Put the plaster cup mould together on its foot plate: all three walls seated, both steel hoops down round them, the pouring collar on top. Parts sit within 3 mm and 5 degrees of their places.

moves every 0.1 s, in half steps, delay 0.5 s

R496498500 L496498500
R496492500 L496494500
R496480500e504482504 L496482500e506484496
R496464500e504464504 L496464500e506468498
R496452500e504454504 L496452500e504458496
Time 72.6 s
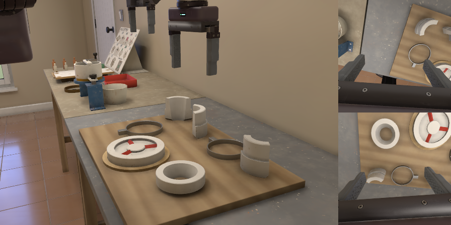C517 R511532425500600500443500582110e455446378 L476519536500600500557500418110e403441556

R496444500e502454506 L494446500e503456492
R496450500e504456506 L496452500e504460494
R496458498e504458504 L498458500e506462496
R496460498e504458504 L498460500e506460496
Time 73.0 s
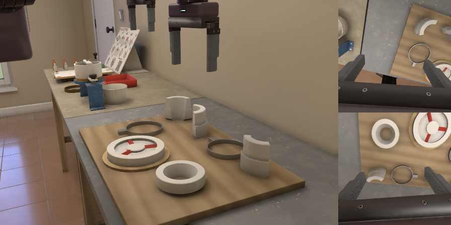C517 R511530425500600500443500582110e455445378 L476517536500600500557500418110e403440555

R498464500e506460504 L496464500e506462498
R496476500e508470503 L496476500e506472500
hold
hold
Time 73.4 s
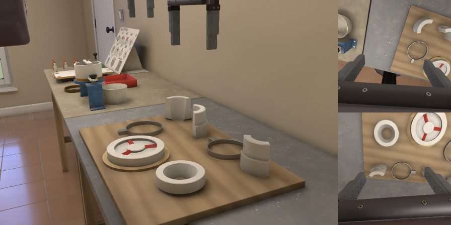C517 R511519425500600500443500582110e454435378 L475505536500600500557500418110e402430555

hold
hold
hold
hold
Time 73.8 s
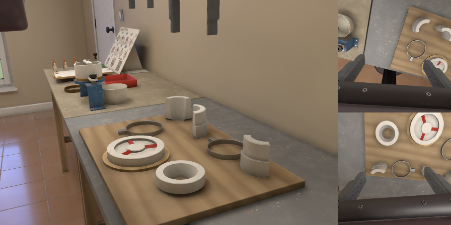C517 R511512425500600500443500582110e455427378 L476499536500600500557500418110e403422556

R496500498
R496504496502498500500
R496510494506498502500
R493518492508498501500e503526484
R491524493510496501500e503534480
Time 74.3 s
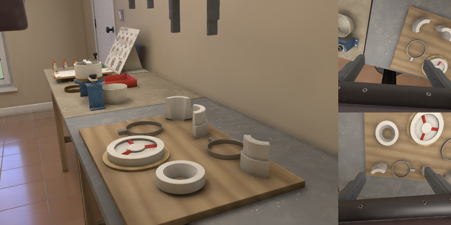C517 R511513425500600500443500582110e455427378 L476499536500600500557500418110e403422556

R488532497512492503500e503540480
R486538501512490505500e505546480
R485544509514488505500e509558479
R481550519516486505500e511566481
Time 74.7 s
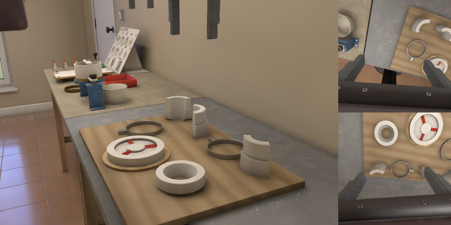C517 R511515424499600503442497581110e454428377 L476499537500600500557500418110e403422556

R478556532518480505500e515574485
R475560546518476505500e522578492
R472560560520472505500e526580500
R467558573520466503500e531578510
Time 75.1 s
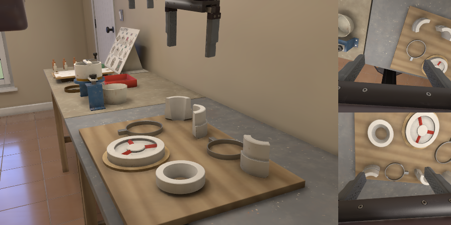C517 R509521424496599511438489578110e454437371 L476499536500600500557500418110e403422556

R464552587518460501500
R461548597518456499500e545576535 Le506502494
R459542601516452497500e549564545
R459532605516448493500e554550556
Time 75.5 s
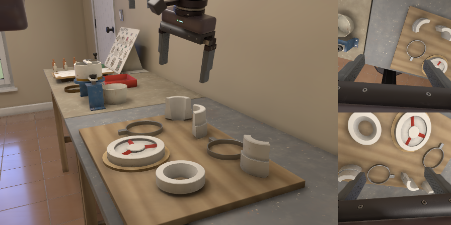C517 R505536432488596525427475563110e456451368 L476499536500600500557500418110e403422556

R457526603513446489500e555540564
R457520597509444487500e555530574
R460514587507442485500e554516578
R465510577505444482500e550504581
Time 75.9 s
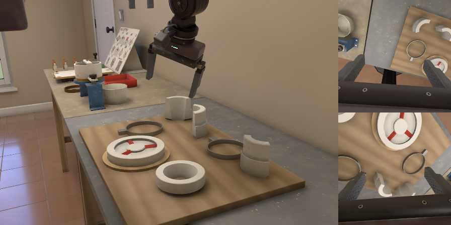C517 R498546449479592532413467538110e464467372 L476499537500600500557500418110e403422556

R471506566501444480500e544492579
R478504556498446478500e540480579
R487502543496450476500e533472576
R494500532494452476500e527468572
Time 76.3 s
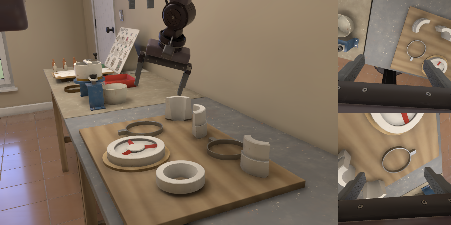C517 R489553474472591530404473490110e475476385 L476499537500600500557500418110e403421556

R500498524492456476500e521466567
R507496518492462478500e516462559
R511494513493466480500e512462551
R513492507493472482500e505466544
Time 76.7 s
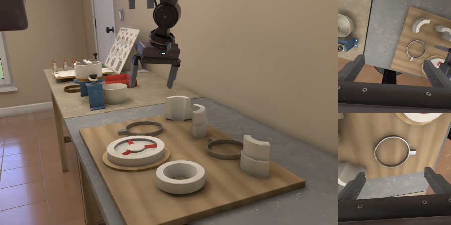C517 R484555488476595518414488451110e485474402 L476499537500600500557500418110e403421556

R514492503493478484500e505472538 Le504502498
R512492501493482486500e502478532
R508494501495488490500e502482522
R502498502498494494500 L494502500
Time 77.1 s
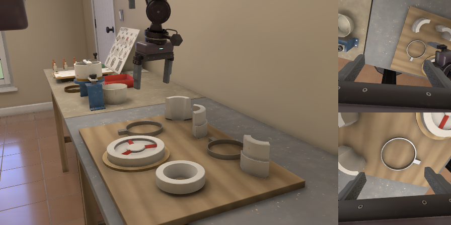C517 R485555493488599507433497426110e489467416 L476499537500600500557500418110e403421556

hold
R498498500
R498498500500500500500
hold
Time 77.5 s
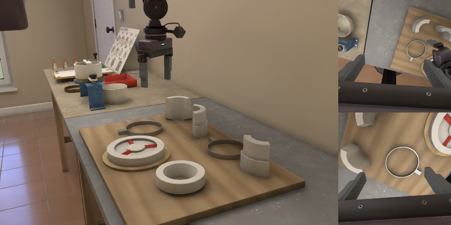C517 R488554493498600501445500417110e490460423 L476499536500600500557500418110e403421555

R496498500
hold
hold
R494496500
hold
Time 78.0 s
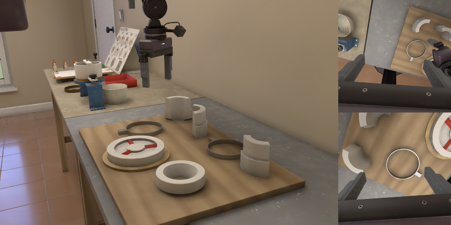C517 R489554494500600500447500415110e490459424 L476499536500600500557500418110e403422555

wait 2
R505506512500494500460e500492524
R514516529500486500460e501488542
R530526554500476500460e499496570
R541538571500466500500
R548542579500462498500
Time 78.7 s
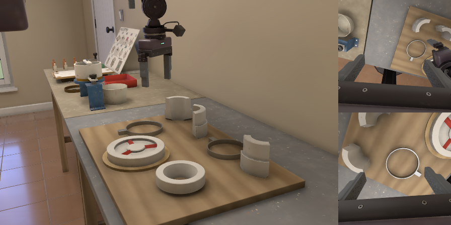C517 R488553494500600500447500415110e490459424 L476499536500600500557500418110e403422555

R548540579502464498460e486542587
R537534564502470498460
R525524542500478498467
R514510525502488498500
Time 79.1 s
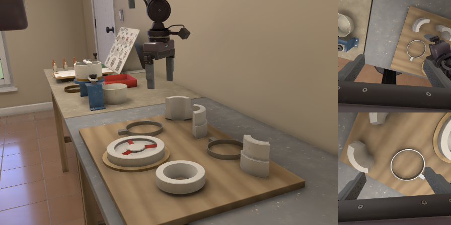C517 R492557500499600500456500410110e490457433 L476499536500600500557500418110e403421556

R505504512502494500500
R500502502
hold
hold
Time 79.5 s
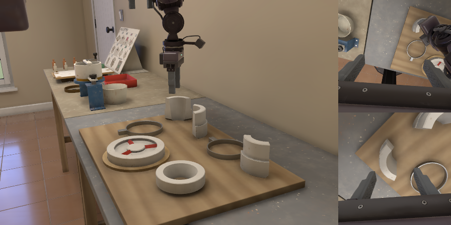C517 R502565515499600500479500402070e488464451 L476499537500600500557500418110e403422555

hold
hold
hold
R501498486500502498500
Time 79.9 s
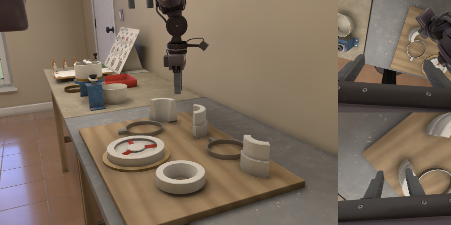C517 R505568520500600500488500401040e486465455 L476499536500600500557500418110e402422555

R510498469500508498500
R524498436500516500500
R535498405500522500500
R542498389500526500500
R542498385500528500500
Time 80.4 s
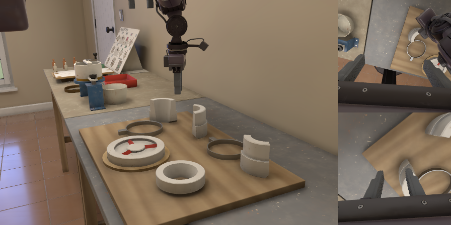C517 R505568520500600500488500401040e486465455 L476499537500600500557500418110e403422555

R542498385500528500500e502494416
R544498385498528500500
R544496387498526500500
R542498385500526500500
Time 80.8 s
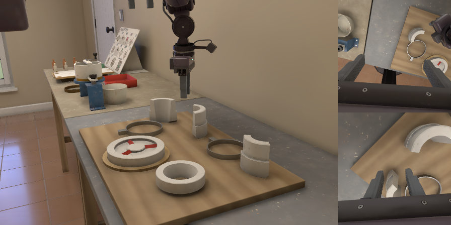C517 R511568504501600500474500403040e489465443 L476499537500600500557500418110e402422555

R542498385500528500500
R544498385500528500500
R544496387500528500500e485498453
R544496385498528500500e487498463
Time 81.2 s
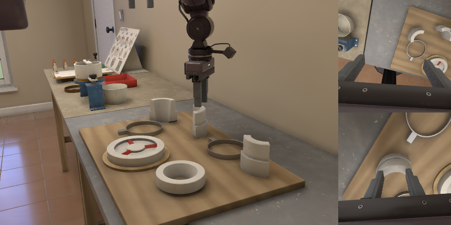C517 R520568481500600500457500410040e490463422 L476499536500600500557500418110e403421556

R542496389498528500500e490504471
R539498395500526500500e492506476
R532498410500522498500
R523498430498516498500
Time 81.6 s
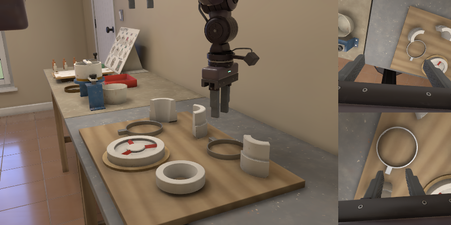C517 R531568456500600500439500421040e487464406 L476499536500600500557500418110e403421556

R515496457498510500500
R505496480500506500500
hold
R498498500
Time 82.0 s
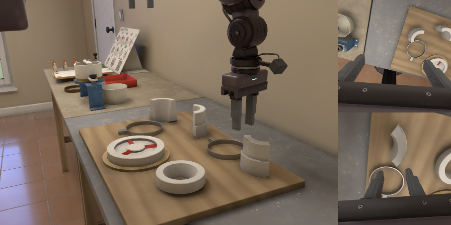C517 R542568429500600500423500437040e483464397 L476499536500600500557500418110e402421556

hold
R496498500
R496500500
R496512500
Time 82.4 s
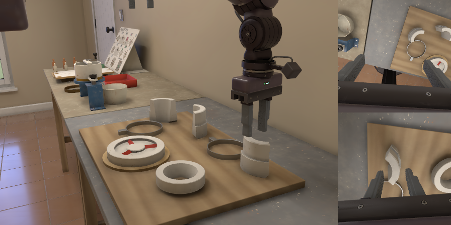C517 R545568420500600500418500443040e482465395 L476499537500600500557500418110e402421556

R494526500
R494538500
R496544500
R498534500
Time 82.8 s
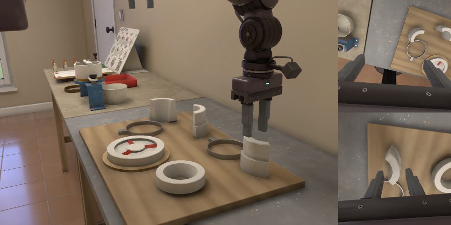C517 R545568421500600500418500442040e482465395 L476499537500600500557500418110e402421556

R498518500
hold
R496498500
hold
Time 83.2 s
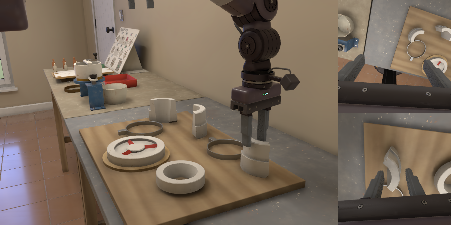C517 R545575421500600500418500442040e483467397 L476499536500600500557500418110e402421556

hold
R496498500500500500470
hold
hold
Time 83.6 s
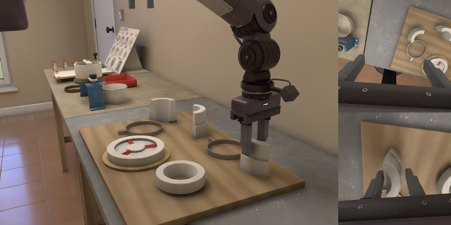C517 R545579421500600500418500442040e484470399 L476499536500600500557500418110e402421556

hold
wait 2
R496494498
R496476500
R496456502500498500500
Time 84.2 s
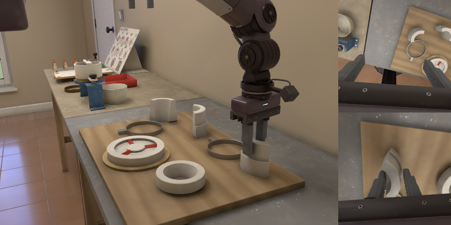C517 R545579421500600500418500442025e484470399 L476499536500600500557500418110e402421556

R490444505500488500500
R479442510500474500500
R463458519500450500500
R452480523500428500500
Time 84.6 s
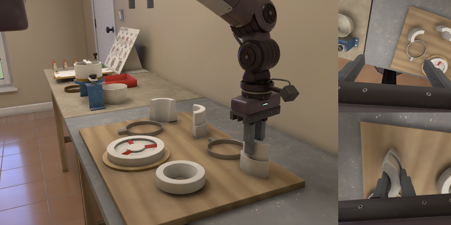C517 R545579420500600500418500442020e484469398 L476499536500600500557500418110e402421556

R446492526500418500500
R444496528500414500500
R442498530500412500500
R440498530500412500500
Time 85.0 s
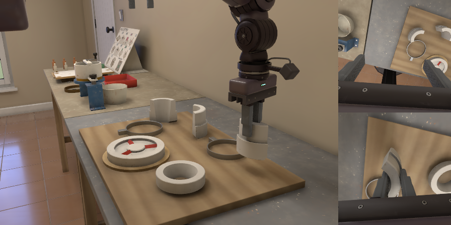C517 R542568422500600500428500431020e482465394 L476499536500600500557500418110e402421556

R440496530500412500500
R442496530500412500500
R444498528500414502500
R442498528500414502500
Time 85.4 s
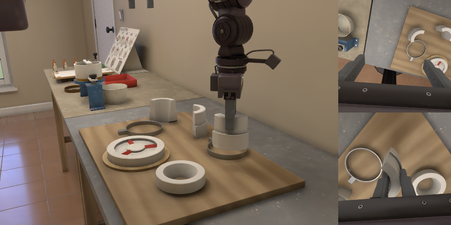C517 R531566428500600500482500402020e478463388 L476499536500600500557500418110e402421556

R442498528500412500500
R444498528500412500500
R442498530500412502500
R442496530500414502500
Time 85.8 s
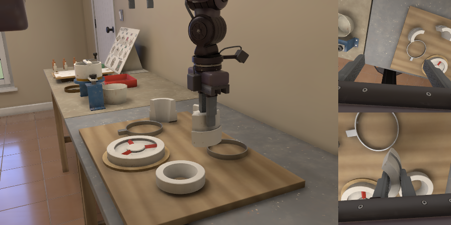C517 R518566434501600500547500412020e475463384 L476499536500600500557500418110e402422556

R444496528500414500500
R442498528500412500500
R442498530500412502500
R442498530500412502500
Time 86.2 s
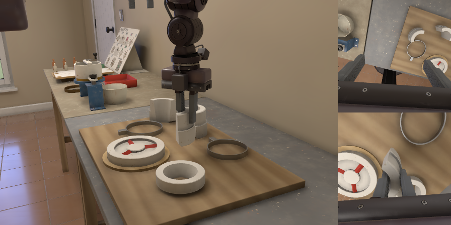C517 R506567441500600500592500460020e474463383 L476499536500600500557500418110e403422556

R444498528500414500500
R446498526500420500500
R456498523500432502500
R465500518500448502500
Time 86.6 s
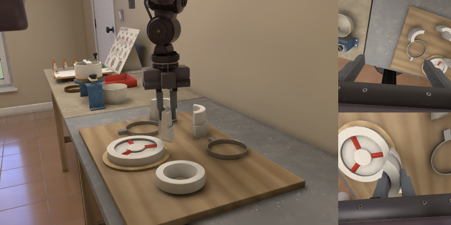C517 R494567447500600499597500525020e475463384 L476499536500600500557500418110e403422556

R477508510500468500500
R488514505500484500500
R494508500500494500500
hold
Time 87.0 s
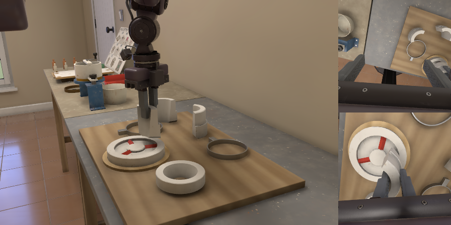C517 R483567453500600499563501577020e478463388 L476499537500600500557500418110e403422556

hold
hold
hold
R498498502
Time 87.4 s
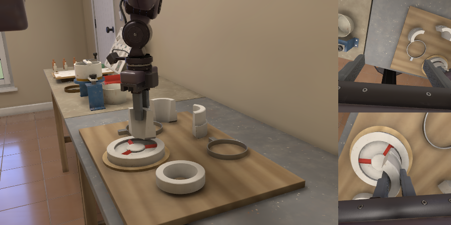C517 R479569455499600499545501589020e480464391 L476499536500600500557500418110e403422556

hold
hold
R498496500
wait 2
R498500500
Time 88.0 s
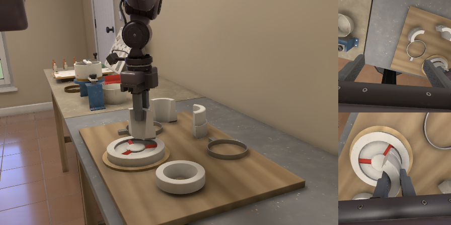C517 R479569455500600499545501589020e480464391 L476499536500600500557500418110e403422556

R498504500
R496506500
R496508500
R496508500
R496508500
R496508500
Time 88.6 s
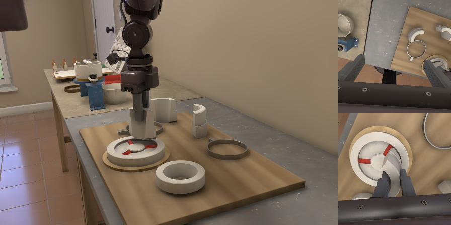C517 R479569455500600499545501589020e480464391 L476499536500600500557500418110e403422556

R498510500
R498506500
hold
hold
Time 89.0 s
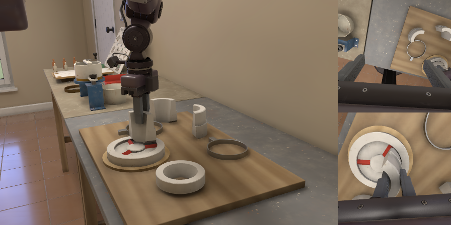C517 R479571455500600499545501589020e480465392 L476499536500600500557500418110e403422556

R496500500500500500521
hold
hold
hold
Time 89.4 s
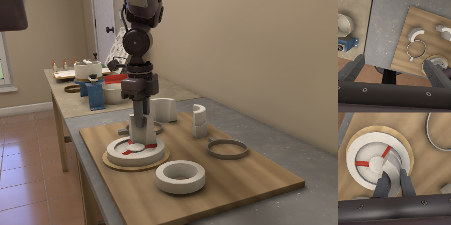C517 R479574455500600499545501589020e481465393 L476499536500600500557500418110e403422556

hold
R498498500
R498494500
R498482500
R498466500
R498454502
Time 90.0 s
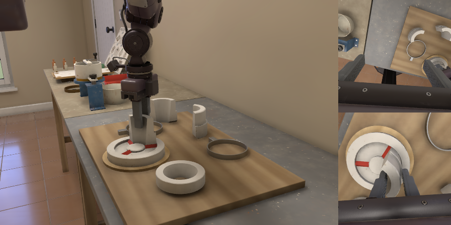C517 R479574455500600499545501589035e481465393 L476499536500600500557500418110e403422556

R502452506500504498500
R523468518500520500500
R547484535500538500500
R570494551500556500500e530488558
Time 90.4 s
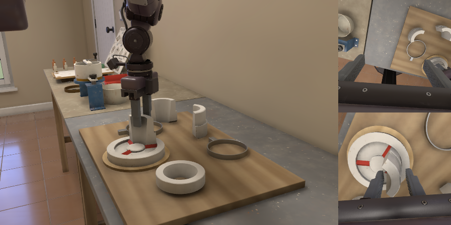C517 R479572455499600499545501589041e481465392 L476499536500600500557500418110e403422556

R585498562500570500500
R591498566500574498500
R589498564500574498500
R586498560502572498500
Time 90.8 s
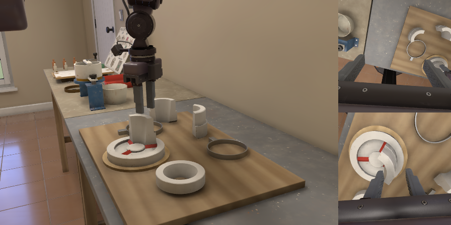C517 R483563458500600499554501584041e480463391 L475499536500600500557500418110e403422556

R580498557502566498500
R565508548500554498500
R549520537500540498500
R528522522500526498500
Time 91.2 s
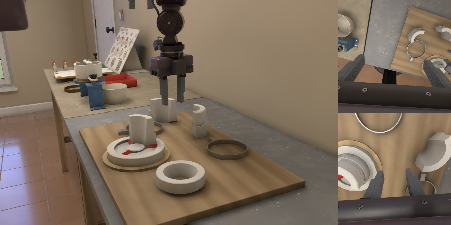C517 R502563471499600499589501546041e486461405 L476499537500600500557500418110e403422556

R513516509500512498500
R502508502
hold
hold
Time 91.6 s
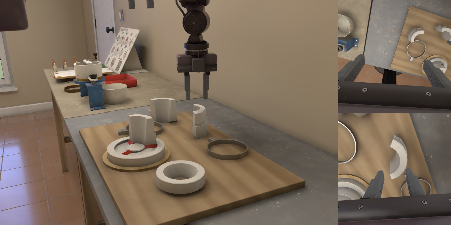C517 R519565483499600500600501502041e490464420 L476499536500600500557500418110e403421556

hold
R498512500
R498526500
R496540500502500500500
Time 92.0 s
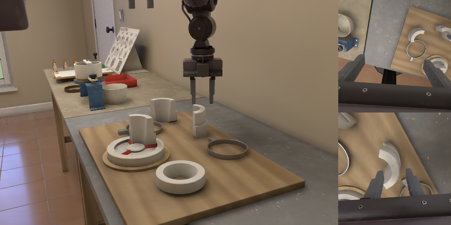C517 R522568485500600500600500493041e490467425 L476499536500600500557500418110e403421556

R496544500
R496532498
R496518498
hold
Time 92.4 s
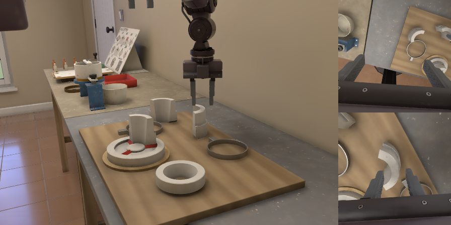C517 R522570485500600499600500493041e490468426 L476499537500600500557500418110e403421556

R496500500
hold
hold
R498498500500500500469
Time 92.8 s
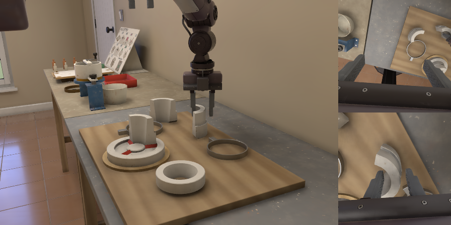C517 R522578485500600500600500493041e490472427 L476499536500600500557500418110e403421556

hold
hold
hold
hold
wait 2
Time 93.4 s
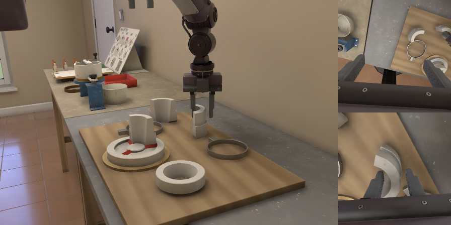C517 R522579485500600501600500493041e490472428 L476499537500600500557500418110e403421556

hold
R496488500
R496470500e502480504
R499452492500504500500e501472492
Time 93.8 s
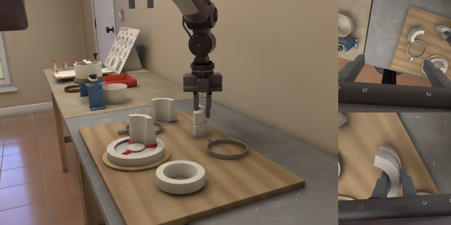C517 R522579485500600501600500493022e490473428 L476499536500600500557500418110e403421556

R504440476500506500500
R508448445500514500500
R514468411500524500500
R510486389498532500500
R500492388500534500500
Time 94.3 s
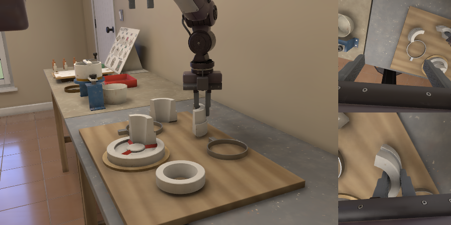C517 R522578485500600500600500493020e490470427 L476499537500600500557500418110e403421556

R485496399500534500500
R472498412500536500500
R457498425498536502500
R443496436498536502500
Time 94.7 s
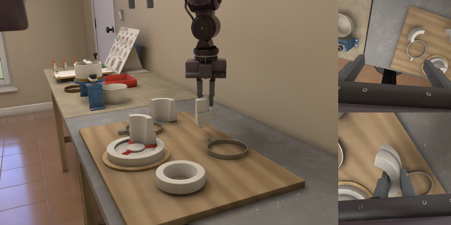C517 R524567473500600500598500482020e489466415 L476499537500600500557500418110e402421556

R428496449500536500500
R415498460500534500500
R402498471500534500500
R391498484500534500500
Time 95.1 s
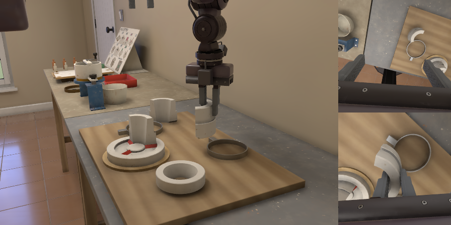C517 R523567453500600501592500460020e482466395 L476499536500600500557500418110e402421556

R395498495500530502500
R410498502500524502500
R434504505500516502500
R460512505500508500500
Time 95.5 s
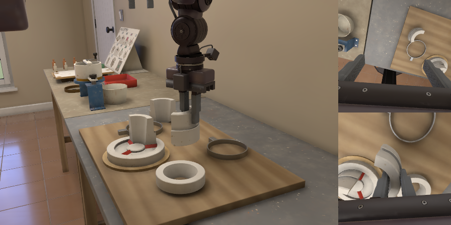C517 R508567439500600500575500434020e472467381 L476499536500600500557500418110e402422556

R482512503500504500500
R492504501
hold
hold
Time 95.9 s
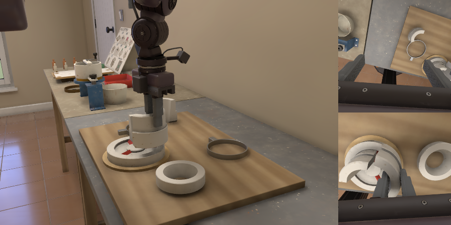C517 R486567436500600501558501419020e464467372 L475499536500600500557500418110e403422556

hold
R496500502
R496504504
R494506506500498500500
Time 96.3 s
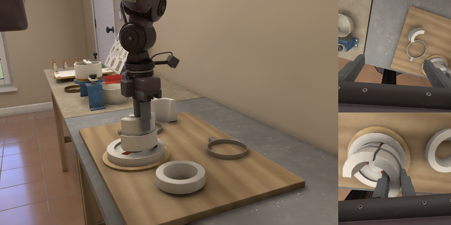C517 R481569437499600501555501416020e464467372 L476499536500600500557500418110e403422555

R494506506
R494506504
R496506502
R496508500
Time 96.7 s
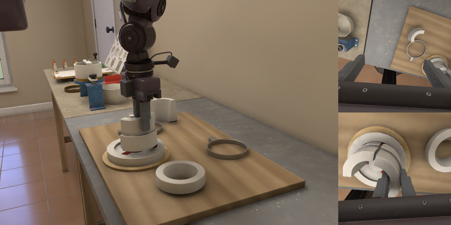C517 R481569437500600501555501416020e464467372 L476499536500600500557500418110e403422556

R496508500
R498506500
R498502500
hold
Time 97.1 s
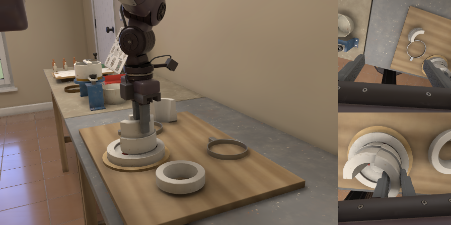C517 R480571438499600501555501417020e466468374 L476499537500600500557500418110e403422556

hold
R498500500500500500520
hold
hold
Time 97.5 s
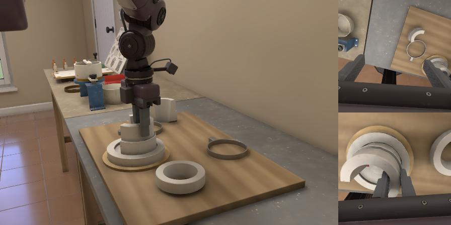C517 R480573438499600501556501417020e466468374 L476499536500600500557500418110e403422556

hold
hold
hold
R496498500
hold
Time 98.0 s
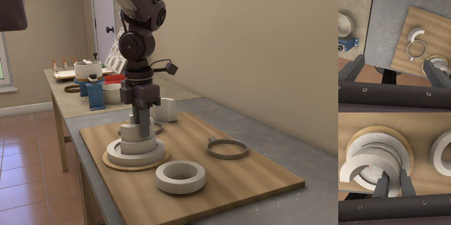C517 R480574438500600501556501417020e466468374 L476499536500600500557500418110e403422556

R496492500 L492498505
R498474500 L487498515e492492503
R498456502 L476498530e479484512
R497450508 L459498551e464488533
R500456524500506498500 L447500568e455494545
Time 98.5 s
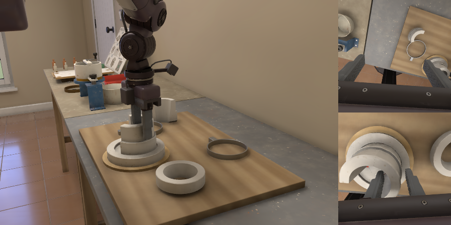C517 R480574438499600501556501417040e466468374 L476499536500600500557500418110e403422556

R506474560500516498500e550494549 L443500578e451496546
R512492591498524500500 L449500574
R518498613498530500500 L460500559
R517500623500532500500 L471500540
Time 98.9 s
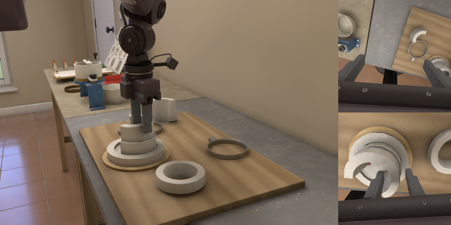C517 R480569438499600501555501417040e465467373 L474499540500600500557500418110e400420557

R517498625500534500500 L479498521
R515498625500534500500 L486496507
R513498625502534500500 L492498501
R515496625502534500500
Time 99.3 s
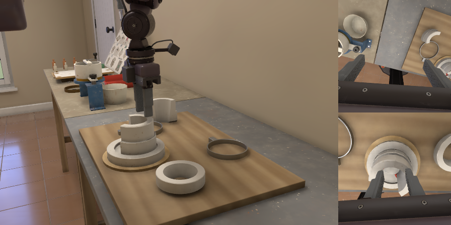C517 R482563450500600501546500411040e474466382 L462499555500600500557500418110e388418568

R517498623500532500500
R514502617500530500500
R511508597500526498500e491508603
R509516572500520498500
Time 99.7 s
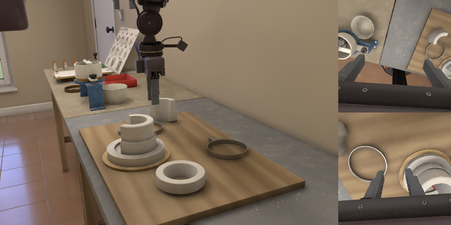C517 R486563478500600500523500403040e488467409 L459499561500600500557500418110e384418571

R505520542502512498500
R501518516
R500510502
R500502498500500500500
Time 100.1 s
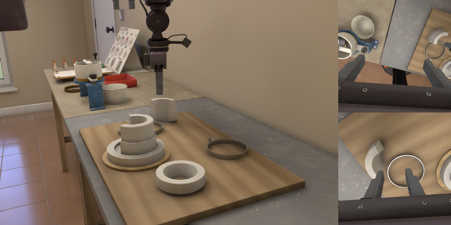C517 R490563505499600500498500400040e490470435 L458499561500600500557500418110e384418571

hold
R498498500
hold
hold
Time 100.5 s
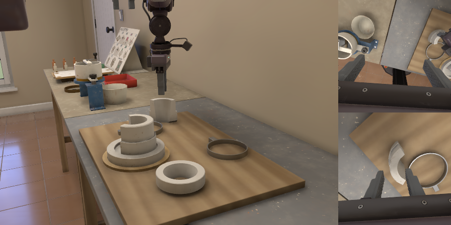C517 R492568516500600500488500401040e488472447 L458499561500600500557500418110e384418571

R498498496 L496498498
hold
L496496498
L496498498
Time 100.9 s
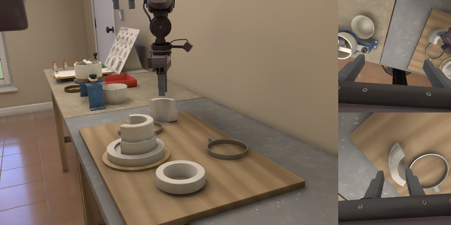C517 R492568516500600500488500401040e488472447 L458499561500600500557500418110e384418571

hold
hold
R498510498
R498524498
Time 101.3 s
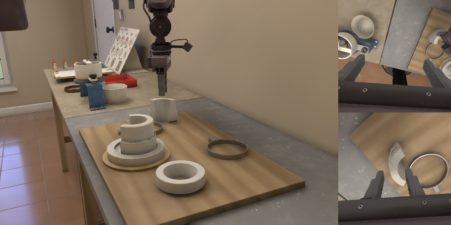C517 R492568516500600500488500401040e488472447 L458499561500600500557500418110e384418571

R498538498
R498544500
R498538498
R498524498
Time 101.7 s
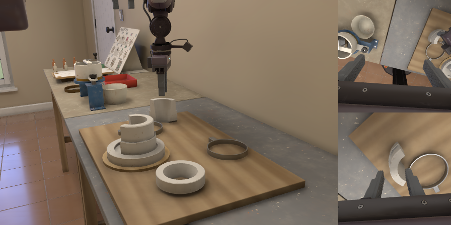C517 R492568516500600500488500401040e488472447 L458499561500600500557500418110e384418571

R498510498
hold
hold
R498498500502500500470
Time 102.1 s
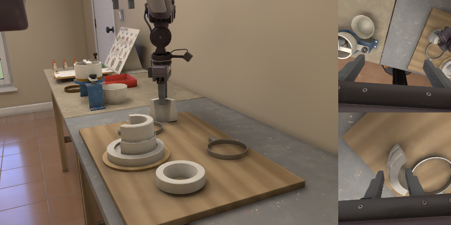C517 R492577516500600500488500401040e487476448 L458499561500600500557500418110e384418571

hold
R498498498500500500500
hold
hold
hold
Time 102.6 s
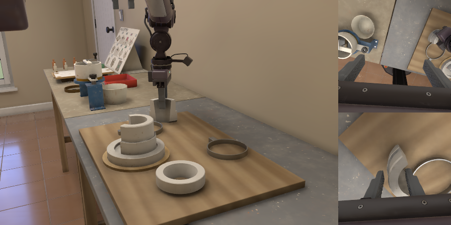C517 R492579516500600500488500401040e487478449 L458499561500600500557500418110e384418571

hold
hold
R498492498
R498474498
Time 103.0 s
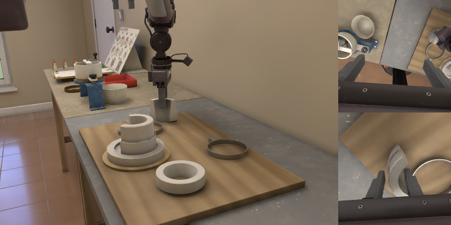C517 R492579516500600500488500401029e487478449 L458499561500600500557500418110e384418571

R492454499500498500500
R470442496500490500500
R439446488500480500500
R400466479500466500500e504482494
R377486469498456500500e502492496
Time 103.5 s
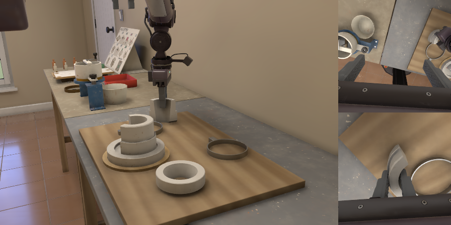C517 R492579516500600500488500401020e487478449 L458499561500600500557500418110e384418571

R379496460498450500500e500496502
R393498455500448500500e500480506
R408498446500448500500e500478504
R423498437498448500500e503490492
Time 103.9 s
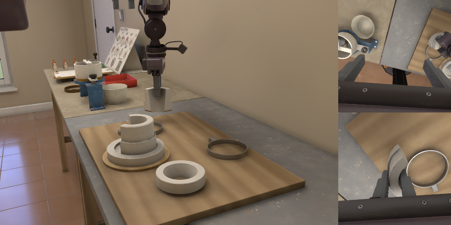C517 R488569515500600501493501400020e489473445 L458499561500600500557500418110e383418571

R443498430498448500500e505494480
R461498425500448502500e505492462
R478500417500450502500e508490443
R496500408500450500500
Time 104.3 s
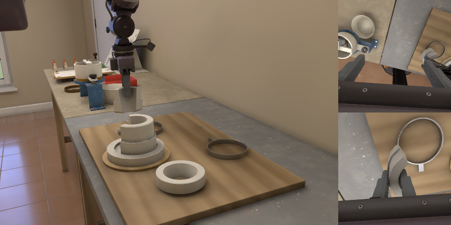C517 R460567507500600500532500405020e489470445 L458499561500600500557500418110e384418571

R513498401500448500500e501496396 Le508504497
R529498396500448500500
R544500389498448498500
R553500392500452498500
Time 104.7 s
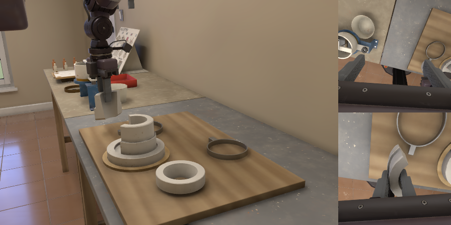C517 R448567494501600500562499422020e490467440 L458499561500600500557500418110e384418571

R552500406500460500500e429508345
R545502427498470500500e432516383 Le506504500
R531510454498482500500e458510441 Le504496496
R517514481498490498500
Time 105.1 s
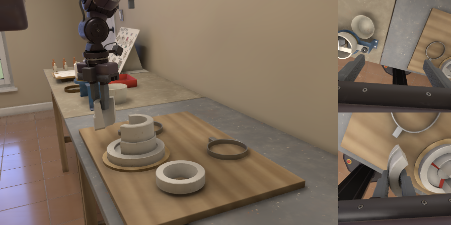C517 R450567471500600500590500456020e490466417 L458499561500600500557500418110e384418571

R506508494
hold
hold
hold
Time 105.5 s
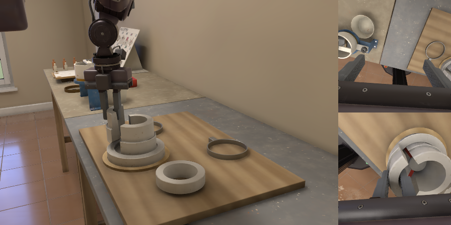C517 R460567452500600501598500482020e476467385 L458499561500600500557500418110e384419572

hold
hold
R500500502
R504504502
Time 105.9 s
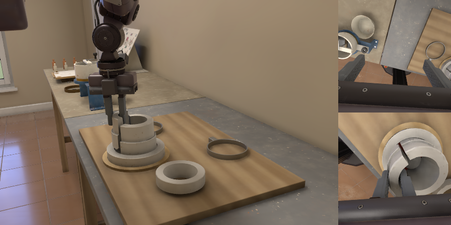C517 R464570447501600500599499489020e474467382 L458499561500600500557500418110e384418571

R504506502502502500500
R504506502
R500508500
R498508500
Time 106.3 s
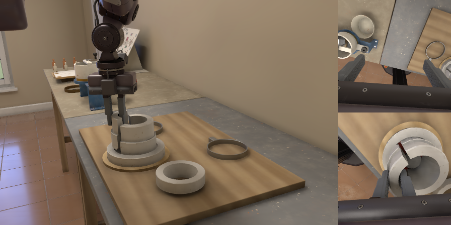C517 R463569447501600500599499489020e474467382 L458499561500600500557500418110e384418571

R498508500
R498508500
R496504500
R496500500
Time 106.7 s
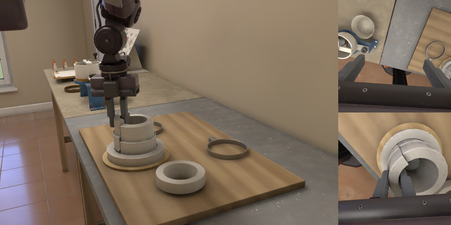C517 R465571448501600501599499488020e473467382 L458499561500600500557500418110e384418571

hold
hold
R498500500500500502520
hold
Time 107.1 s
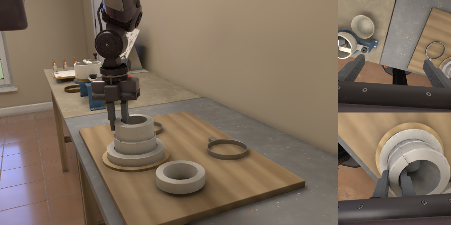C517 R465573448501600501599499488020e474468383 L458499561500600500557500418110e384418571

hold
hold
hold
hold
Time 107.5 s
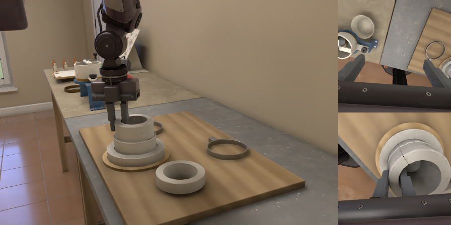C517 R465574448501600500599499488020e474468383 L458499561500600500557500418110e384418571

R496490500
R496472500
R498458500500502498500
R498452504500504498500
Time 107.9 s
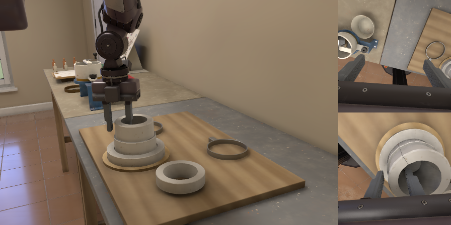C517 R465574448500600500599500488040e474468383 L458499561500600500557500418110e384418571

R495460520500518500500
R492478551500540502500
R487494577498558502500
R487504597498574500500
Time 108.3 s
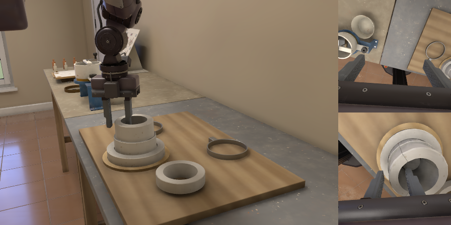C517 R465570448500600501599500488040e474468382 L458499561500600500557500418110e384418571

R485522605500582500500
R483550603500584500500
R483570593502576500500
R485574575502560500500
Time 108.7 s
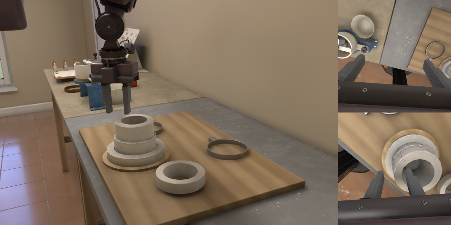C517 R464563455500600501594500467040e476466386 L458499561500600500557500418110e384418571

R490560553502544500500e499540566
R494536528502526500500
R497516510502512500500
R498504502
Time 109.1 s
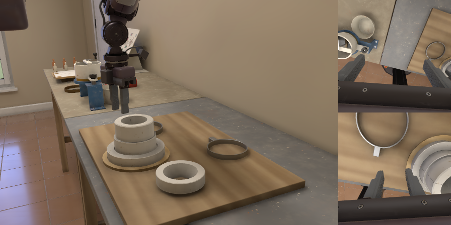C517 R462569475500600499565500424040e489471413 L458499561500600500557500418110e384418571

R500500500500500498500
hold
hold
hold
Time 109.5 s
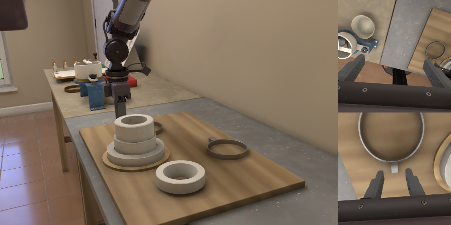C517 R459583487499600500535501406040e489479428 L458499561500600500557500418110e384418571

R500508498
R500520498
R498532498
R498536498500498500500
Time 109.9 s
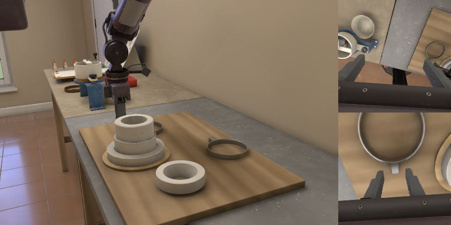C517 R459583488500600500534500406040e489480429 L458499561500600500557500418110e384418571

R496526498
R498514500500500500500
hold
hold
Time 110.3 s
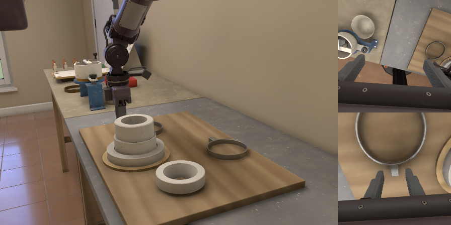C517 R460586488500600500534500406040e489481429 L458499561500600500557500418110e384418571

hold
R498498498500500500468
hold
hold
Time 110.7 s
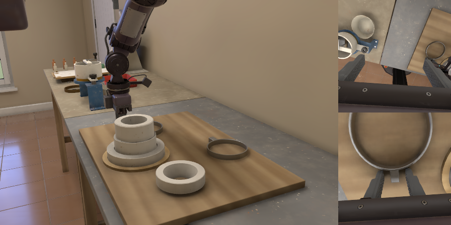C517 R460591488500600500535500406040e488484430 L458499561500600500557500418110e384418571

hold
hold
hold
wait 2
R500490500
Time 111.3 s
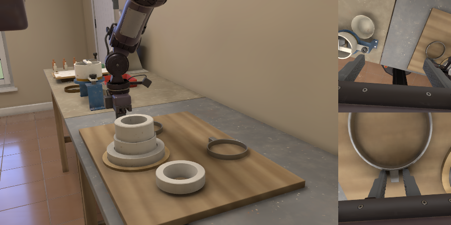C517 R460591487500600500535500406030e488484430 L458499561500600500557500418110e384418571

R500474500
R498450500
R496426498
R497412490e509454481 L496498498
R498410470e506450466
R496418442500498500500e499452434
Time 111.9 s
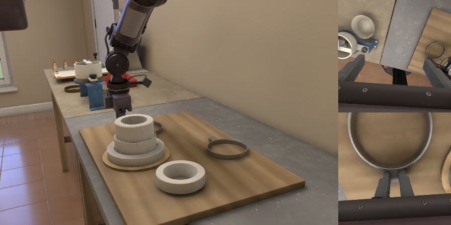C517 R460591487499600500535500406016e488484429 L458499561500600500557500418110e384418571

R496434412500496500500
R495456394
R494476386500496500500
R494490388
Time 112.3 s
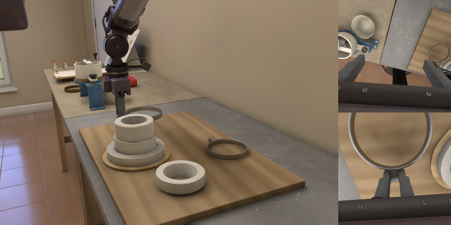C517 R460576487499600500535501406016e490477426 L458499561500600500557500418110e384418571

R495498394498496498500
R494500408
R495502428500498500500
R496506450
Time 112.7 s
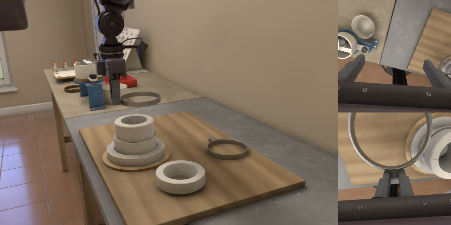C517 R459562469500600501536501407016e487469405 L458499561500600500557500418110e383418571

R496512472
R497512488498500498500
hold
hold
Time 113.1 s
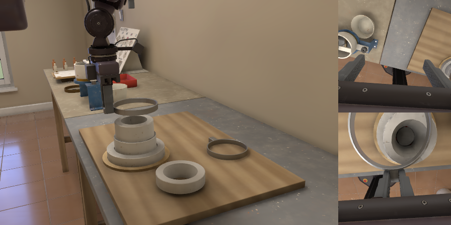C517 R458561446500600500539500408016e470467378 L458499561500600500557500418110e384418571

hold
hold
hold
hold
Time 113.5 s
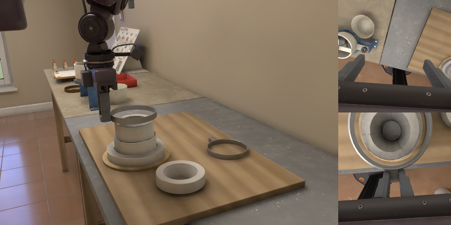C517 R458564439500600500540500408016e462467371 L458499561500600500557500418110e384418571

R498498504
hold
hold
hold
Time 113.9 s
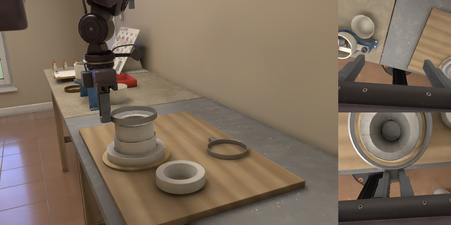C517 R458564439500600500540500408016e462467371 L458499561500600500557500418110e384418571

hold
R496502500
R496510500
R498522500
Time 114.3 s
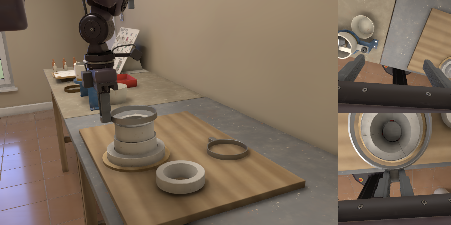C517 R458564439500600500540500408016e463467371 L458499561500600500557500418110e384418571

R498532500
R498534500502500500500
R498532500
R496526498
R496518500
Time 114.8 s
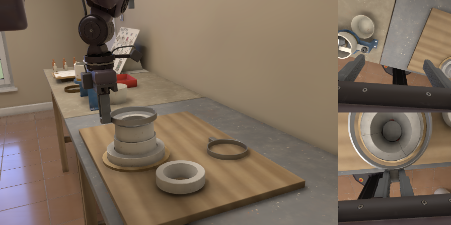C517 R458565439500600500539500408016e463467372 L458499561500600500557500418110e384418571

R498516500
R498518500
R498520500
R498520500
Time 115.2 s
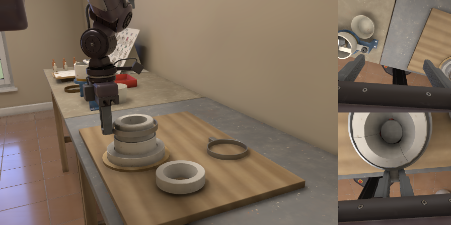C517 R458573439499600500539501408016e465469373 L458499561500600500557500418110e384418571

R496520500
R498518500
R498514500
R496510502
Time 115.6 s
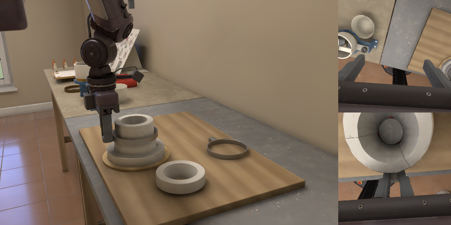C517 R458577439499600500539501408016e467470375 L458499561500600500557500418110e384418571

hold
R498500500
hold
hold
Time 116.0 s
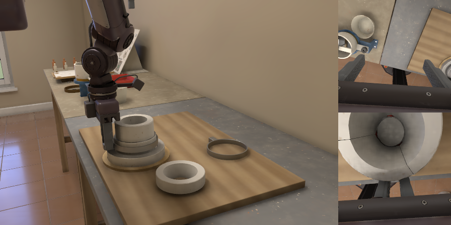C517 R458582439500600500539501408016e468471377 L458499561500600500557500418110e384418571

R498500498500500500525
hold
hold
hold
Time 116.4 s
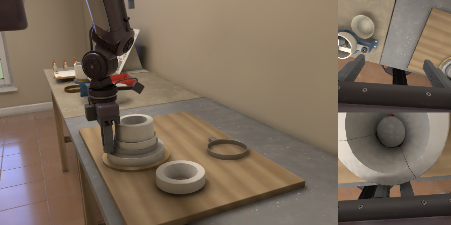C517 R458584439500600501540501408016e469472378 L458499561500600500557500418110e384418571

hold
hold
R496486502
R498468502
R500442500
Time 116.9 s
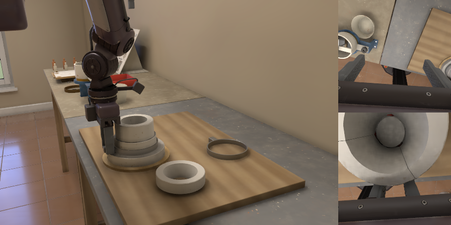C517 R458584439499600500540501408035e469472377 L458499561500600500557500418110e384418571

R500418500500502500500
R519408507498514500500
R547410519498532500500
R578428531498550500500
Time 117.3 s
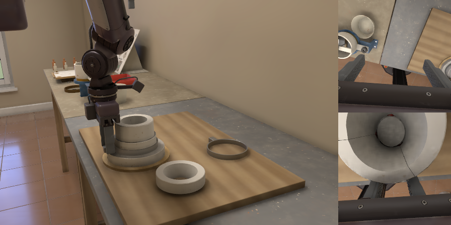C517 R458582439499600501539501408041e469471377 L458499561500600500557500418110e384418571

R603454541500564500500e543490537
R616476546500572500500e554490552
R620488546500574500500e554492558
R615508544500574500500e553496564
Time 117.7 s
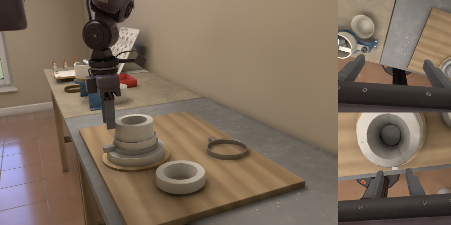C517 R461565440499600501532501405041e464468372 L458499561500600500557500418110e384418571

R613530544500576498500e555500576
R611558544500574498500e554514588
R611582544500572498500
R601590539500564498500
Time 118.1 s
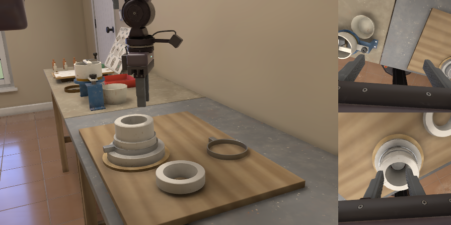C517 R481556448499600501491501400041e471466378 L458499561500600500557500418110e384418571

R582584532500552498500
R556564522500536498500
R527538510500522498500
R508516501
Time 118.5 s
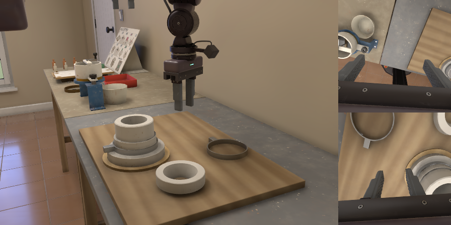C517 R510565459499600500433500426041e482466394 L458499561500600500557500418110e384418571

R500504500
hold
R498500500500500500500
hold
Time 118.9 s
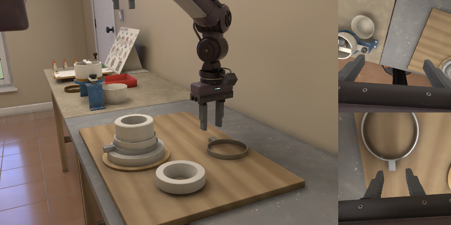C517 R526581465499600500413499452041e488474412 L458499561500600500557500418110e383418571

hold
R496508500
R496520500
R496530498
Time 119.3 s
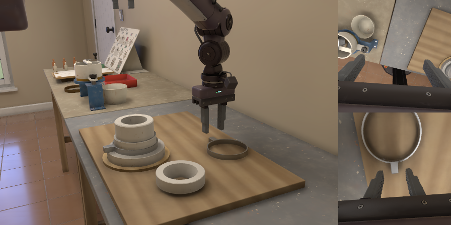C517 R527583465500600500411500455041e488476414 L458499561500600500557500418110e383418571

R496534498
R496526500
R498512502
R498504500
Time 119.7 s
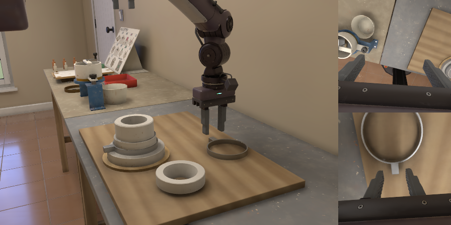C517 R528585465500600500411500455041e488477414 L458499561500600500557500418110e383418571

hold
hold
hold
hold
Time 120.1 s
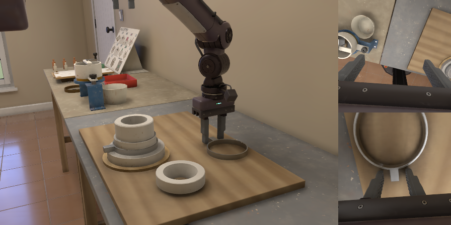C517 R527591465499600500411500455041e488480417 L458499561500600500557500418110e383418571

R498496500500502498467
hold
R496498500500500500500
hold
hold
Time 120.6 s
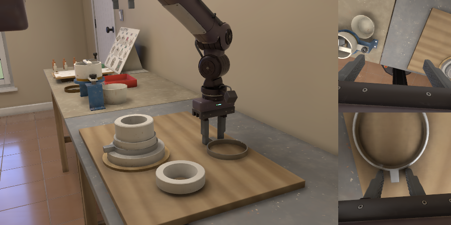C517 R527592465500600500411500455041e488480417 L458499561500600500557500418110e383418571

hold
hold
hold
R498494500
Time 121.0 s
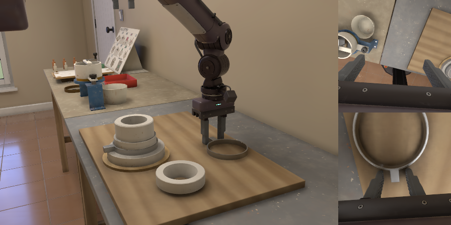C517 R527592465500600500410500456040e488480417 L458499561500600500557500418110e383418571

R498478500
R498458500
R498432500
R494412498500496500500e500458478
R483404491500482500500e500452472
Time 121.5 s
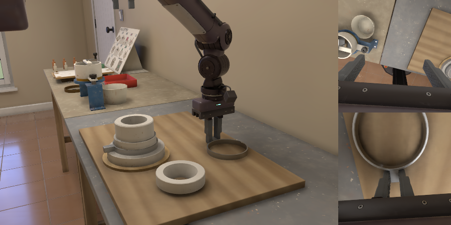C517 R527592465500600500410500456016e488480417 L458499561500600500557500418110e383418571

R469410482498466500500
R454428471498444500500
R443448464500426500500
R437472460500418500500
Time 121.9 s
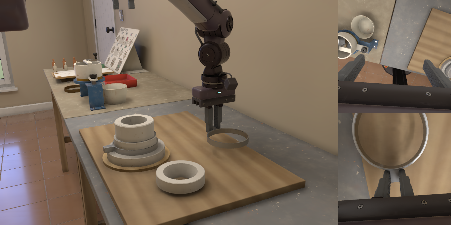C517 R528584465500600501410500456016e488477413 L458499561500600500557500418110e383418571

R435488460498416500500
R435496460498416500500
R435496462500418500500
R435498460500418500500
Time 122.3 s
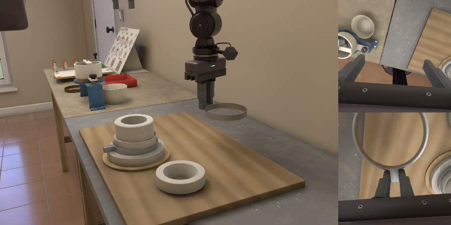C517 R520564461500600500430500428016e486467403 L458499561500600500557500418110e383418571

R435498460500416500500
R433498459500416500500
R435498458500416500500
R435498460500416500500
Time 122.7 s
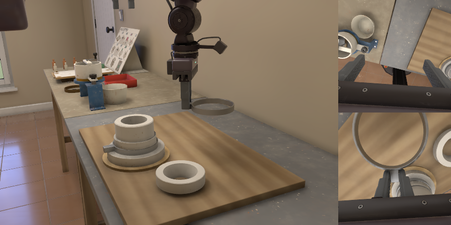C517 R507561452500600500487500401016e480465390 L458499561500600500557500418110e383418571

R435498462500418500500
R437498462500420500500
R441498464500424500500
R452500469500436500500e456504471
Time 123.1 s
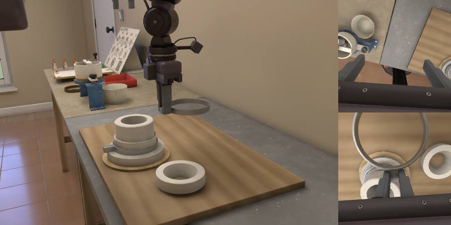C517 R493561443500600500548500412016e471466379 L458499561500600500557500418110e384418571

R462502477500452500500e467506480
R477508488500470500500e483506493
R488512495500486500500
R496508498
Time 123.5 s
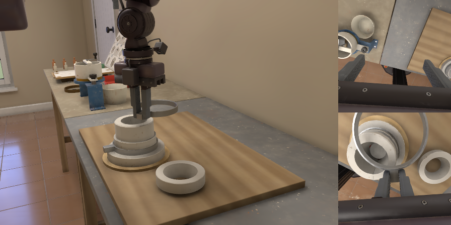C517 R479561434500600500590500457016e460466369 L458499561500600500557500418110e384418571

R498502500500498498500
hold
hold
R496502500
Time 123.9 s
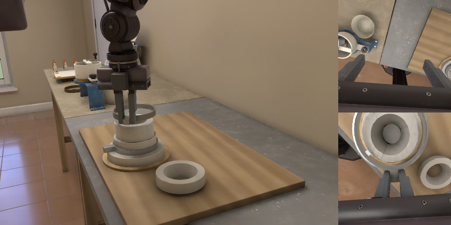C517 R473563430500600500599500487016e453467364 L458499561500600500557500418110e384418571

R496506500500500502500
R498510500
R498512500
R498514500
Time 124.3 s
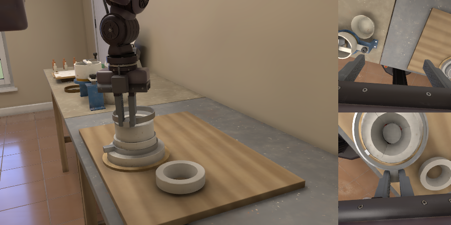C517 R473564430500600500599499488016e453467364 L458499561500600500557500418110e384418571

R496516500
R496520500
R498522500
R498524500
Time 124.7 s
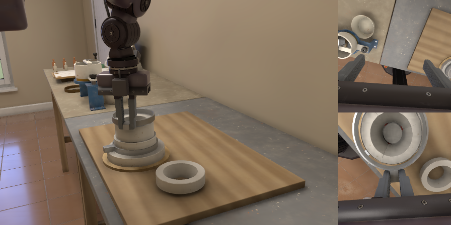C517 R472566430499600500599501489016e454467365 L458499561500600500557500418110e384418571

R496522500
R498518500
R498512500
hold
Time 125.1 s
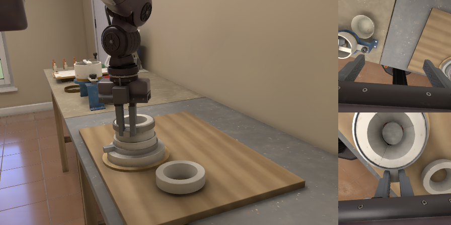C517 R472570430499600500599500488016e455467366 L458499561500600500557500418110e384418571

R496500502
hold
hold
R498500500500500500525
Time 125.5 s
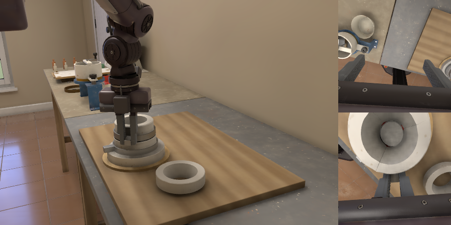C517 R473576429499600500599500488016e458467368 L458499561500600500557500418110e384418571

hold
hold
hold
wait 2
R498494500
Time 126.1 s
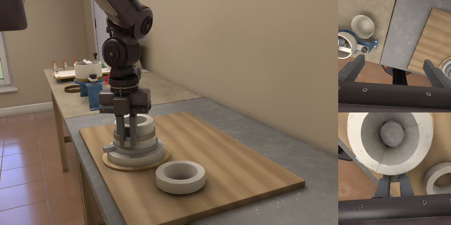C517 R472576430500600500599500488016e458467368 L458499561500600500557500418110e384418571

R498480500
R500464500
R509454489500506496500
R527458478497514490500
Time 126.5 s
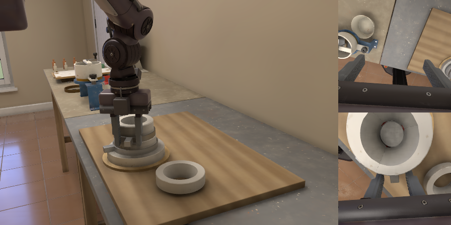C517 R472576430500600500599500488040e458467368 L458499561500600500557500418110e384418571

R553488460497526482500
R572524447494534478500
R568550445492532478500
R557556458495524482500
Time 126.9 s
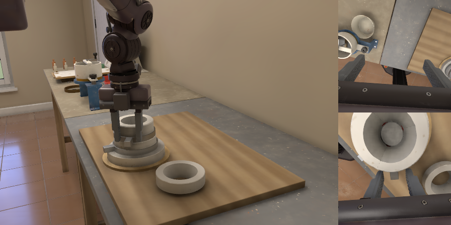C517 R473572430500600500599500488041e456467367 L458499561500600500557500418110e384418571

R534542474497516488500
R515522487497508492500
hold
hold
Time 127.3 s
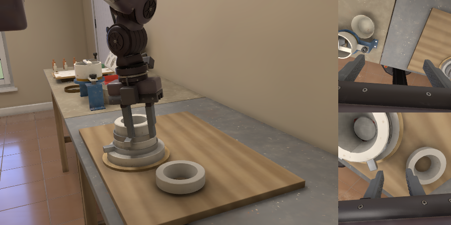C517 R484570421511599496595489471041e450466363 L458499561500600500557500418110e384418571

R496498500
hold
R498502500
R498512500
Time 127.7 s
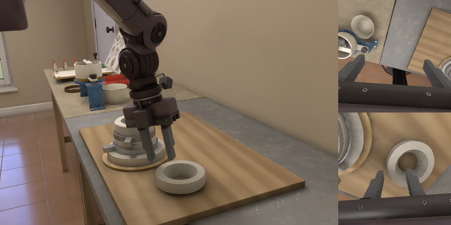C517 R493579415519598492589480459041e454467365 L458499561500600500557500418110e384418571

R498524500
R498534500
R498540500
R498530500
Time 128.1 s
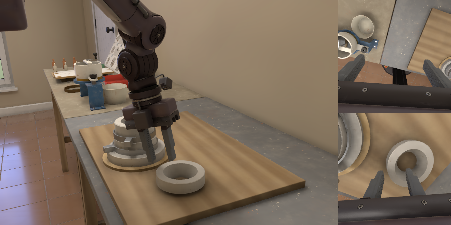C517 R493580415520598491589478459041e454467365 L458499561500600500557500418110e384418571

R496516500
hold
R496500500
hold
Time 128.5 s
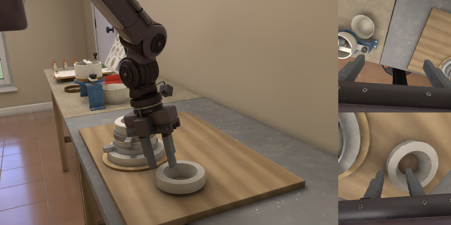C517 R493584415520598491589478459041e457467367 L458499561500600500557500418110e384418571

R498498500
hold
hold
hold
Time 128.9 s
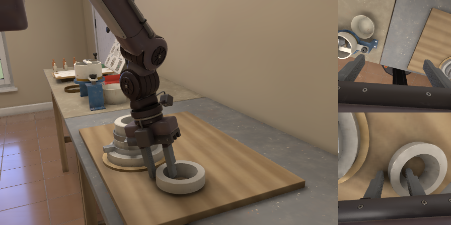C517 R493590415520598491589478459041e460468369 L458499561500600500557500418110e384418571

R500498500
hold
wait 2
R496498500500502500472
hold
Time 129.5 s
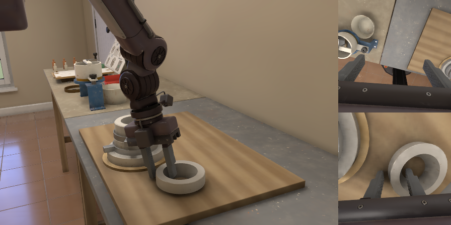C517 R493590415520598491589478459041e460468369 L458499561500600500557500418110e384418571

R498498502500500500500
hold
R496498500
hold
R498486500
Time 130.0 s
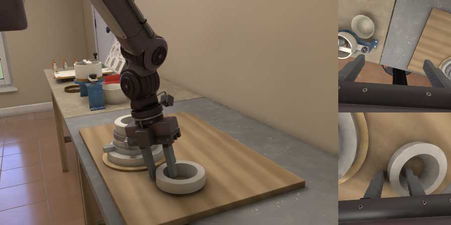C517 R493590414520598491588478458041e461468370 L458499561500600500557500418110e384418571

R498466500
R498440500
R496414502
R485404515
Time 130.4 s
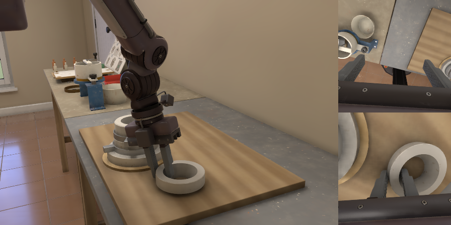C517 R493590415519598491588479459026e461468370 L458499561500600500557500418110e384418571

R467404538
R448420566
R434444589
R425466600
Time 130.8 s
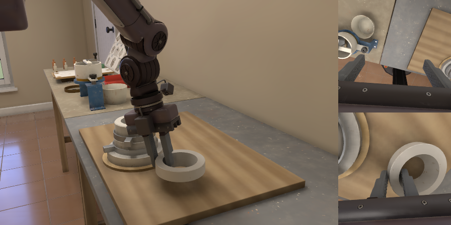C517 R493583415519598491589479459026e456467366 L458499561500600500557500418110e384418571

R423486600
R428496589
R441500574e588510612
R457504551e560500590
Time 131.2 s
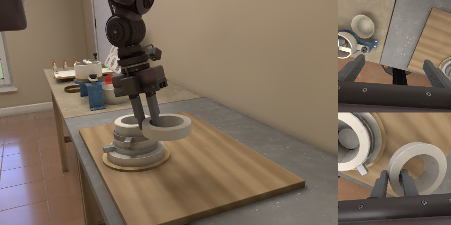C517 R485562425520598491588479458026e452466364 L458499561500600500557500418110e384418571

R474510528e536496556
R487512511e516498529
R494506502e507498512
hold
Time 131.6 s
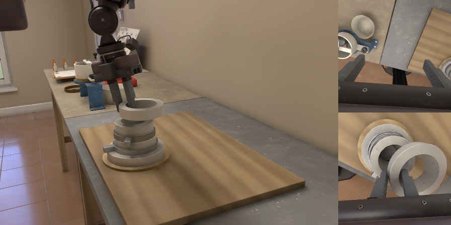C517 R470559445519598491589479459026e474469383 L458499561500600500557500418110e384418571

hold
hold
R498500500
R500504500
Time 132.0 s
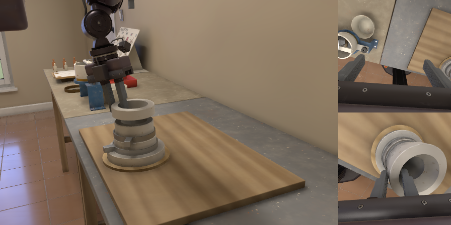C517 R465562451519598491589479459026e483469396 L458499561500600500557500418110e384418571

R500508498e504494504
R498510498e505492510
R498508500e505494510
R498508500
R498508500
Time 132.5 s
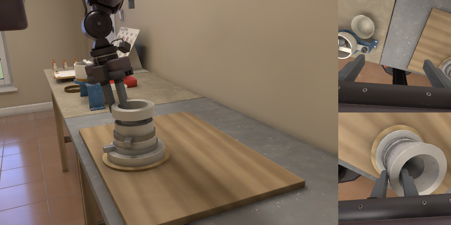C517 R465562451519598491589479459026e483469397 L458499561500600500557500418110e384418571

hold
R498500500
hold
hold
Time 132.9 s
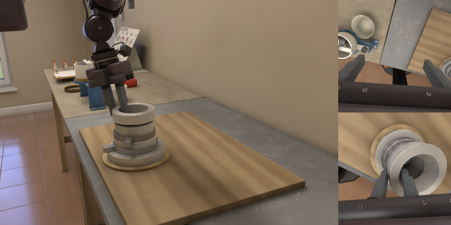C517 R466565451519598491589479459026e483468397 L458499561500600500557500418110e384418571

R498500500500500500515
hold
hold
hold
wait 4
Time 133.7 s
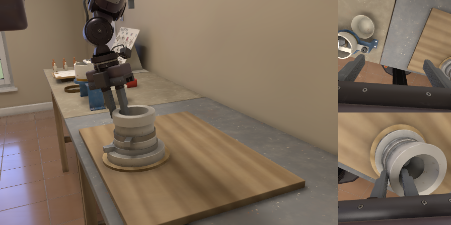C517 R466566451519598491588479459026e484468398 L458499561500600500557500418110e384418571

hold
R496498500
R496492500
R496474500
R500454498e497476490
R509442485500500502500e483468463
R520444469500500504500
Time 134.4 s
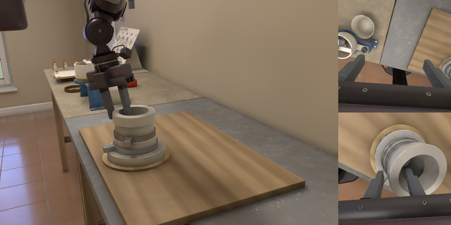C517 R466566451519598491589479459041e483468398 L458499561500600500557500418110e384418571

R536462445502500506500
R551482428505500510500
R562494413505500512500
R568500407505500512500
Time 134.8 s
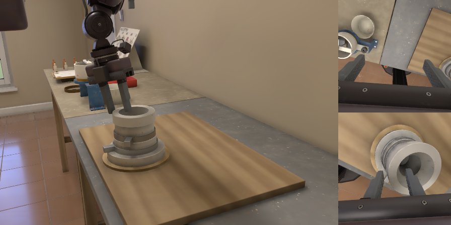C517 R466561451519598491589479459041e483466396 L458499561500600500557500418110e384418571

R569500405507500512500e416504448
R568498407505500512500e448484470
R558498418503500510500e475478486
R546500437503498508500e494478496 Le506498498
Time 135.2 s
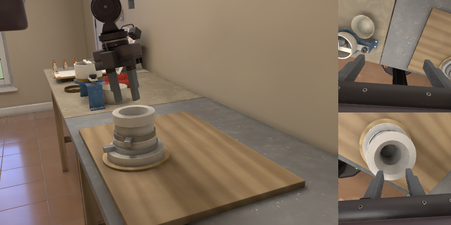C517 R474552440514599493589484458041e466465374 L458499561500600500557500418110e384418571

R529508458502498506500e502484502
R512514477e506488504
R503510492e508496503
hold
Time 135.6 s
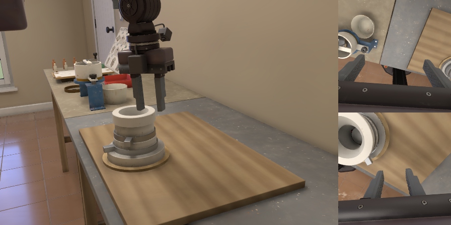C517 R489552419504600498590495457041e447466361 L458499561500600500557500418110e384418571

hold
hold
hold
hold
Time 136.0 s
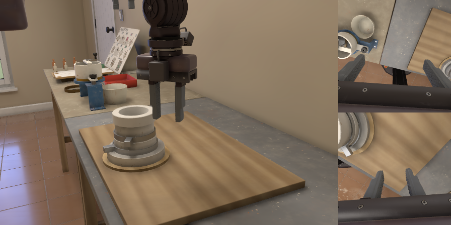C517 R497554409499600500591501458041e446463361 L458499561500600500557500418110e384418571

hold
R496498502
hold
hold
hold
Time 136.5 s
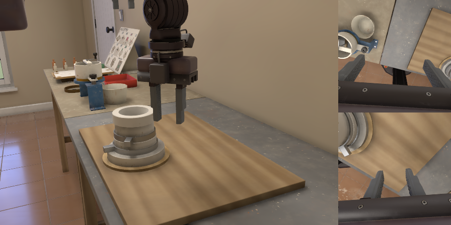C517 R497555408500600500591500458041e446462361 L458499561500600500557500418110e384418571

hold
hold
hold
hold
hold
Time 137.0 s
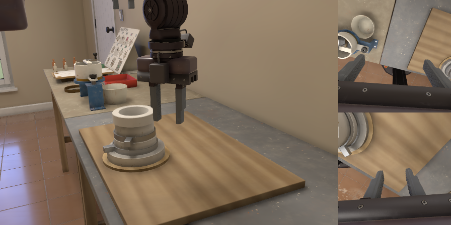C517 R497555409500600500591500458041e446462361 L458499561500600500557500418110e384418571

hold
hold
hold
hold
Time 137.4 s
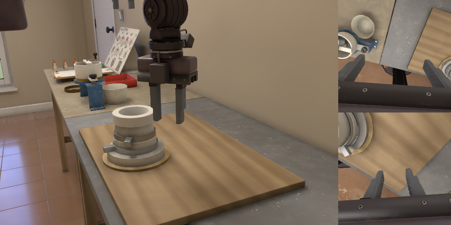C517 R497555409500600500591500458041e446462361 L458499561500600500557500418110e384418571

hold
hold
hold
hold
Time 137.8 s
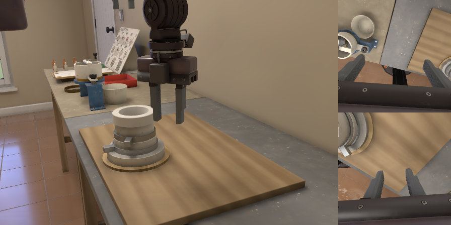C517 R497555409500600500591500458041e446462361 L458499561500600500557500418110e384418571

done
